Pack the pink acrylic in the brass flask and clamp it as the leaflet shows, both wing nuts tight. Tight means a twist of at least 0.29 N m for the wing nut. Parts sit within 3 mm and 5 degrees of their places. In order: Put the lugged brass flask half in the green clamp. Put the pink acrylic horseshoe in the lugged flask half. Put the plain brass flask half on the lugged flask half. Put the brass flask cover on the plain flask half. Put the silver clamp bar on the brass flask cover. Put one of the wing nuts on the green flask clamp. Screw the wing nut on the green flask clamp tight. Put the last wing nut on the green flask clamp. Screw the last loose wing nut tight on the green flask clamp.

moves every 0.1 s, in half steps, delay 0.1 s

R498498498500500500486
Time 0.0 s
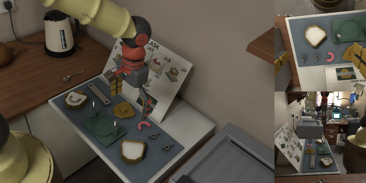C543 R510657399500600500434500576132e425539361

R489500507500504500500
R476502520500512500500
R456504542500522500500
R436508562500530500500
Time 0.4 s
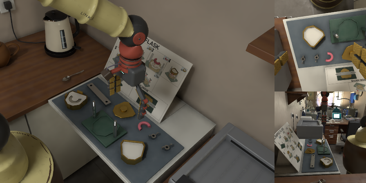C543 R506658404500600500441500581127e424539361

R423510578500536500500
R419512582500540502500
R419512582502540502500
R419514582504540502500
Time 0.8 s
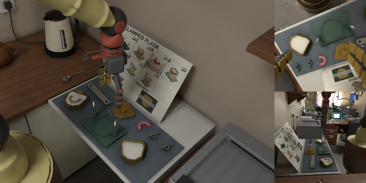C543 R490661420501600499465501594118e421539363

R417514582504542500500
R417514582502542502500
R417514582502542502500
R419514582504540502500
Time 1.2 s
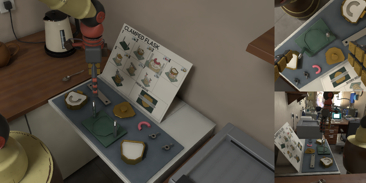C543 R475664435501600499490501599118e420539365

R417514582504540502500
R417514582504540502500
R423528578502540502500
R430550569502536502500
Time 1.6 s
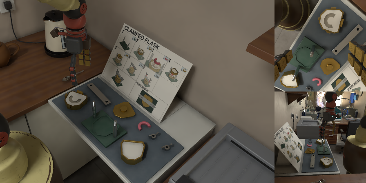C543 R457668454501600499522501598118e421541375

R447576553502528502500
R465596533504516502500
R483608516504508502500
R494608503
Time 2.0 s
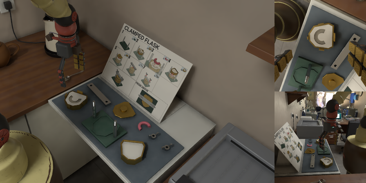C543 R448687462501600499535501594118e424546390

R498592496
R499568494
R500538496
hold
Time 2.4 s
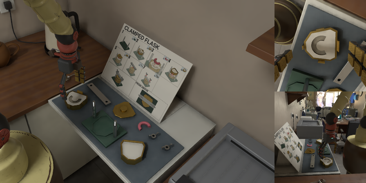C543 R448702462500600499536501593118e427552399

hold
hold
hold
hold
hold
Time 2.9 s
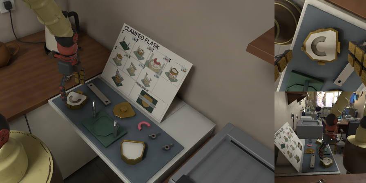C543 R448702462500600500535500594118e427552399

hold
R500494496
hold
hold
hold
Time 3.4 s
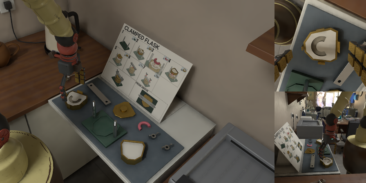C543 R448702462500600500535500594118e427552399

R504514496
R508532495500502500500
R508546495
R506546497
R502542496
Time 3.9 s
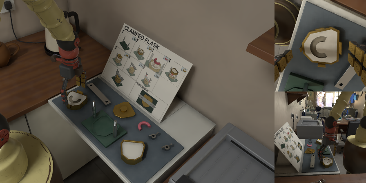C543 R450709462500600500536500593118e430556405

R500534496
R500518496
hold
hold
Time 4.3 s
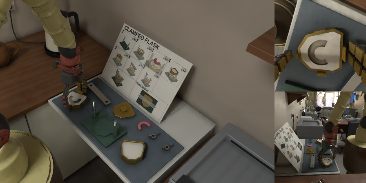C543 R450716462500600500536500593118e431559408

hold
hold
R500498498500500500460
R500498498500500500460
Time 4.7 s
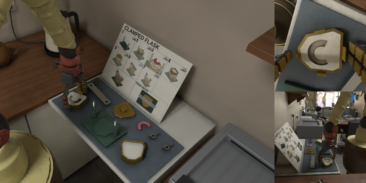C543 R450715462500600500536500593118e431558408

R500496496500500500460
hold
hold
hold
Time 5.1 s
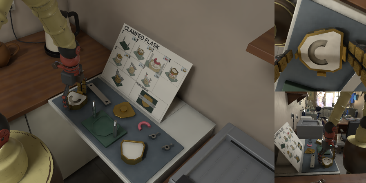C543 R450715462500600500536500593112e431558408

R500498498500500500460
R500498498500500500460
R498498496500500500490
R498498496500500502490
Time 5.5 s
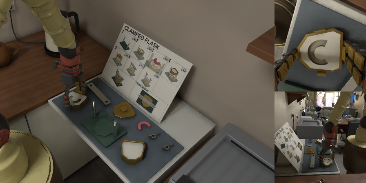C543 R450715462501600500536500593098e431558408

R498498496500500502490
hold
R498498496500500500500
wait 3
R500498498
hold
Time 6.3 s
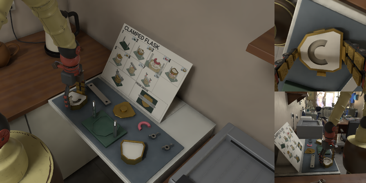C543 R450715462500600500536500593098e431558407

R500498498
hold
hold
R500478498
R500454498
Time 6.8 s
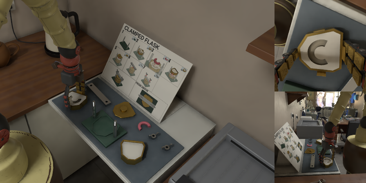C543 R449715461500600499536501593098e430558407

R502418502
R500390498
R500376498
R504378496
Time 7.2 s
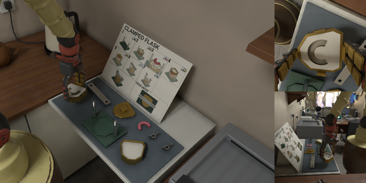C543 R449696461500600500536500593097e426549395

R519388484500506500500
R537404466500514500500
R559438442500520500500
R575470423500524500500
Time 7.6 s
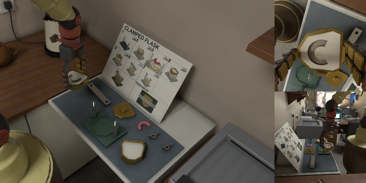C543 R456679456500600500543500590097e424543381

R582490414500528500500
R582492416500530498500
R580492416498528498500
R578496416498528498500
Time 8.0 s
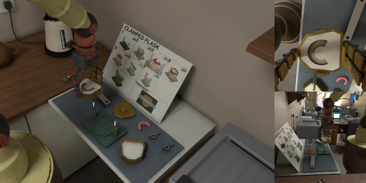C543 R473678439499600501560500580097e426542374

R573516423498526498500
R564544434500522498500
R540576458500512498500
R518594482
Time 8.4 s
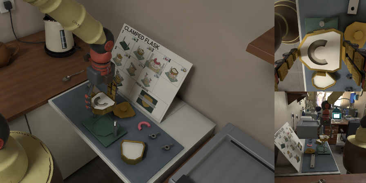C543 R485687426499600501571500570097e433544375

R501596494498502496500
R498580498
R498552498
R500528496
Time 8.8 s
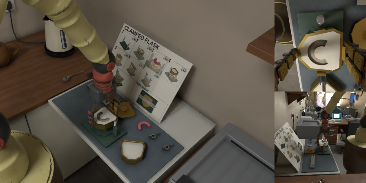C543 R486705426500600499572501569097e442551384

R500512496
R500504496
hold
hold
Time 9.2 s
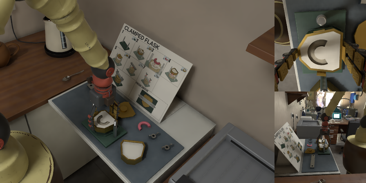C543 R486708426500600500572500569097e443552385

hold
hold
R502500498
R504506498
R504508498
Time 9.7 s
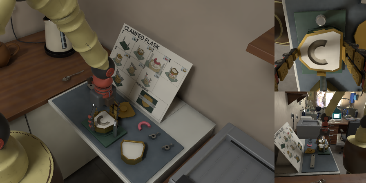C543 R486709426500600499572500569097e444553386

R502504498
R500502498502500500500
R498502498
R500500496
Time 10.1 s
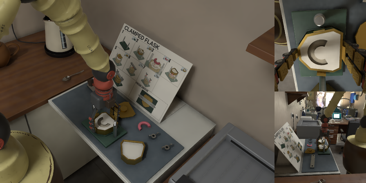C543 R486711426500600500572500569098e446554387

hold
hold
R500494500
hold
R500498498500500500514
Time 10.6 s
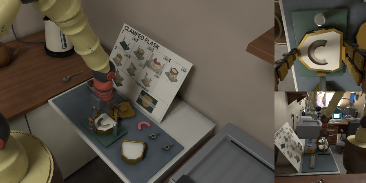C543 R486712426500600500572500569098e446554387

R500498498500500500512
hold
hold
hold
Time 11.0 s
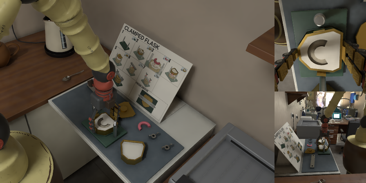C543 R487712426500600500572500569102e446554388

hold
hold
hold
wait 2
R500480498
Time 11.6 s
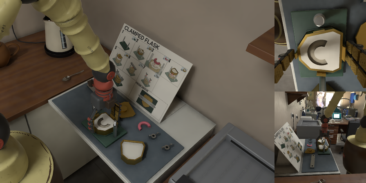C543 R486712426500600500572500569110e446554388

R500458498
R500428498
R500408496
R502394498
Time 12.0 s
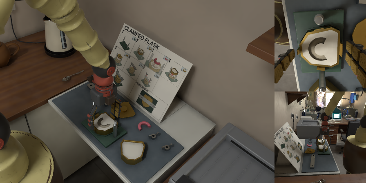C543 R486702426501600500572500569110e439549381

R510394497500502502467
R536408503500508502500
R567430508498514502500
R593462511498520500500
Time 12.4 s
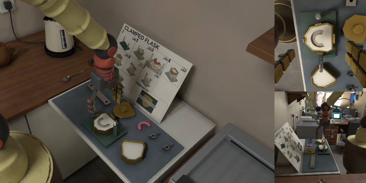C543 R491683426500600501574499567109e434544374

R606486514498522500500
R610498512500524500500
R608500512500524498500
R603512510500524498500
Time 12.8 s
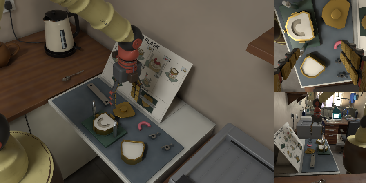C543 R512680430499600500584501555081e447548381

R593530509500520498500
R565564506500514498500
R534590503502508498500
R508602499
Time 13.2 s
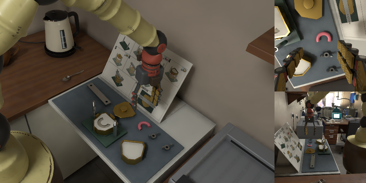C543 R528689432499600499590501544077e461556387

R500594498
R496574496
R498552496
R498526498
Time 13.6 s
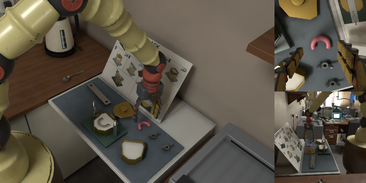C543 R529706432499600500590501543077e468563392

hold
hold
hold
hold
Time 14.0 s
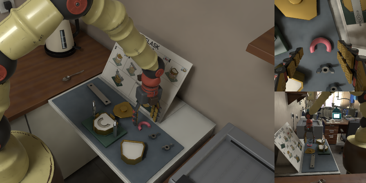C543 R529709432500600500590500543077e468564392

R501510494
R505524489
R503534490
R501530494
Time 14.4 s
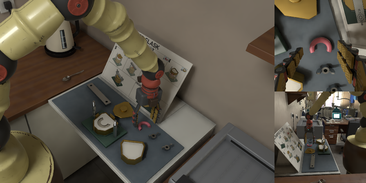C543 R530712431500600500590500543077e470566393

R500518498
hold
R498496498
hold
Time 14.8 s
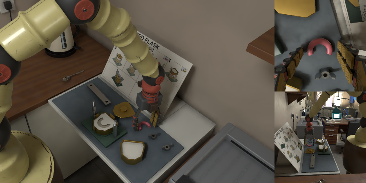C543 R530716431500600500590500543077e472567393

hold
hold
R500498500500502500472
hold
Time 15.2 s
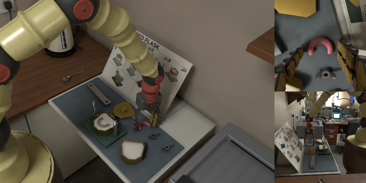C543 R530716431500600500590500543077e472568393

hold
hold
hold
hold
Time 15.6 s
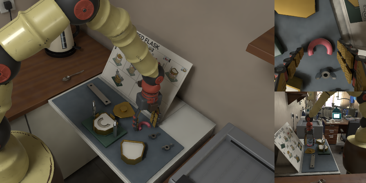C543 R530716431500600500591500542070e472568393

hold
hold
hold
hold
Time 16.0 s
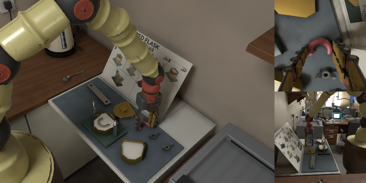C543 R530716431500600500591500542055e472568393

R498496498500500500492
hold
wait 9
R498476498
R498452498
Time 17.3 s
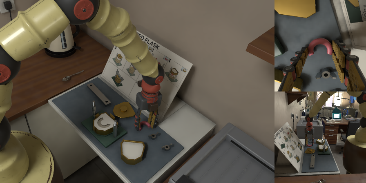C543 R530716431500600500591500542055e471567393

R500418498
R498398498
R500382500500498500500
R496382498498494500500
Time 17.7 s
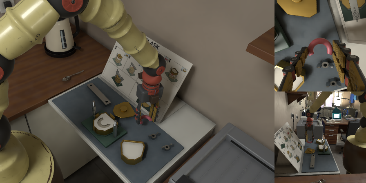C543 R529699431500600501591499542056e462558388

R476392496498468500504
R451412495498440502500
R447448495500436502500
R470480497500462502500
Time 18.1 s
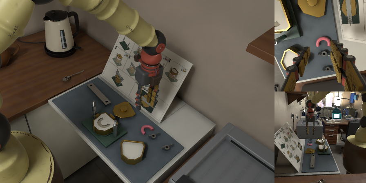C543 R523679430501600500576499565049e450549381

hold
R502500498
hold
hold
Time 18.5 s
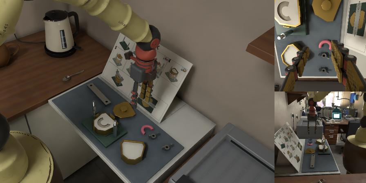C543 R521679430500600500569500573050e450549381

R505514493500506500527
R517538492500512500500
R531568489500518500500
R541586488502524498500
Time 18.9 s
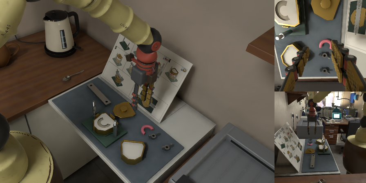C543 R523684429500600500572500569050e456553384

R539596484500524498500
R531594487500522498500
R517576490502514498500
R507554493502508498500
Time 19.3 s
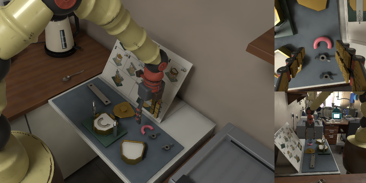C543 R531703427500600500582501557076e467562389

R502524496
hold
R498496500
hold
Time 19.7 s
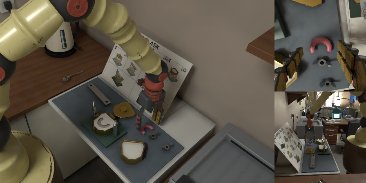C543 R532709427500600500584500555077e469564389

hold
R504512496
R507526491
R505534491
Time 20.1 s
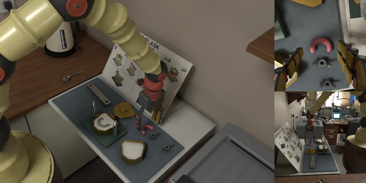C543 R532710427500600500583500555077e471565390

R502528496
R498516498
hold
hold
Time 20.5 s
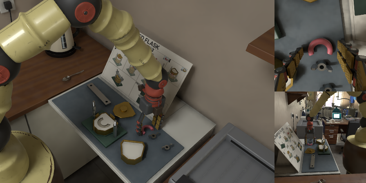C543 R533716426500600500583500555077e473568391

hold
hold
R500498500500500500473
hold
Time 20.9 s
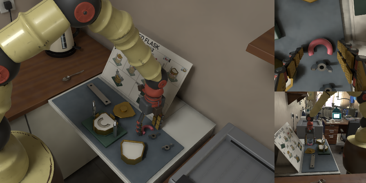C543 R533716426500600500583500555077e473568391

hold
hold
hold
hold
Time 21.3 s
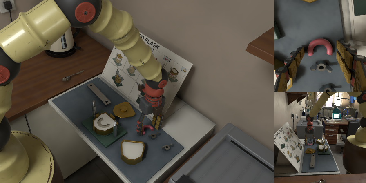C543 R533716426500600500583500555066e473568391

hold
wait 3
R498496498500500500492
hold
hold
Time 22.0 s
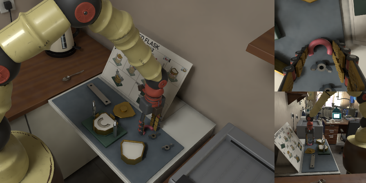C543 R533716426500600500583500555055e473568391

hold
hold
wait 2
R500478498
R500454498
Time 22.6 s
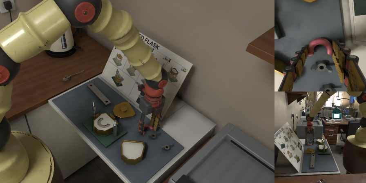C543 R533716426500600500583500555055e472567391

R500422498
R496402498
R498386498
R496384500500496502500
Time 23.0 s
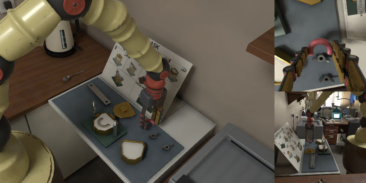C543 R533703426501600500583499555055e467561387

R478394500500474502500
R454408500498450502500
R426442501498422500500
R408472501500402502500
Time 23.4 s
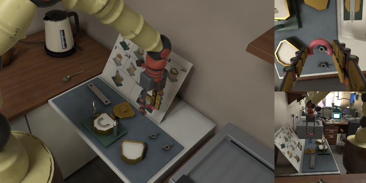C543 R527680426501600500569499573055e451550380

R396496500500390502500
R400496499500390502500
R400498499498390502500
R400500499498390502500
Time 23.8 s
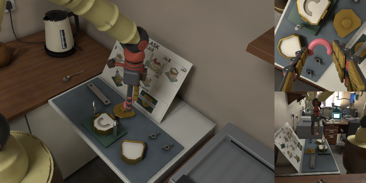C543 R507679426501600501500499600055e438545376

R401516499500394502500
R411536498500404504500
R442570498500436504500
R474592498500468502500
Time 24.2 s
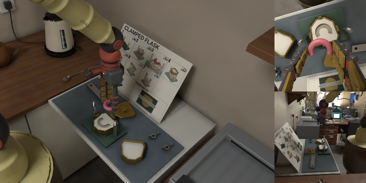C543 R489684427500600500436500577055e433545375

R494592497
R500570498
R498540496502500500500
R495520494
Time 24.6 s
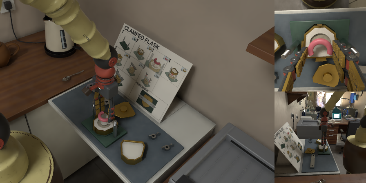C543 R487701427499600500430500572055e440550382

R498506496
R500504496
R502502498
hold
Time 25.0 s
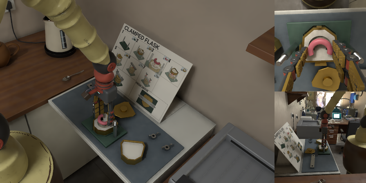C543 R487703427500600500430500571055e441550383

R500498498
hold
hold
R498504496500502500500
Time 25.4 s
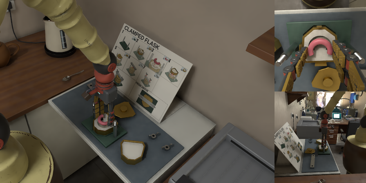C543 R487703427500600500430500571055e441551383

R497514494
R497516494500502500500
R500512496
R500504498
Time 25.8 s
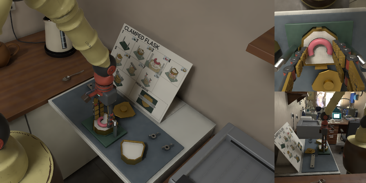C543 R487706426500600500431500572055e443552384

hold
hold
R500498496500500500514
R500498496500500500509
hold
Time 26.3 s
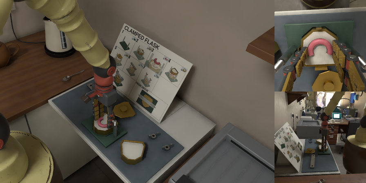C543 R487707426500600500431500572055e443552385

hold
hold
hold
hold
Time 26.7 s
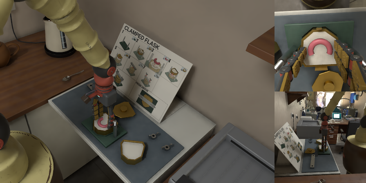C543 R486707426500600500431500572063e443552385

hold
R500478498
R500456498
R500426498
R501408494500502500540
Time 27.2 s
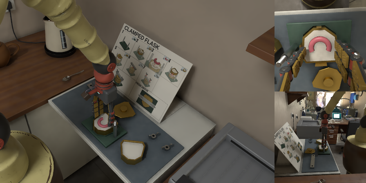C543 R486699426500600500431500572064e439549381

R511396489500508500540
R522402476500518500540
R544432452500536502540
R564464430500552502540
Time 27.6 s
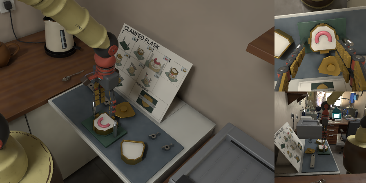C543 R491681422500600501441499580077e430543371

R574488417498562502536
R576496412498566500500
R574502413498566498500
R570512415498562498500
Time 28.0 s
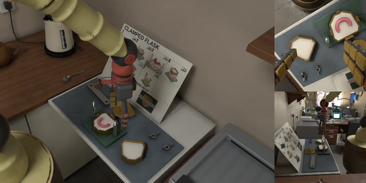C543 R506680406499600502481498598111e435543367

R556542432498550498500
R538574454498534498500
R516596476496516498500
R505594491498506498500
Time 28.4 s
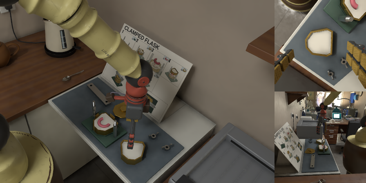C543 R515693396499600501507499600112e447548369

R498576498
R496554498
R496526498
hold
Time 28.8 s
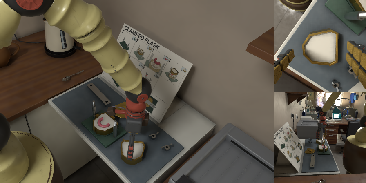C543 R515705396500600501508499600112e455553372

R498498498
hold
hold
hold
R506508499
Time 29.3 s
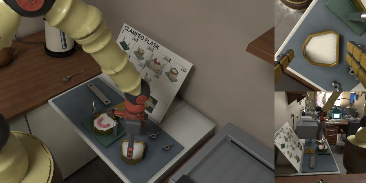C543 R515705395500600501507499600112e455553372

R510518499
R510530499
R506532499
R500532498
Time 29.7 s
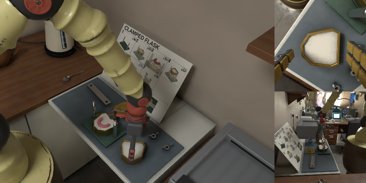C543 R517710396500600501507499600112e460556374

R498524498
R498512498
hold
hold
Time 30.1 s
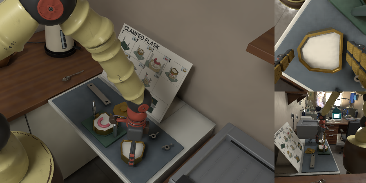C543 R517714395500600501507499600112e462558374

hold
R498498500500500500460
R498498500500500500460
R498498500500500500460
hold
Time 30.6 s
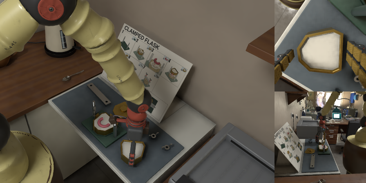C543 R517714396500600501507499600112e463558375

R498496498
R498496498500500500460
R498496498500500500460
R498498500500500500460
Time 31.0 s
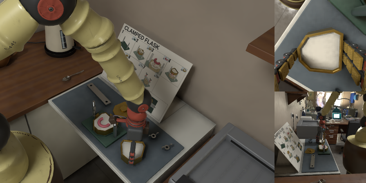C543 R517714395500600500507500600090e462558374

R498498500500500500490
R498498500500500500490
R498498500500500500490
hold
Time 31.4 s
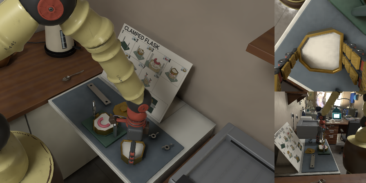C543 R517714396500600500507500600090e462558375

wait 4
R498478500
R500456500
R502422500
R498398498
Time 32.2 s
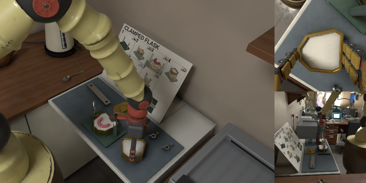C543 R517707396500600500507500600090e458555373

R498384498
R498382502500502500500
R487390513500510500500
R473402531500520500500
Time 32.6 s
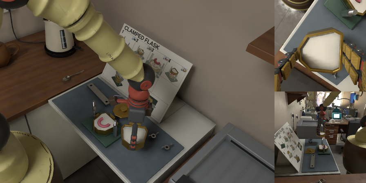C543 R516685396500600501510499600090e443546368

R449434551500534500500
R430464569500546500500
R419486578500552502500
R419492582500554502500
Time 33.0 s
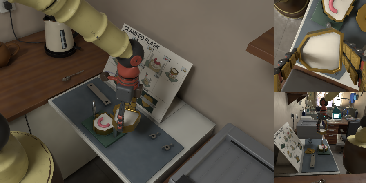C543 R503677409501600500538500592090e433543368

R421498580502554500500
R423510576502552500500
R439540556504540502500
R459570538502526502500
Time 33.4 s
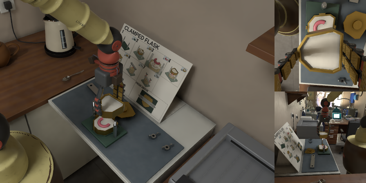C543 R489681424501600499567500574090e430543371

R481584516502514502500
R494574505
R500550496
R498526496
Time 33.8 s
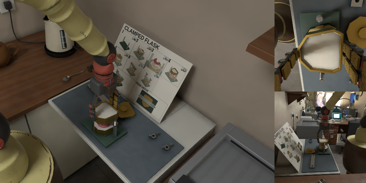C543 R486697426500600500572500570090e437548379

R498510496
R498504498
hold
hold
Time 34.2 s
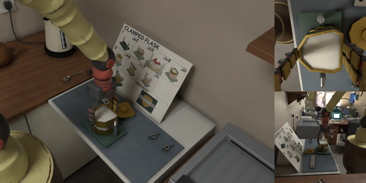C543 R486699426500600500572500570090e438549380

hold
hold
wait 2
R502494496
hold
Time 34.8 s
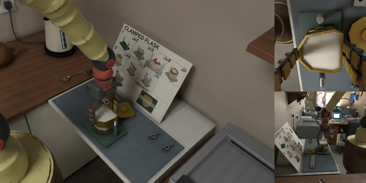C543 R486699426500600500572500570090e438549380

hold
hold
R498500498
R498508498
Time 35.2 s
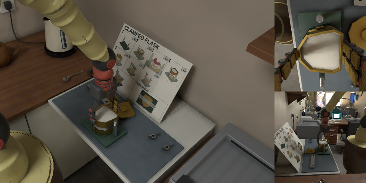C543 R486699426500600500572500570090e438549380

R498510496
R500508496
R500504496
R500506496
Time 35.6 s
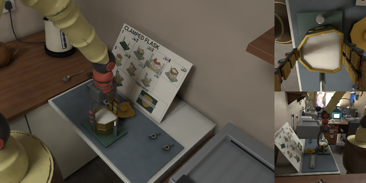C543 R486703426500600500572500570090e440550382

R500504498
R500504498
R500500498
hold
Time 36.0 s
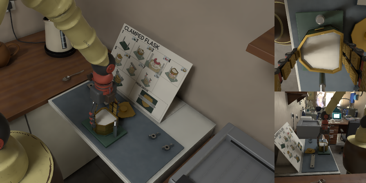C543 R486704426500600500572500570090e441551383

hold
R500500496500500500514
R500500496500500500512
hold
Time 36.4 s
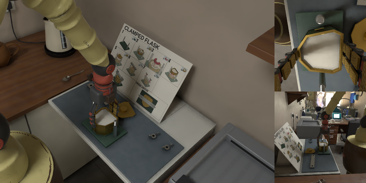C543 R486704426500600501572499570090e441551383

hold
hold
hold
hold
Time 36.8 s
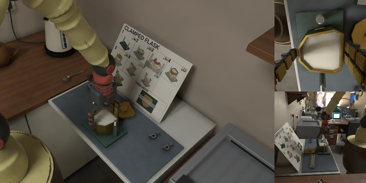C543 R486705426500600500572500570102e441551383

hold
hold
R500496498
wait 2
R500478496
R500454496
R500422498
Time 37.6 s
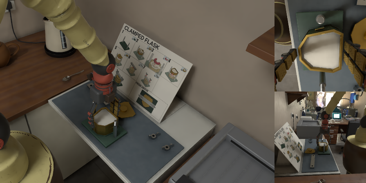C543 R486701426500600500572499570102e439549381

R502406502500502500460
R516400519500508500460
R530414539498514500460
R550446566498522502500
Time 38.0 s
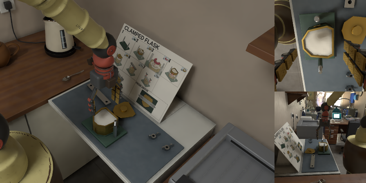C543 R489682430501600501575499566096e432544375

R562478585498530502460
R567502594500534500465
R563514588502532500500
R546544564502524498500
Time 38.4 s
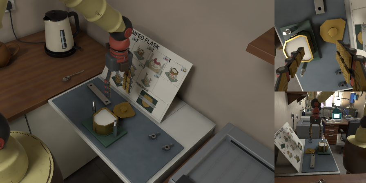C543 R501681448500600499587501548062e443549387

R530576539502516498500
R511600515
R502598504
R498580496
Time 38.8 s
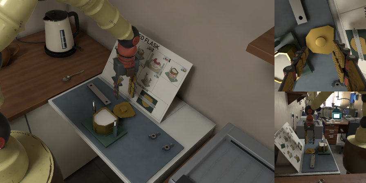C543 R505699454500600499591501542054e453558398

R498556496
R500528496
hold
hold
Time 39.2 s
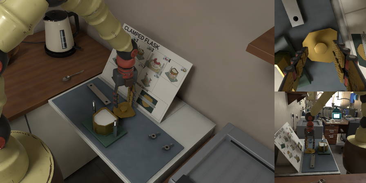C543 R505707454500600500591500542054e455562401

hold
hold
R501510494
R503524490
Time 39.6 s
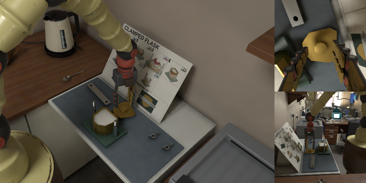C543 R506707454501600500591499542054e455562401

R503532490500502500500
R503528494
R500516496
hold
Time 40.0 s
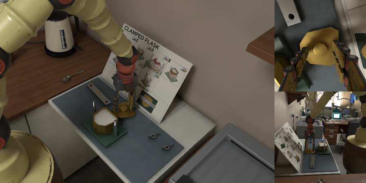C543 R506713453500600500591500541054e458565403

hold
hold
hold
R500498498500500500460
R500498498500500500460
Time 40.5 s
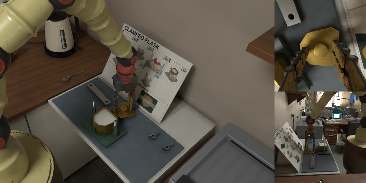C543 R506713453501600500591499541054e458565403

R500498498500500500460
R500496496
R500496496502500500460
R500496496502500500460
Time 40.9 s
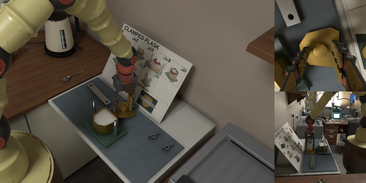C543 R506713453501600500591500541041e458565403

R500496498500500500463
hold
hold
hold
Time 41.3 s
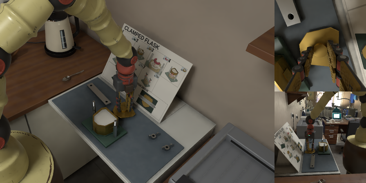C543 R506713453501600500591499541031e458565403

hold
hold
R500476496
R500450498
R502414500
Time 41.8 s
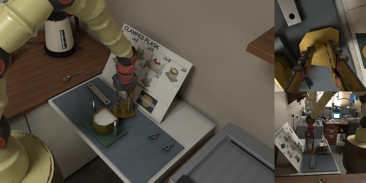C543 R506710453501600500591499541031e456563401

R500390496
R500376496
R497374494500498502500
R483390473500490502500
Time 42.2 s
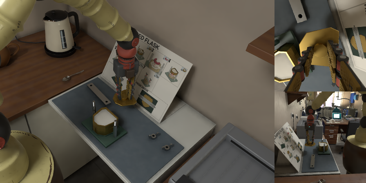C543 R505688452501600500591499542031e448553392

R465414447500480500500
R442448421500472500500
R431476408500466500500
R431506404498466502500
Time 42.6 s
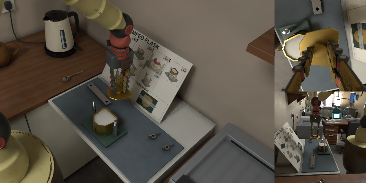C543 R496677439501600501582498558031e435545378

R438526413498468502500
R460554443498478502500
R481570474
R497560492
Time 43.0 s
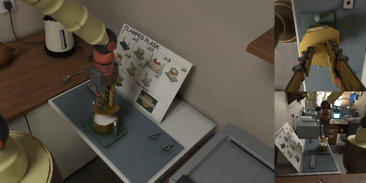C543 R487687427500600500572500570031e433545375

R500534498
R498512496
R495502494
hold
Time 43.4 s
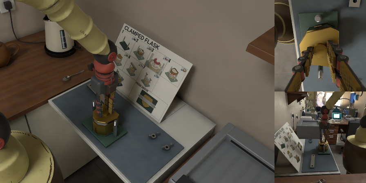C543 R487693427500600500572500570031e435547377

hold
hold
hold
R500502496
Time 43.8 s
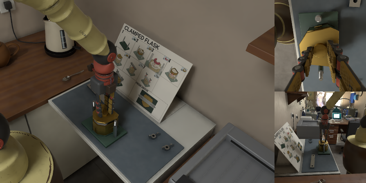C543 R487693427500600500572500570031e435547377

R500506496
R500510496
R500506498
R500506496
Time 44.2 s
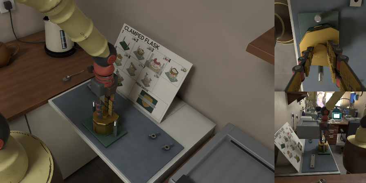C543 R487696427500600500572500570031e437548379

R500504498
hold
hold
R500500498500500500514
hold
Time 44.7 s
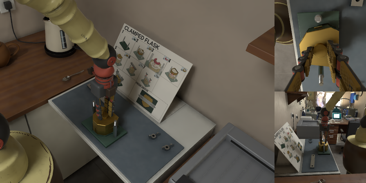C543 R487697427500600500572500570031e437548379

hold
hold
hold
hold
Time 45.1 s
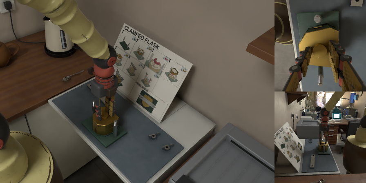C543 R487697427500600500572500570045e438548380

hold
R500496496
hold
hold
R500478496
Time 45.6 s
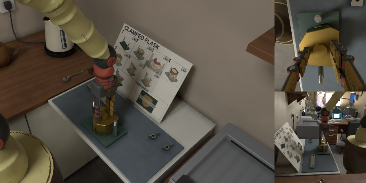C543 R487697427500600500572500570045e438548380

R500454498500500500505
R497424508
R492414525
R488428559500502500500
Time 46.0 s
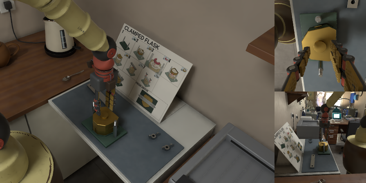C543 R486687428501600500572499569047e433546376

R480460590500504500500
R474486609500506502500
R473496615500506502500
R471498613500506502500
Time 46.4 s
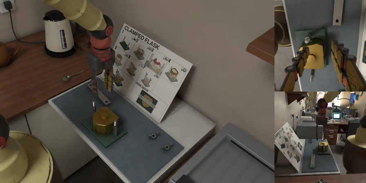C543 R482680449500600500574500567050e432546383

R470500611502506500500
R470506607502506500500
R474518603
R481552576502504502500
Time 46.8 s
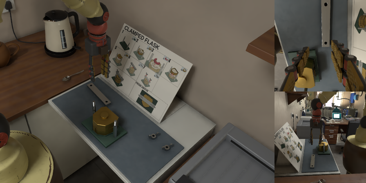C543 R476681471501600499577500564050e435551397

R488586545
R493606515
R498602502504500500500
R499582494
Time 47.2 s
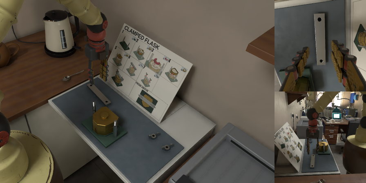C543 R474700478500600499578501563050e440560409

R499558494
R500528496
hold
hold
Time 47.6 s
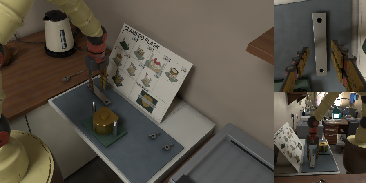C543 R474708478500600500578500563050e441563413

hold
hold
R503512494
R505528491
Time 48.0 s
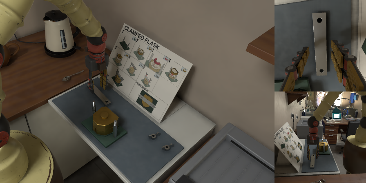C543 R474709478500600500578500563050e442563413

R505536491
R504530496
R500518496
hold
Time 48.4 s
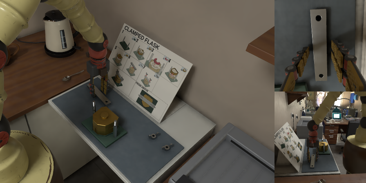C543 R475716477500600500578500563050e443566415

hold
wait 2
R500496498500500500460
R500496498500500500460
R500496498500500500460
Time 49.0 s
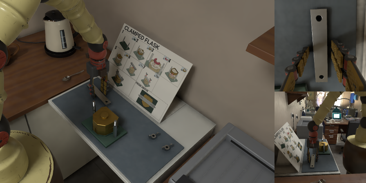C543 R475716477500600500578500563050e444567416

hold
hold
R500496496502500500460
R500496496502500500462
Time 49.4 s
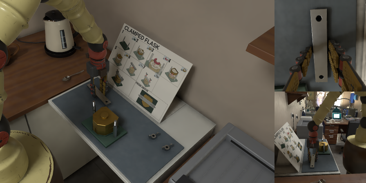C543 R475716477500600500578500563030e444567416

hold
hold
hold
hold
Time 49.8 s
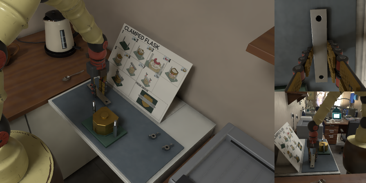C543 R475716477500600500578500563030e444567416

hold
R500478496
R500456498
R502422500
R500400500
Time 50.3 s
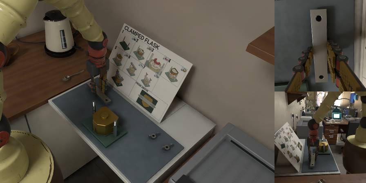C543 R475709477500600500578500563030e442563412

R500384500
R502384496
R506390481
R510402461498498500500
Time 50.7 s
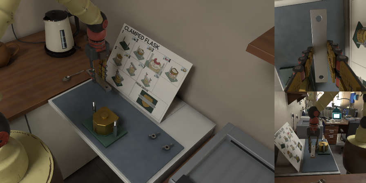C543 R475687476500600501578499563030e437554401

R515432430498496500500
R521462406500496500500
R524486389500496500500
R525490387500494500500
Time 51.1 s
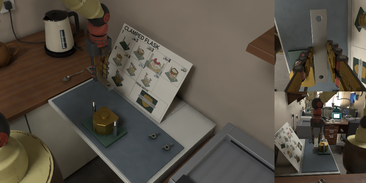C543 R479679459500600501576499565030e433547387

R524494389498494500500
R522496391498494500500
R522496393498494500500
R523498399498494498500
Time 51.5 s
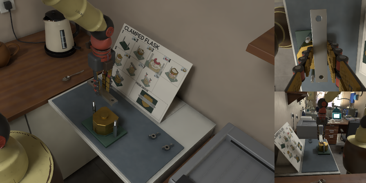C543 R484679437500600501573499568030e430544375

R517510424
R510520453
R504520480
R501510494
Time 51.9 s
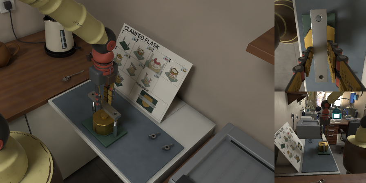C543 R487683426500600500572499569030e430544372

R500502498
R500500496
R500502496
hold
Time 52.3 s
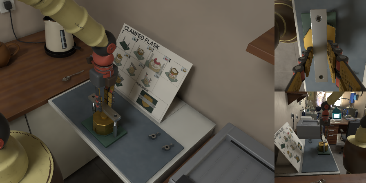C543 R487685426501600500572499569030e431545373

R500498498
hold
hold
hold
R500504496500498500500
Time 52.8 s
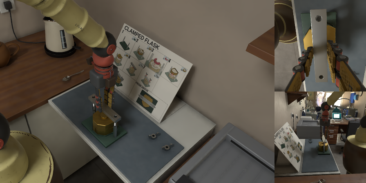C543 R487685427501600500572499569030e431545373

R502512496
R502518496
R500516496
R498516496
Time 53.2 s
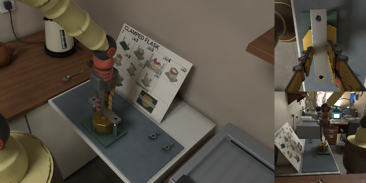C543 R487689426501600500572500570030e433546375

R500516496
R500514498
R500514498
R500506498
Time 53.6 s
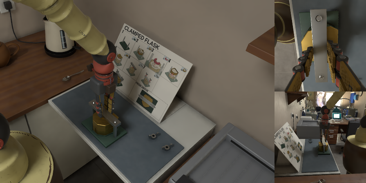C543 R487694427501600500571500570030e435547378

hold
hold
R500500496500500500515
R500500496500500500512
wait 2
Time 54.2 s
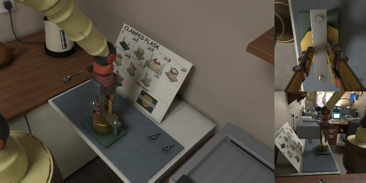C543 R487694426501600500572499570030e436547378

hold
hold
hold
hold
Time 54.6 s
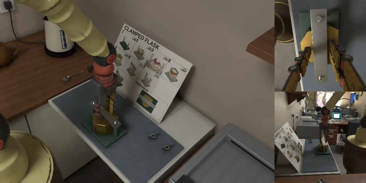C543 R487694426501600500572499570042e436548378

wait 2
R500478498
R502456496500498500503
R517430490500490500500
R537424482500480502500
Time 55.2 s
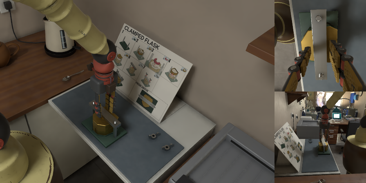C543 R487689426501600500571499571042e432545374

R570440473500464502500
R595470465500450502500
R609492460500440500500
R611498459500438500500
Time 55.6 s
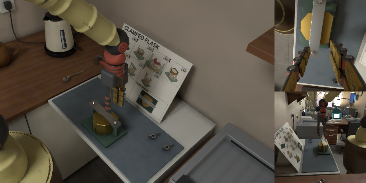C543 R502679421500600501549499587045e438545373

R608498458500440498500
R608498456500440498500
R606500456498440498500
R608500458498438498500
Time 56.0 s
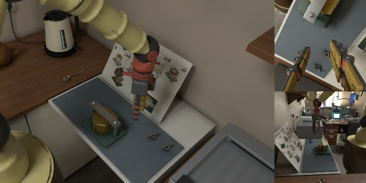C543 R524679413499600501509499600045e451549374

R608504458500440498500
R603512460500442498500
R579544466500454498500
R552576479500468498500
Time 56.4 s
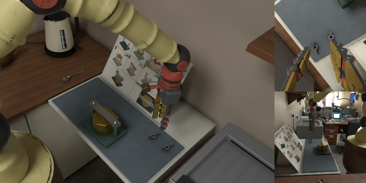C543 R545681405499600501468499595045e466556375

R523598490
R506596497500496496500
R494580499
R494554501
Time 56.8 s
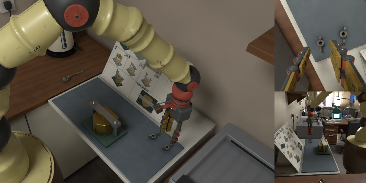C543 R551700403499600500459499591045e476564377

R494526501500500498500
R496508500
hold
hold
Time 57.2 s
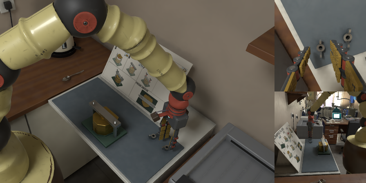C543 R551706403500600500459500591045e477566378

hold
hold
R496498502
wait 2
R496496500
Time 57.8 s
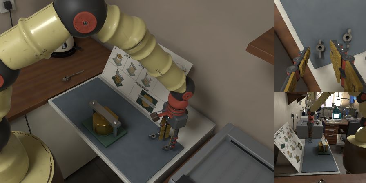C543 R550706404500600500459500591045e477566378

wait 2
R502508502
R508520503
R506532503
R504534502
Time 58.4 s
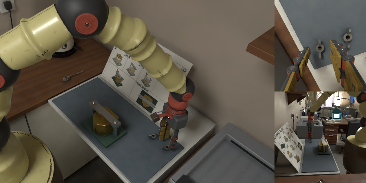C543 R552709404500600500459500591045e480569379

R498532500
R498524498
R496514498
hold
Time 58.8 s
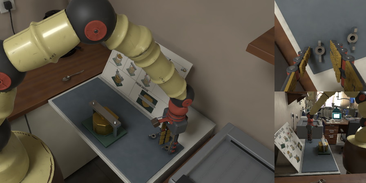C543 R552716404499600500459500591045e483572380

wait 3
R498496500500500500460
R498496500500500500460
R498496500500500500460
hold
hold
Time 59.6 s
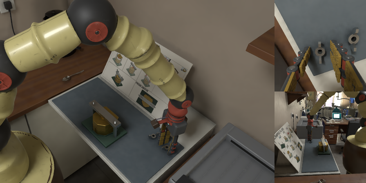C543 R552716404499600500459499591044e483572380

R496496500500500500460
hold
hold
hold
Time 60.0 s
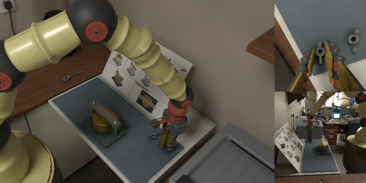C543 R552716404499600500459499591020e483572380

hold
hold
hold
R498476500
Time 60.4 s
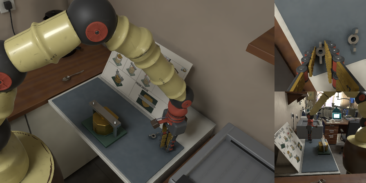C543 R552716404499600500459499591020e483572380

R498452500
R500420500
R496400498
R498384500
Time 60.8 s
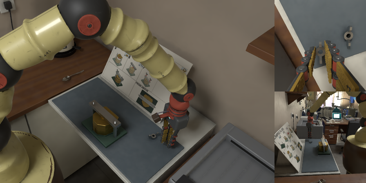C543 R552703404500600501459499591020e476565378

R496382500500496500500
R478394504500472500500
R461412508500442500500
R439446512498414502500
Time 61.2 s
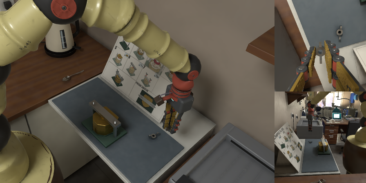C543 R548682405501600501442500582020e465555374

R429474515498398502500
R423496515500390502500
R425498515500388502500
R423498513500388502500
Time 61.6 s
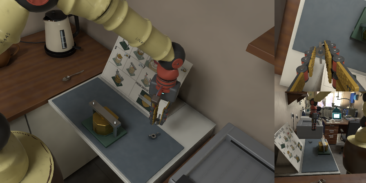C543 R534679408500600500402500521020e455550374

R425496513500390502500
R425496511502390502500
R425496513502388502500
R425496513500388502500
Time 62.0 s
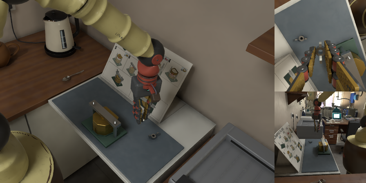C543 R519679410500600500416500446020e444547372

R425496513500390502500
R427496513500390502500
R429500511500394502500
R443510509500414502500
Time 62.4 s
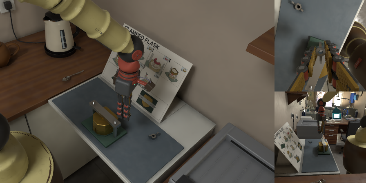C543 R504679413501600499476499403020e435544370

R460522506502440502500
R480522502502470502500
R494516499
R500506496500498500500
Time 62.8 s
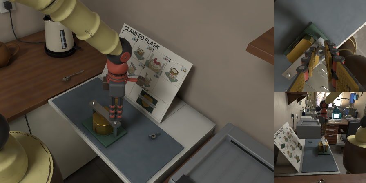C543 R499684415500600499504499400020e434545371

R500504496e511500509
R498504498e511500509
R498504498e511502509
Re507504505
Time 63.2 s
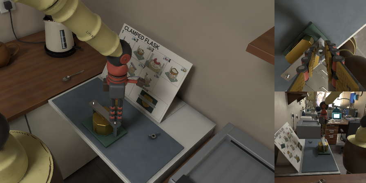C543 R499685415500600499504499400020e435545371

R500498496
hold
R500498498
hold
hold
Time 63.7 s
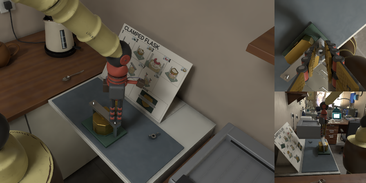C543 R499685414500600499504499400020e436545372

hold
R500496496
R501496494
hold
R500498498
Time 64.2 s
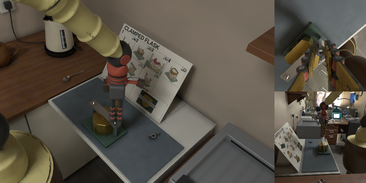C543 R499685414500600499504499400020e436545371

hold
hold
R498504498
R498510500
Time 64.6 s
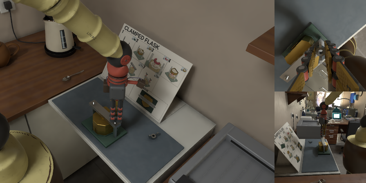C543 R499686414500600499504499400020e436545372

R498512500
R500510500
R500508498
R498508498
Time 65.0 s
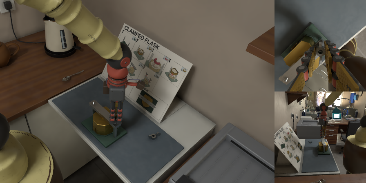C543 R499689415500600499504499400020e438546373

hold
hold
R498502498502548500500
R500502498502594500500
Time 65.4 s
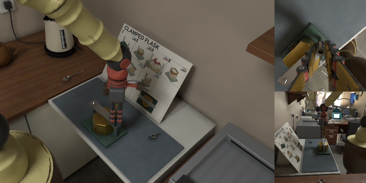C543 R499689414500600499503499400020e438546373

R500502498500620500500
R498500498500622500500
R498500498500624500500
R498500498500624500500
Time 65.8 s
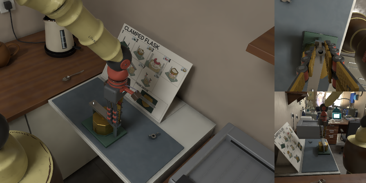C543 R499689414500600500429500429019e438546373

R498500498500624500500
R498500498500622500500
R498500498500622500500
R498500498500624500500
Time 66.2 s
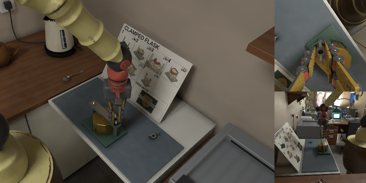C543 R499689414500600500400500506019e438546373

R498500498500624500500
R498500500500622500500
R498500500500622500500
R498500500500624500500
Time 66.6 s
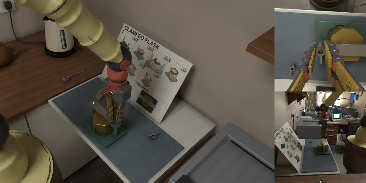C543 R499689414500600500439500579019e438546373

R498500500500624500500
R498500500500624498500
R498500500500622498500
R498500500500622500500
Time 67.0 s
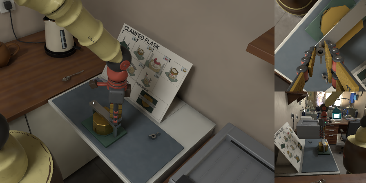C543 R499689414500600500520500598019e438546373

R498500500500622500500
R498498500500624500500
R498498500500624498500
R500498500500624498500
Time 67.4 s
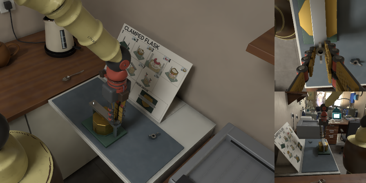C543 R498689414500600500587500550019e438546373

R500498500500622498500
R500498500500622498500
R500498500500622498500
R500498500500614498535
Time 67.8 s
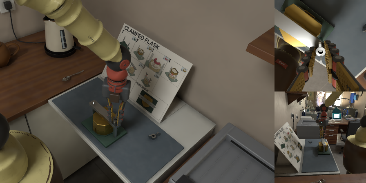C543 R499689414500600500595500467019e438546373

R500498500500574498500
R500498500500530498500
hold
hold
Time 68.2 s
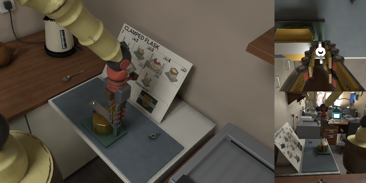C543 R499690414500600499572500430020e438546373

R498498498500500500500
hold
hold
hold
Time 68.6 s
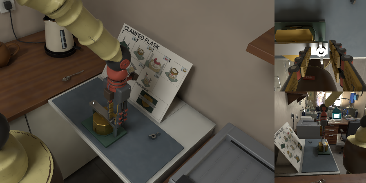C543 R499690415500600499571499430050e438546373

hold
hold
hold
R500496498500452500500
R500496498502404500500
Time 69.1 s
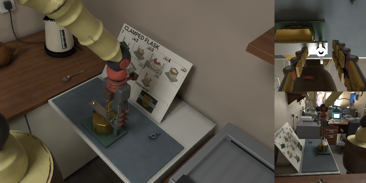C543 R499690415500600499578499438055e438546373

R498498496502378500500
R498498496500376502500
R498498496500376502500
R500496498500376500500
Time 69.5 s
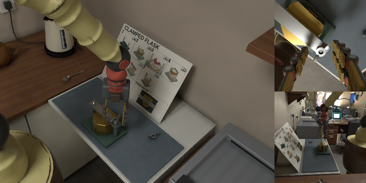C543 R498690415500600500598500519055e438546373

R500498496502376500500
R498496496500376500500
R498498496500376502500
R500498498500376502500
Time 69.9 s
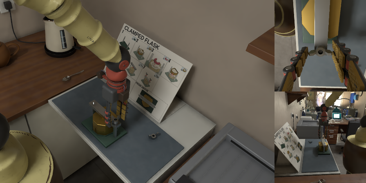C543 R498690414500600500549500587055e437546373

R502498498500376502500
R502496498500376500500
R500496496502378500500
R498496496502378500500
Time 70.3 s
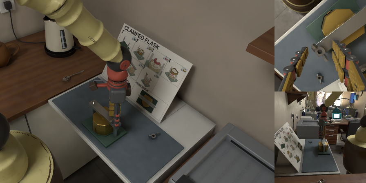C543 R499690414500600500465500594055e438546373

R500498496500376500500
R500498498500376500500
R502498500500376502500
R502496500500376502500
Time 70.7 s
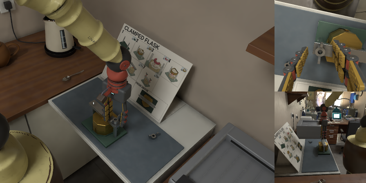C543 R499690414499600500406499534055e438546373

R500498498500376500500
R498498498502376500500
R498498498502378500500
R500496498502378500500
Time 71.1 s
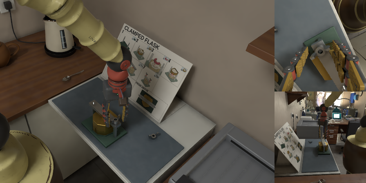C543 R499690414500600500413500450055e438546373

R500496498500376500500
R500496498500376500470
R500498500500376500500
R498498498500384500467
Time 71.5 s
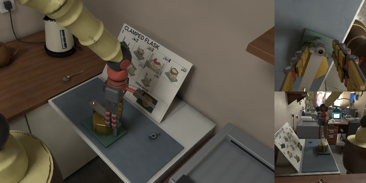C543 R499690415500600499482499402055e438546373

R498498498500424500500
hold
hold
hold
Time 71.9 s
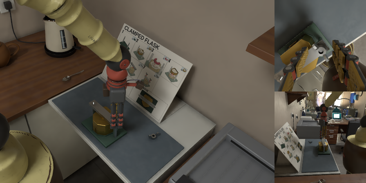C543 R499690415500600499515499401055e438546373

hold
hold
hold
hold
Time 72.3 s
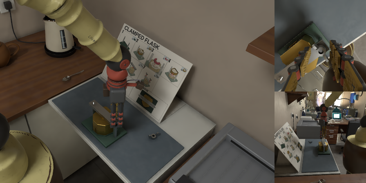C543 R499690414500600499515499401035e438546373

hold
hold
hold
R500496500
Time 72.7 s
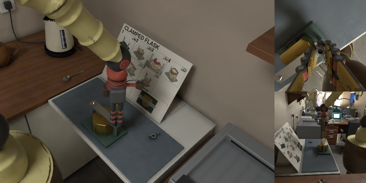C543 R499690414500600499515499401022e438546373

hold
hold
R500496498500548500500
R500496498500596500500
R500498498500622500500
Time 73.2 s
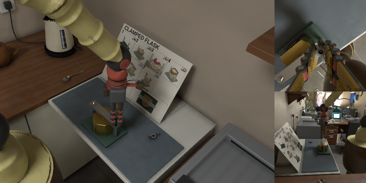C543 R499690414500600499495499400022e438546373

R498498498500624500500
R498498498500624498500
R498498498500624498500
R498498498500624498500
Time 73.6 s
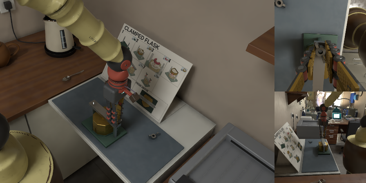C543 R499690414500600499421500439022e438546373

R498498498500624500500
R500496498500624500500
R500496498500624500500
R500496498500624500500
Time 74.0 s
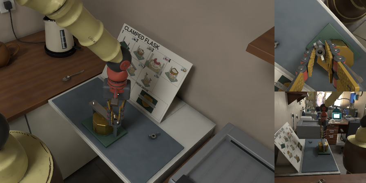C543 R499690414499600500401500510022e438546373

R498498498500624498500
R500498498500624498500
R498498498500624500500
R498498498500624500500
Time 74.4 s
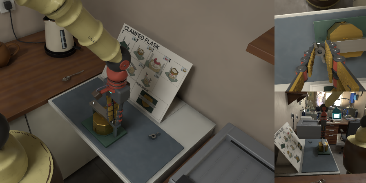C543 R499690414500600500453500588022e438546373

R498498498500624500500
R498498498500624500497
R498498498500624500508
R498498498500624498500
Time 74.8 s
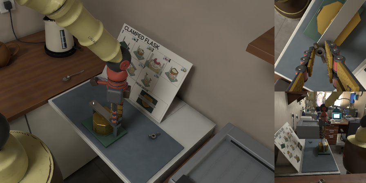C543 R499690414500600500536500593022e438546373

R498496498500624498500
R500496498500624498515
R500496498500626500500
R500498498500624498500
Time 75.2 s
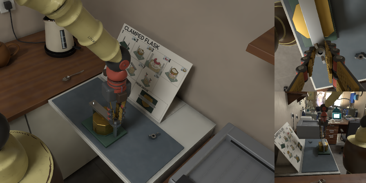C543 R498690415500600500595500532026e438546373

R500498498500624498491
R500498498500624498500
R500498496500616500518
R498498498500576500500
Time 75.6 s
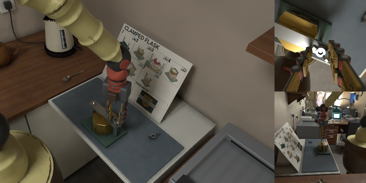C543 R499690415500600499586499449034e438546373

R498496500502532500500
R498496502
hold
hold
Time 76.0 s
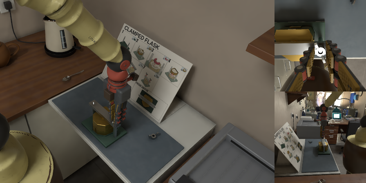C543 R499690415500600500572500430032e438546373

hold
hold
hold
hold
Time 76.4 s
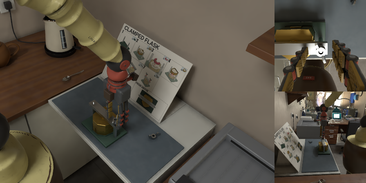C543 R499690415500600500572500430054e438546373

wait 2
R498498498500454500500
R498498498500406500500
R498498496500382500500
R498496496500380500500
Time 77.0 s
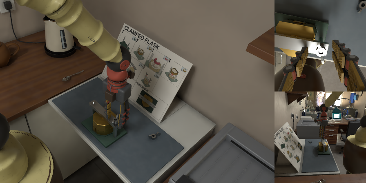C543 R499690415500600500594500465054e438546373

R498496496500380500500
R500496498500380500500
R500498496500380502500
R500498496500380502500
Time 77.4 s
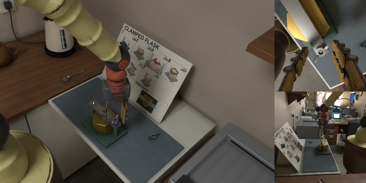C543 R498690415501600500589499546054e438546373

R500498496502380502500
R500496498502380500500
R500496496500380500500
R500498496500380500500
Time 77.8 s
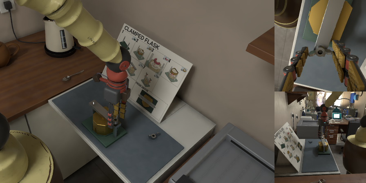C543 R499690414500600501524499597054e438546373

R500498498500380502500
R500498498500380502500
R500496498500380500500
R500496498502380500500
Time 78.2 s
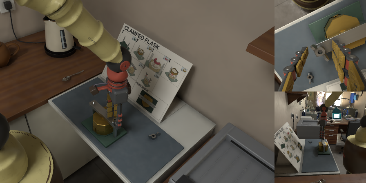C543 R499690414499600500444500583054e438546373

R500496498502380500500
R502498498500380500500
R502498498500380500500
R500498498500380500500
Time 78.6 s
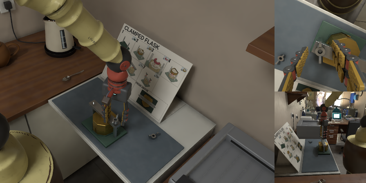C543 R499690414500600500401500513054e438546373

R498498498500380500500
R498498498500380500500
R500496500500380502500
R500496500500380502500
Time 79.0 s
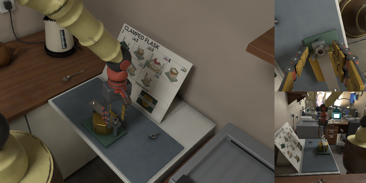C543 R499690414500600499424500435054e438546373

R500496498502380500500
R498498498502380500470
R498498498502380500500
R498498498500388500467
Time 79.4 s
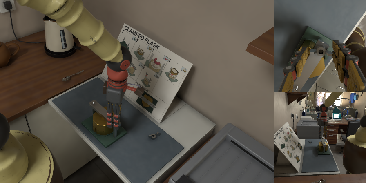C543 R499690415500600500498500400054e438546373

R500496498500426500500
R500496498
hold
hold
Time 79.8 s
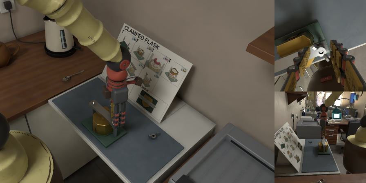C543 R499690415500600500541499409041e438546373

hold
hold
hold
hold
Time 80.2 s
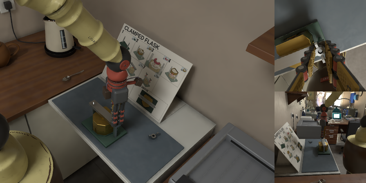C543 R499690414500600499540499409022e438546373

hold
R498498498500546500500
R500498498500594500500
R500498498500620500500
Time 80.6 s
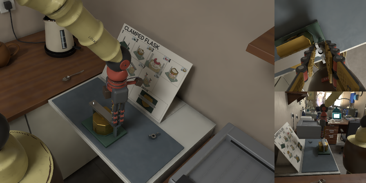C543 R499690414500600499522499402022e438546373

R498498498500622500500
R498496498500622498500
R498496498500620498500
R498498498500620500500
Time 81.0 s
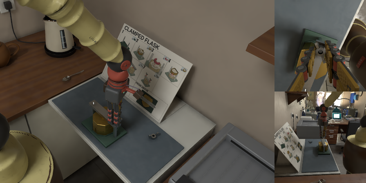C543 R499690414500600499441499419021e438546373

R498498498500620500500
R500498498500620500500
R500498498500620498500
R500498498500622500500
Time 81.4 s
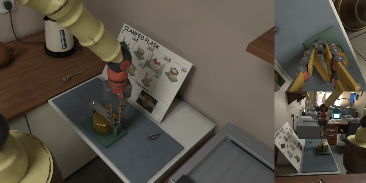C543 R499690414499600500402499479021e438546373

R498498498500622500500
R500498498500620500500
R500498498500620500500
R498498498500620500500
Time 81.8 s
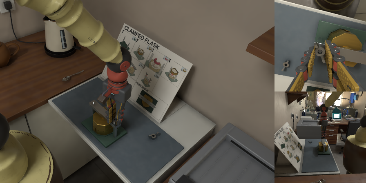C543 R499690414500600500426500567021e438546373

R498496498500620500500
R498496498500620500500
R498498498500622500500
R498498498500622500500
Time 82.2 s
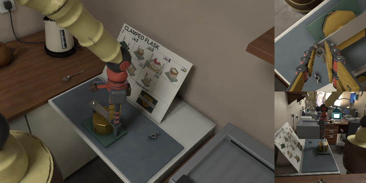C543 R499690414500600501501499600022e438546373

R498498498500620500500
R498498498500620500500
R498498498500620498500
R498496498498620498500
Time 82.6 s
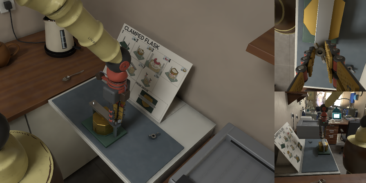C543 R499690415500600501575500566022e438546373

R498496498500620500500
R500498498500622500500
R500498496500622500500
R498498496500620500500
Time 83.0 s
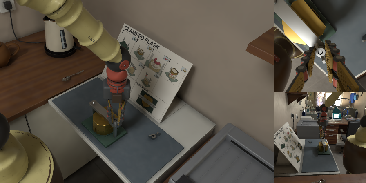C543 R499690415500600500599500487021e438546373

R500498498500612498533
R498498498500574498500
R498498498500532500500
hold
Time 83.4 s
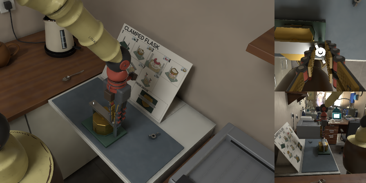C543 R499690415501600500572499431022e438546373

hold
hold
hold
hold
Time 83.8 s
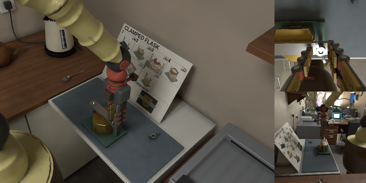C543 R498690415500600500572500430042e438546373

hold
R500496498
hold
hold
R500498498500454500500
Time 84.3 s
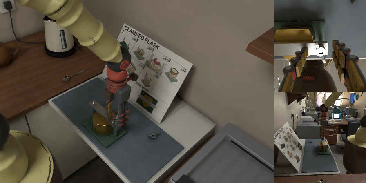C543 R499690415500600500572500430054e438546373

R498498498500406500500
R498498498500380500500
R498496496502380500500
R498496496502380502500
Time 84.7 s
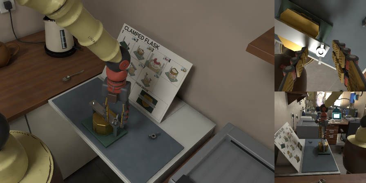C543 R498690415501600500600499496054e438546373

R498496496500380502500
R500498496500380500500
R500498498500380500500
R500498496500380500500
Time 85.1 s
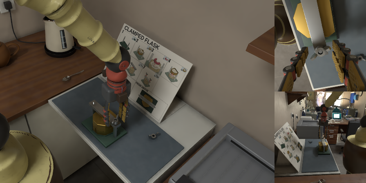C543 R498690414501600500570499572054e438546373

R500496496500380502500
R500496496500380502500
R500498498500380500500
R500498498502380500500
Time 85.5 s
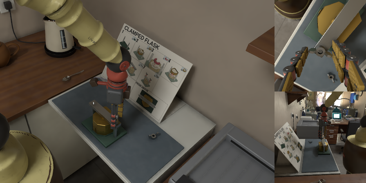C543 R498690414500600500493500600054e438546373

R500498498500380500500
R500496496500380500500
R500496498500380500500
R500496498500380502500
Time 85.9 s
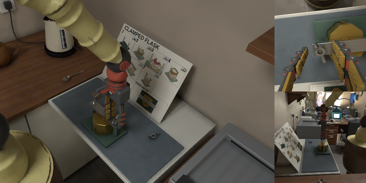C543 R499690414500600500421500561054e438546373

R502498498500380502500
R502498498500380500500
R500498498502380500500
R498496498502380500500
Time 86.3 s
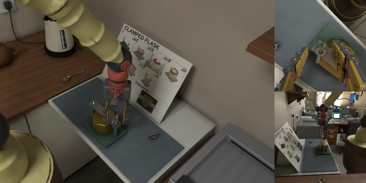C543 R499690414500600500402500481054e439546373

R500496498500380500500
R500498500500380500500
R500498500500380500500
R500498500500380502500
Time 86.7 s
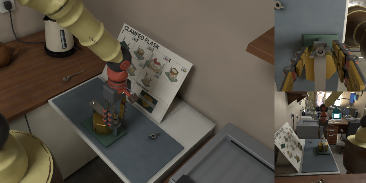C543 R499690414500600499448499414054e439546373

R498496498500380502470
R498498498502380500500
R498498498502388500467
R498496498500428500500
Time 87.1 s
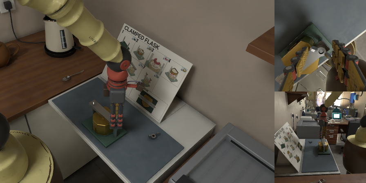C543 R499690415500600500528500404049e438546373

R500496498500470500500
hold
hold
hold
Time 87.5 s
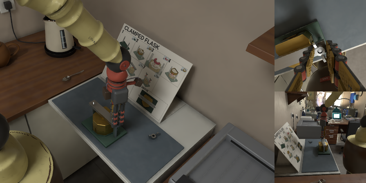C543 R499690414500600499541499409022e439546373

hold
hold
hold
R498496498500548500500
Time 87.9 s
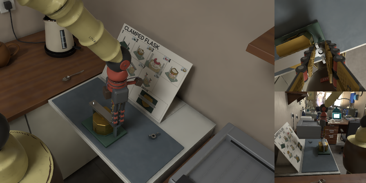C543 R499690415500600499541499409022e438546374

R498496498500594500500
R498498498500620500500
R498498498500622500500
R498498498500622500500
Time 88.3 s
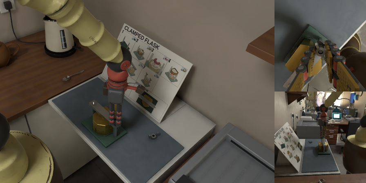C543 R499690414500600499470499405022e439546374

R500498498500620498500
R500498498500620498500
R498498498500622498500
R498498498500622500500
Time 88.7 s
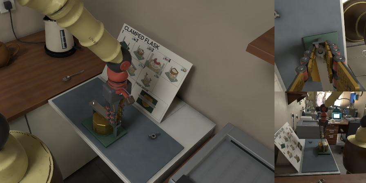C543 R499690414500600500409500459022e439546373

R500496498500620500500
R500496498500620500500
R500496498500620500500
R500498498500620500500
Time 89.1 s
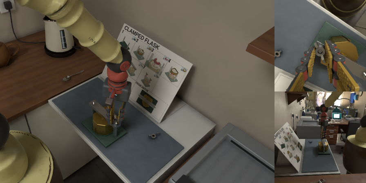C543 R499690414499600500409499541022e439546373

R500498498500620500500
R498498498500622498500
R498496498500622498500
R498496498500620500500
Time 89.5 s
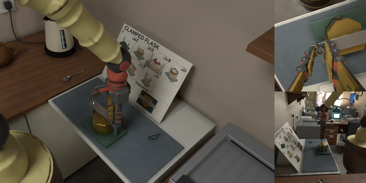C543 R499691414500600500470500595022e438546373

R498498496500620500500
R498498498500620500500
R498498498500620500497
R498498498500622500500
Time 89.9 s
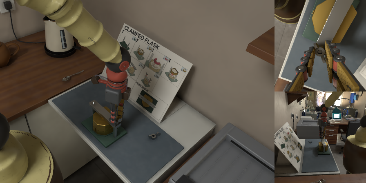C543 R499691415500600500551500586022e438546373

R498498498500622500500
R498498498500620498500
R498498496500620498500
R500496498500620498500
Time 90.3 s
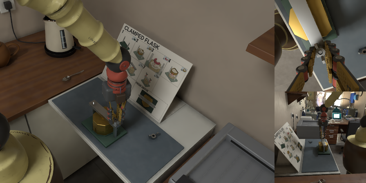C543 R499691415501600500598499519021e438546373

R500496498500620500500
R498496498500620500500
R498496498500614500534
R498496498500574500500
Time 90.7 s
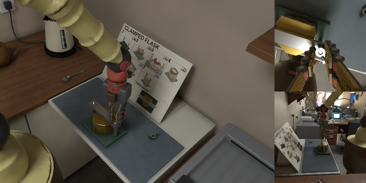C543 R499691415500600500581500441020e438546373

R498496498500532500500
hold
hold
hold
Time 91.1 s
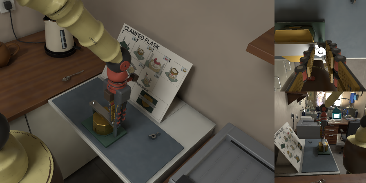C543 R499691415500600500571500430032e438546373

R500498498
hold
hold
hold
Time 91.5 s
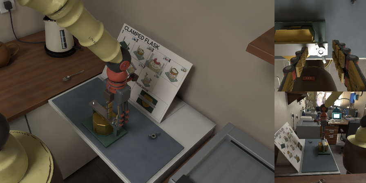C543 R499691415500600500572500430055e439546373

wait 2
R500498498500454500500
R498498498500408500500
R498496498500384500500
R498496496500382500500
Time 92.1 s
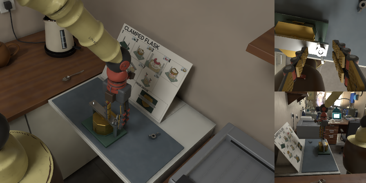C543 R499691415500600500593500464055e438546373

R500496496502382500500
R500498496500384502500
R500498496500384502500
R498498498500382502500
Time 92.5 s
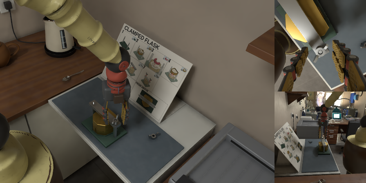C543 R498691414501600500594499534055e438546373

R498496496502382500500
R498496496502384500500
R500496496500384500500
R500498496500382500470
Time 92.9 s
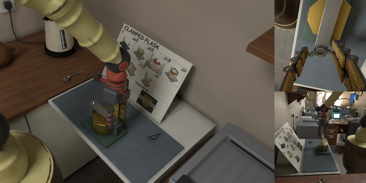C543 R498691414500600501530499596055e438546373

R502498498500382500500
R500498498500390502460
R500498498500428500460
R500498498500472500460
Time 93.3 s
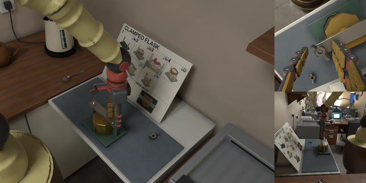C543 R498691414499600500453500588051e438546373

R500496498500496500460
R500496498500500500460
hold
hold
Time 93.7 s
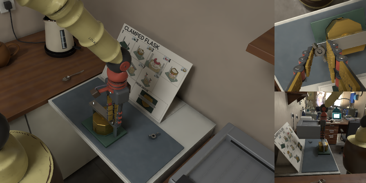C543 R499691414500600500448500586022e439546373

hold
hold
hold
hold
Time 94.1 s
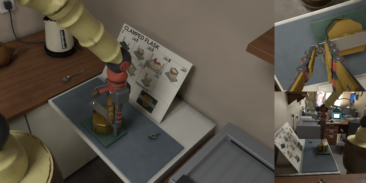C543 R499691414500600500448500586020e439546373

hold
R498496498500548500500
R498496498500594500500
R498498498500618500500
R498498498500618498500
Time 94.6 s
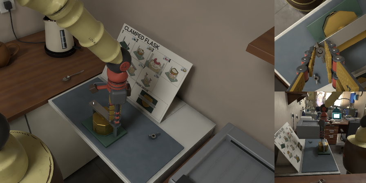C543 R499691414500600500497500600020e439546373

R498496498500620498500
R498496500500620500500
R498496500500620500500
R498496500500618500500
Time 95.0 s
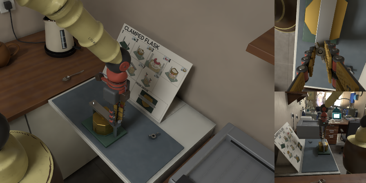C543 R499691414500600500572500569020e438546373

R498496500500608500500
R498496500500592498500
R498496500500570498500
R498496500500552498500
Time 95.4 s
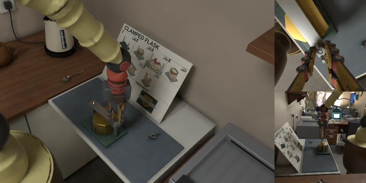C543 R499691414500600500599500512020e438546373

R498496500500542500500
R498496500500536500500
R498496500500524498500
hold
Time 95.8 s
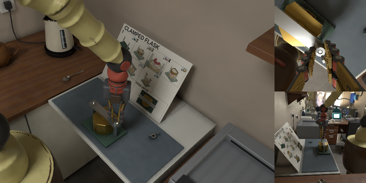C543 R499691414499600499600501490020e439547374

R498496498502506498500
hold
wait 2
R498496498500504498518
hold
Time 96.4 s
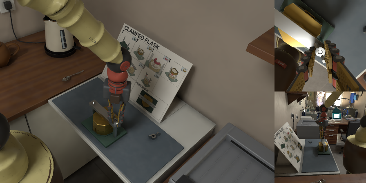C543 R499691414500600500599500490020e439546374

hold
hold
hold
R498496498
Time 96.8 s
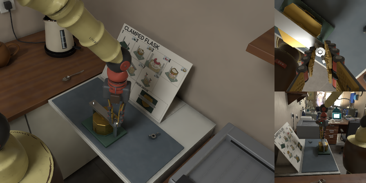C543 R499691414500600499599500489024e438546373

hold
hold
R500498498
hold
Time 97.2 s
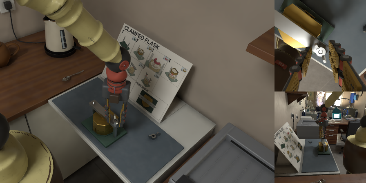C543 R499691415501600499599499488038e438546373

hold
R500478498
R502456498502496500506
R514430499502480500500
R526424498500458500500
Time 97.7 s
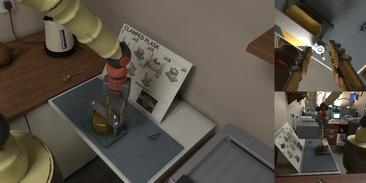C543 R499684415501600500600499493039e435544371

R546442502500428502500
R560474502500406502500
R569494504500394502500
R571498503500392500500
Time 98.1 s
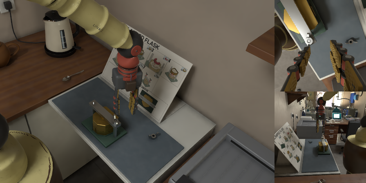C543 R510676415500600501587500550044e439544372

R568498502500392500500
R564498500500394498500
R564496500500394498500
R566498502502392498500
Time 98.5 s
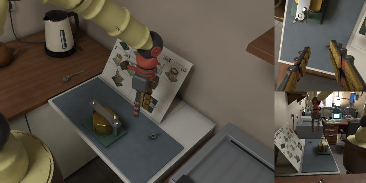C543 R524676416500600500529500596044e448548375

R566510502502394500500
R562530500500400500500
R542562500500430500500
R520590500500462498500
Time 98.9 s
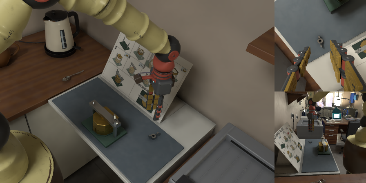C543 R537682417499600500465499593044e460553379

R502604498
R498596498
R496576498502500498500
R496552498
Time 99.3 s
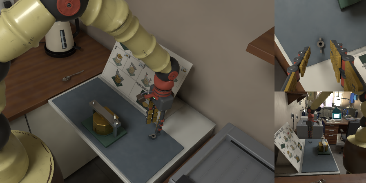C543 R538702417499600500459500591044e469561383

R496524498
R496506498
hold
hold
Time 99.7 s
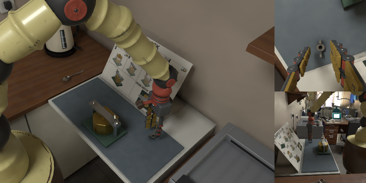C543 R537706417500600501459499591044e470563384

hold
hold
R504508502
R509520505500502500500
R507534505
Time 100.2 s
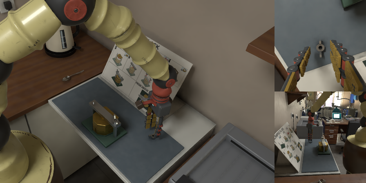C543 R538707417500600501459499591044e472564385

R502538502
R500534500
R498524498
R498512498
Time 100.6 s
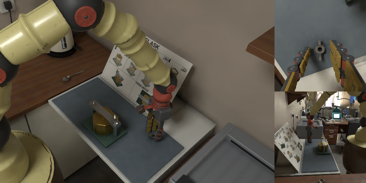C543 R539715418499600500460499592044e476568386

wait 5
R498496500
hold
hold
hold
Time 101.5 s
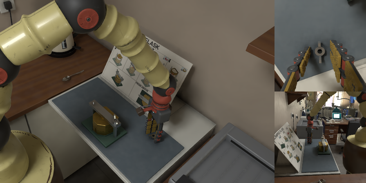C543 R539716418500600500460499592044e476569387

R498496500500500500460
R498498500500500500460
R498498498500500500460
hold
R498496498500500500460
hold
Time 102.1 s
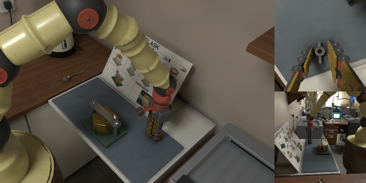C543 R539716418499600500460499592025e476569387

hold
hold
hold
hold
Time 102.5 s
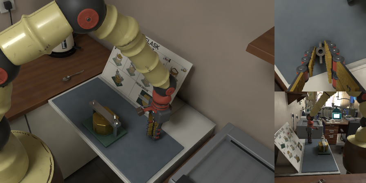C543 R539716418499600500460499592019e476569387

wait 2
R498476500
R498450500
R500416500
R498396498
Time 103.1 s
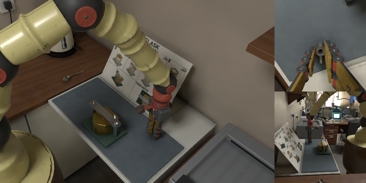C543 R539710418500600501460499592019e472564385

R500382498
R496380500500496500500
R484384503498480500500
R469396511498458502500
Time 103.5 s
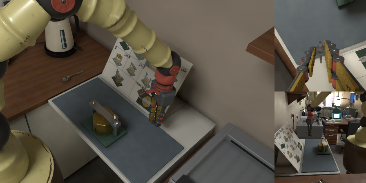C543 R538687418501600501458499591019e461554380

R445430517498426502500
R426468525500400502500
R416492526500388502500
R416496528500386502500
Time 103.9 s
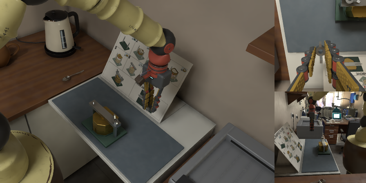C543 R527676422500600500416500555019e450548378

R418496526500386502500
R418496526500386502500
R418496524502386502500
R418498524502386502500
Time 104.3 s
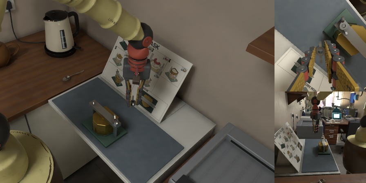C543 R510675427500600499402500478019e440546377

R418498524500386502500
R418496524500386502500
R420496524500386502500
R420498524500388504500
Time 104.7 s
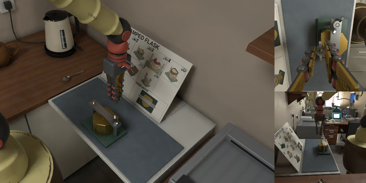C543 R494676433501600499448500415019e432544375

R420500524500388504500
R424504523500392504500
R441522516502418502500
R465540509502448502500
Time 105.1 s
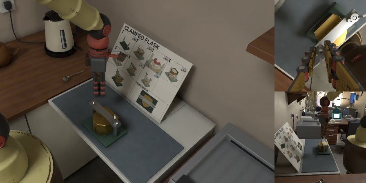C543 R478677438501600499521499402019e427543374

R484540502502476502500
R498524498
R500510496
R500506496
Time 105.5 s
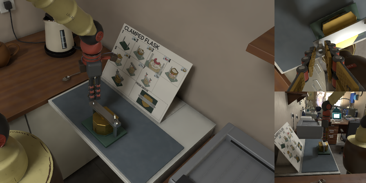C543 R475684439500600500537500407019e428544377

R498504498
R500504498
hold
hold
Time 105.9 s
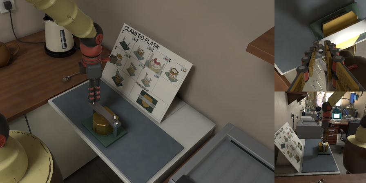C543 R475685439500600500536500407019e429545378

hold
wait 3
R500498496
hold
hold
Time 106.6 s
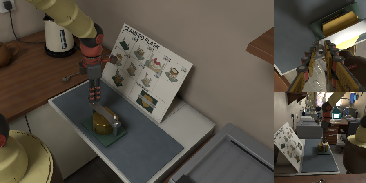C543 R475686439500600500536500407019e429545378

R502496496
hold
hold
R498502498
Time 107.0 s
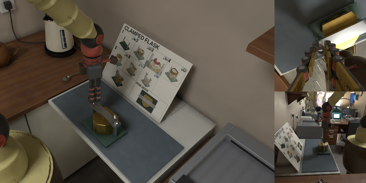C543 R475686439500600500536500407019e429545378

R498508498
R498512498
R500510498
R500508498
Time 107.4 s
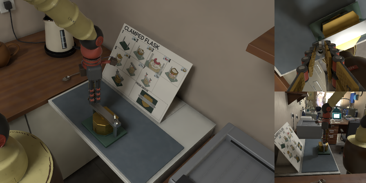C543 R475688439500600500536500407019e430546379

R500506496
R500504496
hold
hold
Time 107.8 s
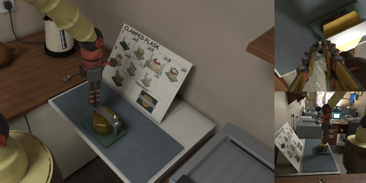C543 R475689439500600500536500407019e430546380

R500500496500548500500
R500500496500594500500
R500500496500620500500
R500500496500622500500
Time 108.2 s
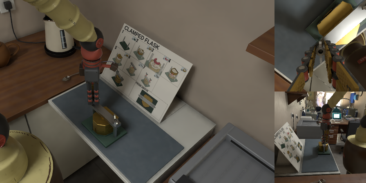C543 R475689439500600500486500401019e430546380

R500500496500624500500
R500500496500624500500
R500500496500624500500
R500500496498622500500
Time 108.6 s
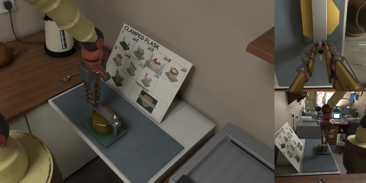C543 R475689439500600500416500446019e431546380

R500500496498622500500
R500498496500624500500
R500498496500624500500
R500498496500622500500
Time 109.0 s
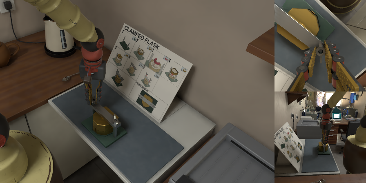C543 R475689439499600500404499528019e431546380

R500498496500622498500
R500498496500622498500
R500498496500622498500
R500498496500622500500
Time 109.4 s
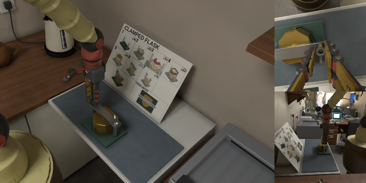C543 R475689438500600500457500590019e431546379

R500498498500622500500
R500498498500622498500
R500498498500622498500
R500498498500622498500
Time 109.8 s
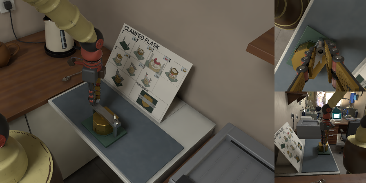C543 R475689439500600500540500592019e430546379

R500498498500622500500
R500498498500622500500
R500498498500622500500
R500498498500620498500
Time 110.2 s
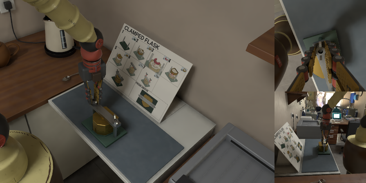C543 R475689439500600500595500530019e430546379

R500498498500622498500
R500498498500614498535
R500498496500574500500
R500498496500530500500
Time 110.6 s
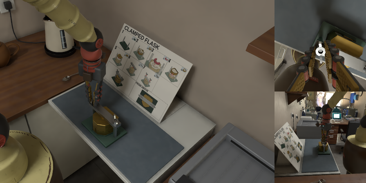C543 R475689439500600500591500459019e430546380

hold
hold
hold
R500496498
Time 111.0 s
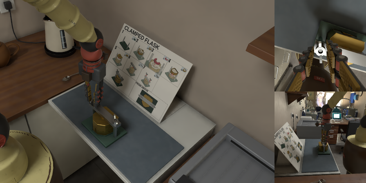C543 R475690439500600500590500457036e430546380

hold
hold
hold
hold
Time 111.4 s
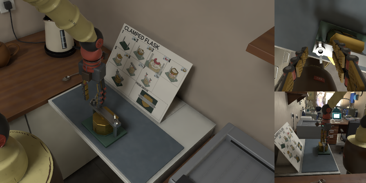C543 R475689439500600500590500457055e430546380

hold
R500496496500452500500
R500496496500404500500
R500498496500378500500
R500498496500378500500
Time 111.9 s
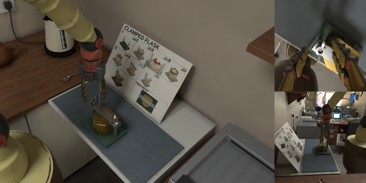C543 R475689439501600500600499508054e430546379

R500498496500378502500
R502496496500376502500
R502496496500376502500
R502496498502376500500
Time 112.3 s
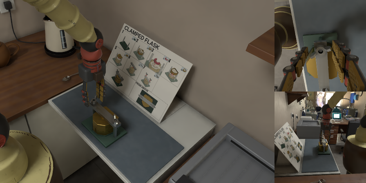C543 R475689438500600500558500581054e430546379

R500498498502378500500
R500498496500378502500
R500498496498376502500
R502496498500376500500
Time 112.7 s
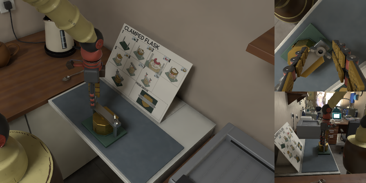C543 R475689438500600500476500597054e431546380

R502496498502376500500
R500496498500378500500
R500498498500378500500
R500498498500376502500
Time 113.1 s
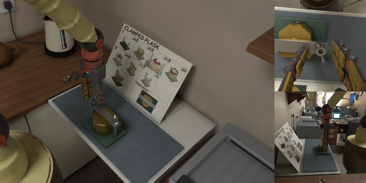C543 R475689439500600500411500545054e431546380

R500498498500376502500
R500496498500376500500
R500496498502378500500
R500496498500378500500
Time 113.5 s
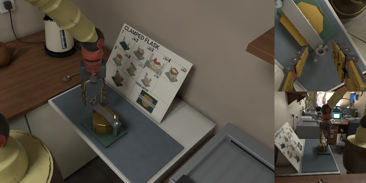C543 R475689439500600500408500461054e431546380

R500498496500376500500
R500498498500376502500
R500496498500376502500
R500496498500378500470
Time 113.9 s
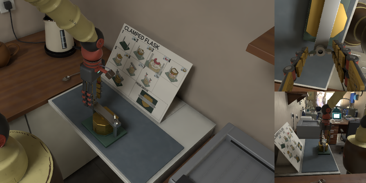C543 R475690439500600499470499405054e431546380

R498496496502378500500
R498496496502384502467
R500496496500424502500
R500498498500470500500
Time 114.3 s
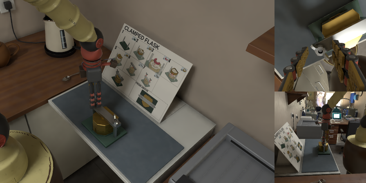C543 R475689439500600500543500410048e431546380

R500498498
hold
hold
R500496500500500500500
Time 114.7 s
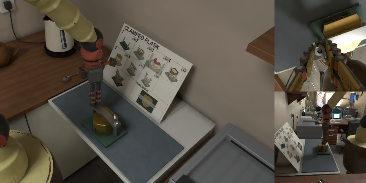C543 R475689439500600500545499410022e431546380

R500496500500500500497
hold
hold
hold
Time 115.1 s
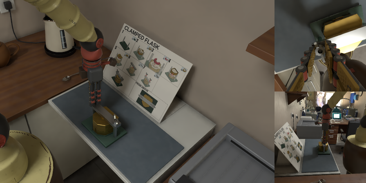C543 R475689439500600499545499411021e431546380

hold
hold
R500496498500548500500
R500496498500596500500
R500498498500622498500
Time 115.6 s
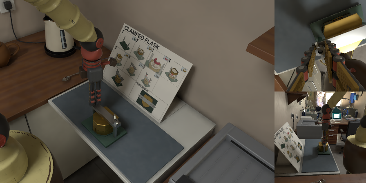C543 R475689439500600499526499403020e431546380

R500498498500624498500
R500498498500624498500
R502498498502624500500
R502498498502624500500
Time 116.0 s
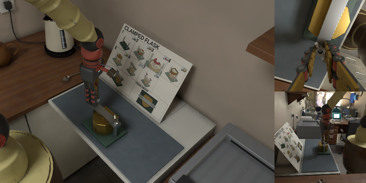C543 R475690439500600499452499412020e431546380

R502498498500624500500
R502498498500624500500
R502498496500624498500
R502498496500624498500
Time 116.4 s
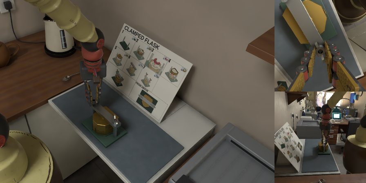C543 R475690439499600500401499490020e431546380

R500498496500624498500
R502498496500624500500
R502498496500624500500
R500498496500624500500
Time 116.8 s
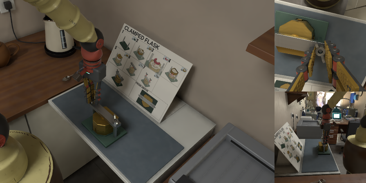C543 R475690439499600500428500569020e431546380

R500498496500624498500
R500498496500624498500
R500498496500624498500
R500498496500624498500
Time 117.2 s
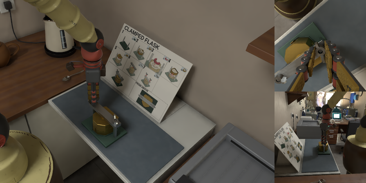C543 R475690439500600500495500600020e431546380

R500498496500624498500
R500498496500624500500
R500496496500624500500
R500496496500624498500
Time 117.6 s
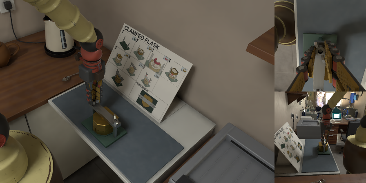C543 R475690439500600500580500560020e431546380

R500498496500624498500
R500498496500624498500
R500498496500616498534
R500496496500576498500
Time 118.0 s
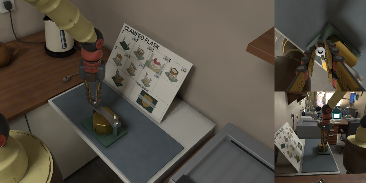C543 R475690439500600500598500478020e431546380

hold
R500498496500506500500
R498498498
hold
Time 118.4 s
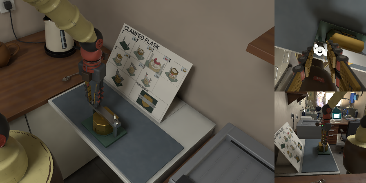C543 R475690438500600500590500456038e431546380

hold
hold
hold
hold
R500496498500452500500
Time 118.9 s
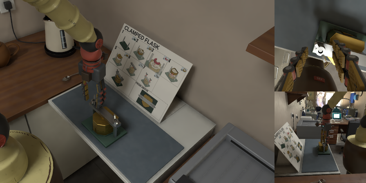C543 R475690439500600500590499456055e430546380

R500496498500406500500
R502498496500382502500
R502498496500380502500
R502498496500380502500
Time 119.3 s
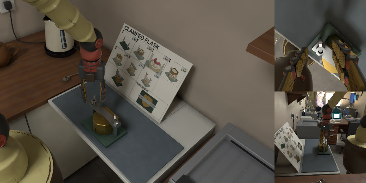C543 R475690439500600500599500517055e431546380

R500496496502380500500
R500496496502380500500
R500496496500380500500
R500498496500380502500
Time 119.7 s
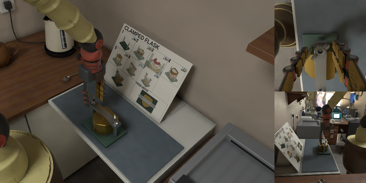C543 R475690439501600501553499585055e430546379

R500498498500380502500
R502498498500380502500
R502496498500380500500
R500496496500380500500
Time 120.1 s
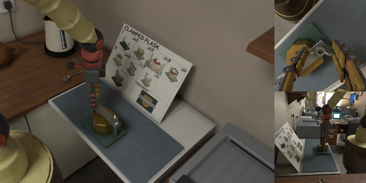C543 R475690439500600500482500598055e431546380

R500496498500380500500
R500498498500380500500
R502498498502380502500
R500496498500380502500
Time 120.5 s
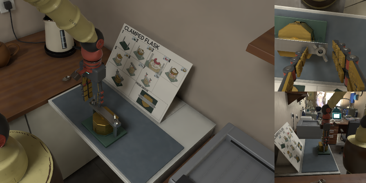C543 R475690439500600500410500543055e431546380

R500496498500380500500
R500496498500380500500
R500498498502380500500
R500496498502380502500
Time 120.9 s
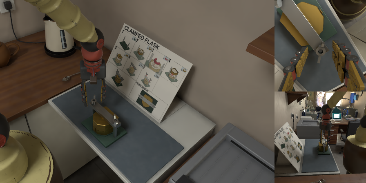C543 R475690439500600499408499461055e431546380

R498496498500380502500
R500496498500380500500
R500498498500380500500
R498498496500380500500
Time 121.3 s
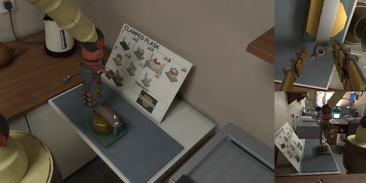C543 R475690439500600499468499405055e431546380

R498498496500380500470
R500496496502380502500
R500496496502388502467
R500496496500428500500
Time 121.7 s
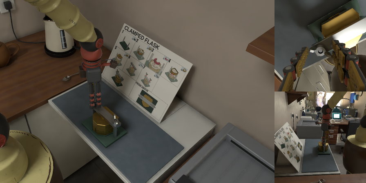C543 R475690439500600500549500413055e431546380

R500498496500470500500
hold
hold
R500496498
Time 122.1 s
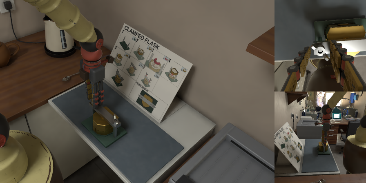C543 R475690439500600500567500426039e431546380

hold
hold
hold
hold
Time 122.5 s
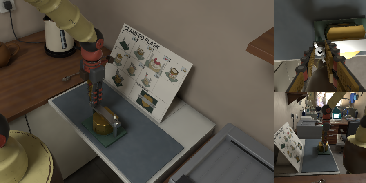C543 R475690439500600499567499426022e431546380

R500496498500548500500
R500496498500594498500
R500498498500620498500
R500496498500620498500
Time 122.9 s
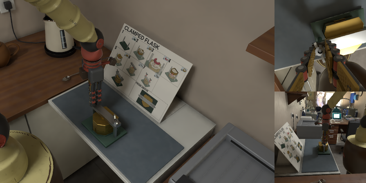C543 R475690439500600499532499405022e431546380

R500498498500620500500
R500498498502620500500
R500498498502622500500
R502496498500622498500
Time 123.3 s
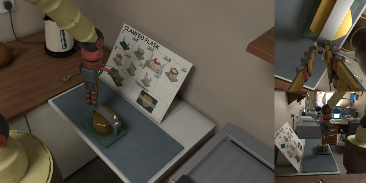C543 R475690439500600500451500413022e431546380

R502496498498620500500
R502496498500620500500
R502498498500620500500
R500498496500620498500
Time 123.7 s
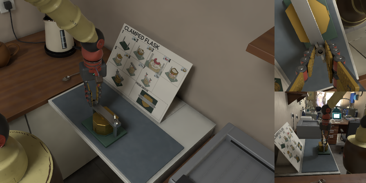C543 R475690439499600500405499468022e431546380

R500498496500620498500
R500496496500622498500
R500496496500622500500
R500496496500620500500
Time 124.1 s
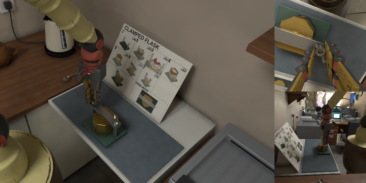C543 R475690439500600500419500559022e431546380

R502498496500620500500
R500498496500620500500
R500498496500620498500
R500498496500620498500
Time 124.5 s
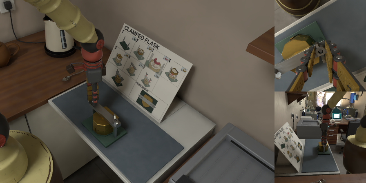C543 R475690439500600500490500599022e431546380

R500496496500622498500
R500496496500622500500
R498496496502620500500
R498498496500620498500
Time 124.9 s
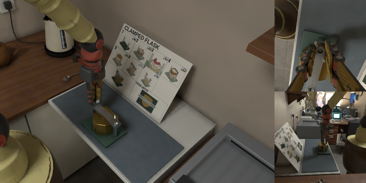C543 R475690439500600500568500574022e431546380

R498498496500620498500
R498498498500620500500
R498498498500620500500
R498498498500614500532
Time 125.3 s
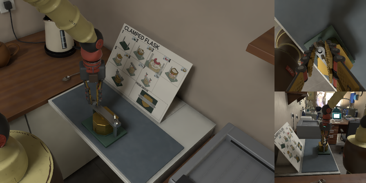C543 R475690439500600500600500499022e431546380

R498498498500574498500
R498498498502532498500
R498498498500506500500
hold
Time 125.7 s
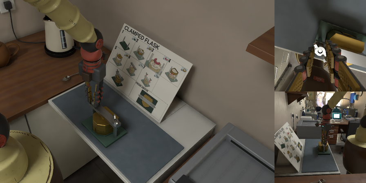C543 R475690439501600500590499456032e431546380

hold
hold
hold
hold
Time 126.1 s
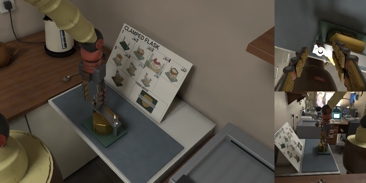C543 R475690439500600499590499456054e431546380

hold
R500496496502452500500
R500496496502406500500
R500496496500382500500
R500498496500380502500
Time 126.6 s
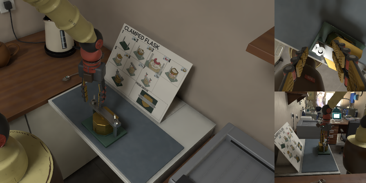C543 R475690439501600500600499496054e430546380

R502498496500380502500
R502498496500380502500
R500496496500380500500
R500496498500380500500
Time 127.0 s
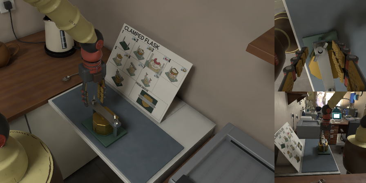C543 R475690438500600500569500572054e431546380

R500496498500380500500
R502498498500380502500
R502498496500380502500
R502498496500380502500
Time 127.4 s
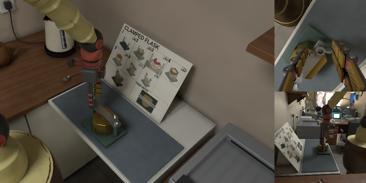C543 R475690439500600500503500600054e431546380

R500496498502380500500
R500496498502380500500
R500496498500380500500
R500498498500380500500
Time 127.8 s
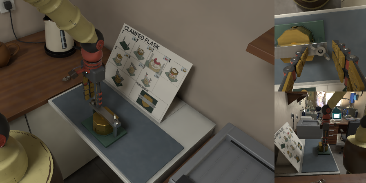C543 R475690439500600500421500561054e431546380

R500498498500380502500
R500496498500380502500
R500496498500380500500
R500496498502380500500
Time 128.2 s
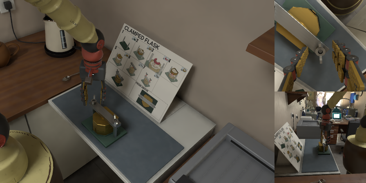C543 R475690439499600500402499481054e431546380

R500498498502380500500
R500496498500380500500
R500496498500380500500
R498496498500380502500
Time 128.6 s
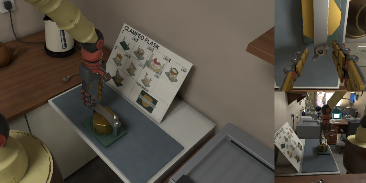C543 R475690439500600499449499414054e431546380

R498498496500380502500
R500498496500380500470
R500498496502380500500
R500496496502388500467
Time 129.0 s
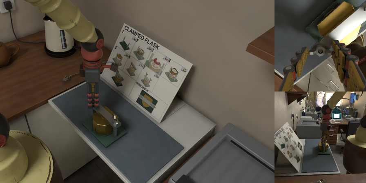C543 R475690439500600499530499405054e431546380

R500496496500428500500
R500496496500470500500
hold
hold
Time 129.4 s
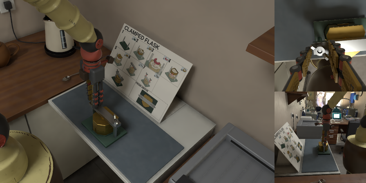C543 R475690438501600499568499426031e431546380

hold
hold
hold
hold
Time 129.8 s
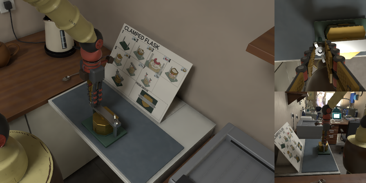C543 R475690439501600500567499426021e431546380

R500498498500548500500
R500498498500594500500
R500498498500618500500
R500498498500620500500
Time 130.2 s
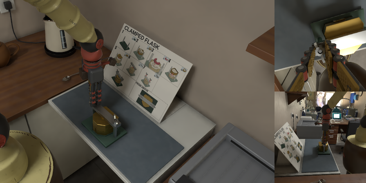C543 R475690439500600499532499405022e431546380

R500498498500622500500
R500496498500622498500
R500496498500620498500
R500496498500620498500
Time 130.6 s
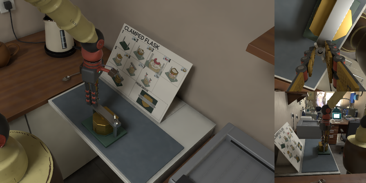C543 R475690439500600499451499413022e431546380

R500498498500620500500
R502498498500620500500
R502498498500622500500
R502496496500622498500
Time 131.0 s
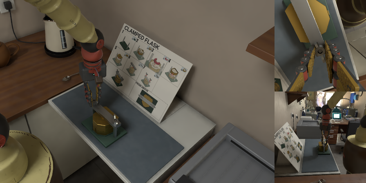C543 R475690439499600500402499478022e431546381

R500496496500620498500
R500498496500620498500
R500498496502620500500
R500498496502620500500
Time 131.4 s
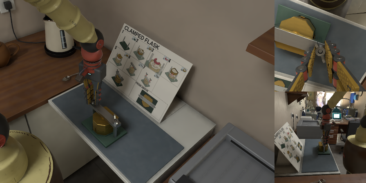C543 R475690439500600500419500559022e431546380

R500496496500620500500
R500496496500622500500
R500498496500622500500
R500498496500620500500
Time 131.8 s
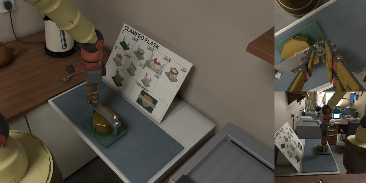C543 R475690439500600501490499600021e431546380

R500498496500620500500
R500498496500620498500
R498498496500620498500
R498496496500620500500
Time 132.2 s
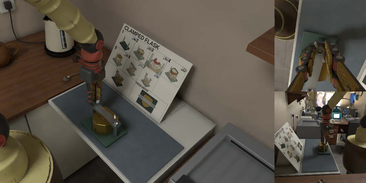C543 R475690439501600500567499574022e431546380

R498496496500622500500
R498498496500622500500
R498498498500620500500
R498498498500612500532
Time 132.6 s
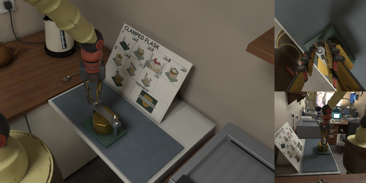C543 R475690439500600500600500498022e431546380

R498498498500574498500
R498496498500532498500
hold
hold
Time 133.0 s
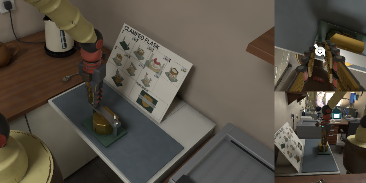C543 R475690439501600499590499456023e431546380

hold
R502498498
hold
hold
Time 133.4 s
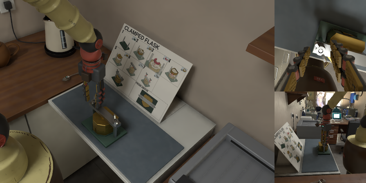C543 R475690439501600499590499456053e431546380

hold
hold
hold
R500496496500454502500
R500496496500408502500
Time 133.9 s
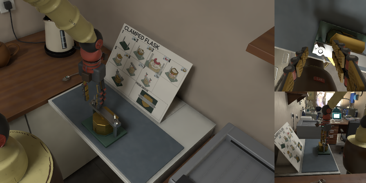C543 R475690439500600499594499465054e431546380

R500498496502382502500
R500498496502382500500
R500496496500382500500
R500496496500382500500
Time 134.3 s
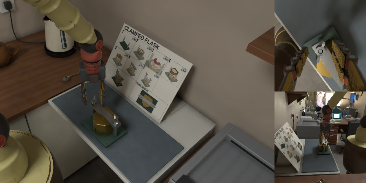C543 R475690439501600500589499545054e431546380

R502498496500382502500
R502498496500382502500
R502496498500382500500
R500496498500382500500
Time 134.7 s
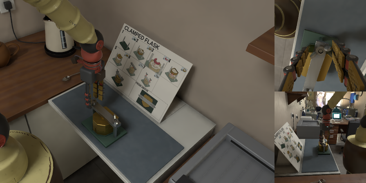C543 R475690439500600500527500596054e431546380

R500498496500382500500
R500498496500382502470
R502498498500382502500
R502496498500390502460
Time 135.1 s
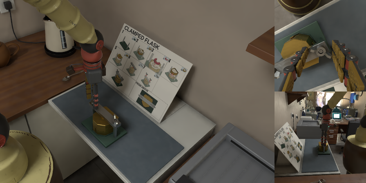C543 R475691438500600500447500585054e431546380

R500496498500428500460
R500496498502470500460
R500496498502494500460
R500498496500500500460
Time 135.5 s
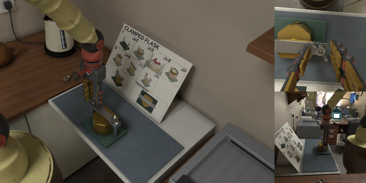C543 R475690439499600500422499563037e431546380

R500498496500502500463
hold
hold
hold
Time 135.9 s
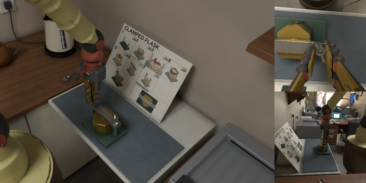C543 R475691439499600500423499563020e431546380

hold
hold
hold
R500496496500546500500
R500496496500594500500
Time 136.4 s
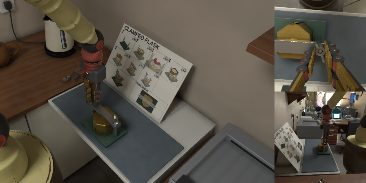C543 R475691439499600500424499565020e431546380

R499496494500620498500
R499496494500620498500
R500496496500620500500
R500496496500622500500
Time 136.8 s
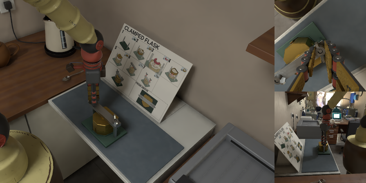C543 R475691439500600501504499600020e431546380

R500496496500622500500
R500496496500618500500
R498496496500608500500
R498496496500594498500
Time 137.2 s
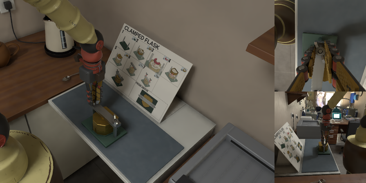C543 R475691439500600500575500566020e431546380

R500496496500574498500
R500496496500554500500
R500496496500542500500
R500496496500536498500
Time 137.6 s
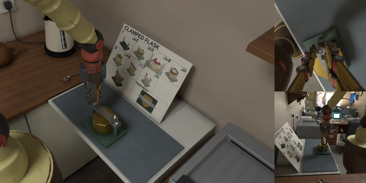C543 R475691439500600500595500532020e431546380

R498496496500524498500
hold
hold
R498496496500504498518
hold
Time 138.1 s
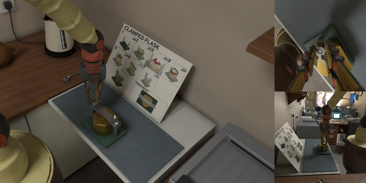C543 R475691439500600500597501523020e431546380

hold
hold
hold
hold
hold
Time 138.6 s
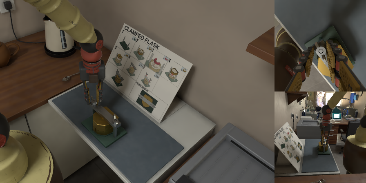C543 R474690438500600500598500522036e431546380

hold
hold
hold
R500480496
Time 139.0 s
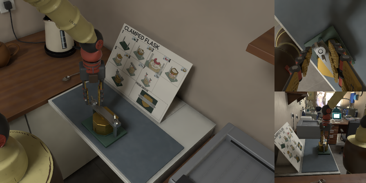C543 R475691439500600500598500522038e431546380

R500462496
R500438498
R497422494500500500540
R493408487500500500540
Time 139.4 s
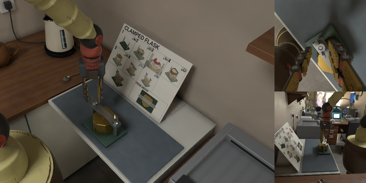C543 R474682439501600500598499522038e426543374

R486406477500500500540
R479414468500500500540
R477424466500500502540
R479442470498500502540
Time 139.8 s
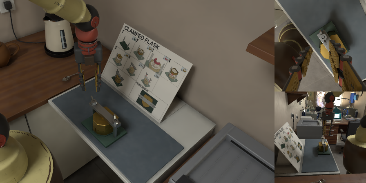C543 R471665434501600501598499522044e417539361

R486460479498500502540
R493480489498500500540
R497492494500500500540
R500498496500500500540
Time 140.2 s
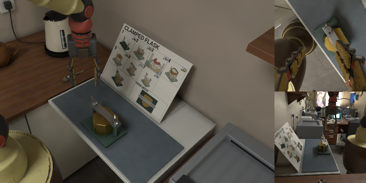C543 R469658431501600500598499522073e414539357

R500496496500500500540
R500496496500500500540
R500496496500500500532
hold
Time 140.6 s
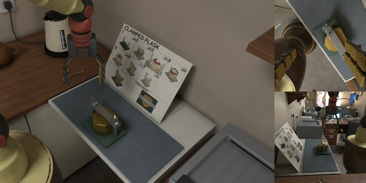C543 R469658431501600500598499522113e413539357

R500498498
hold
hold
hold
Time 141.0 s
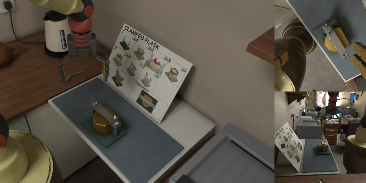C543 R469658431501600500598499522132e414539357

hold
hold
hold
hold
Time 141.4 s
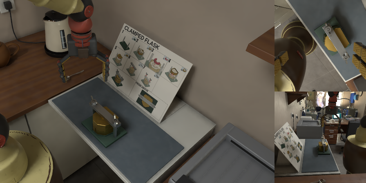C543 R469658431501600500598499522132e414539357

hold
hold
hold
hold
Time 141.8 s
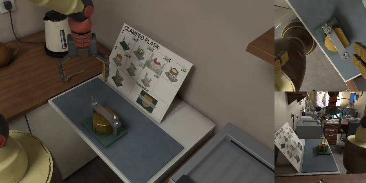C543 R469658431501600500598499522132e414539357

done
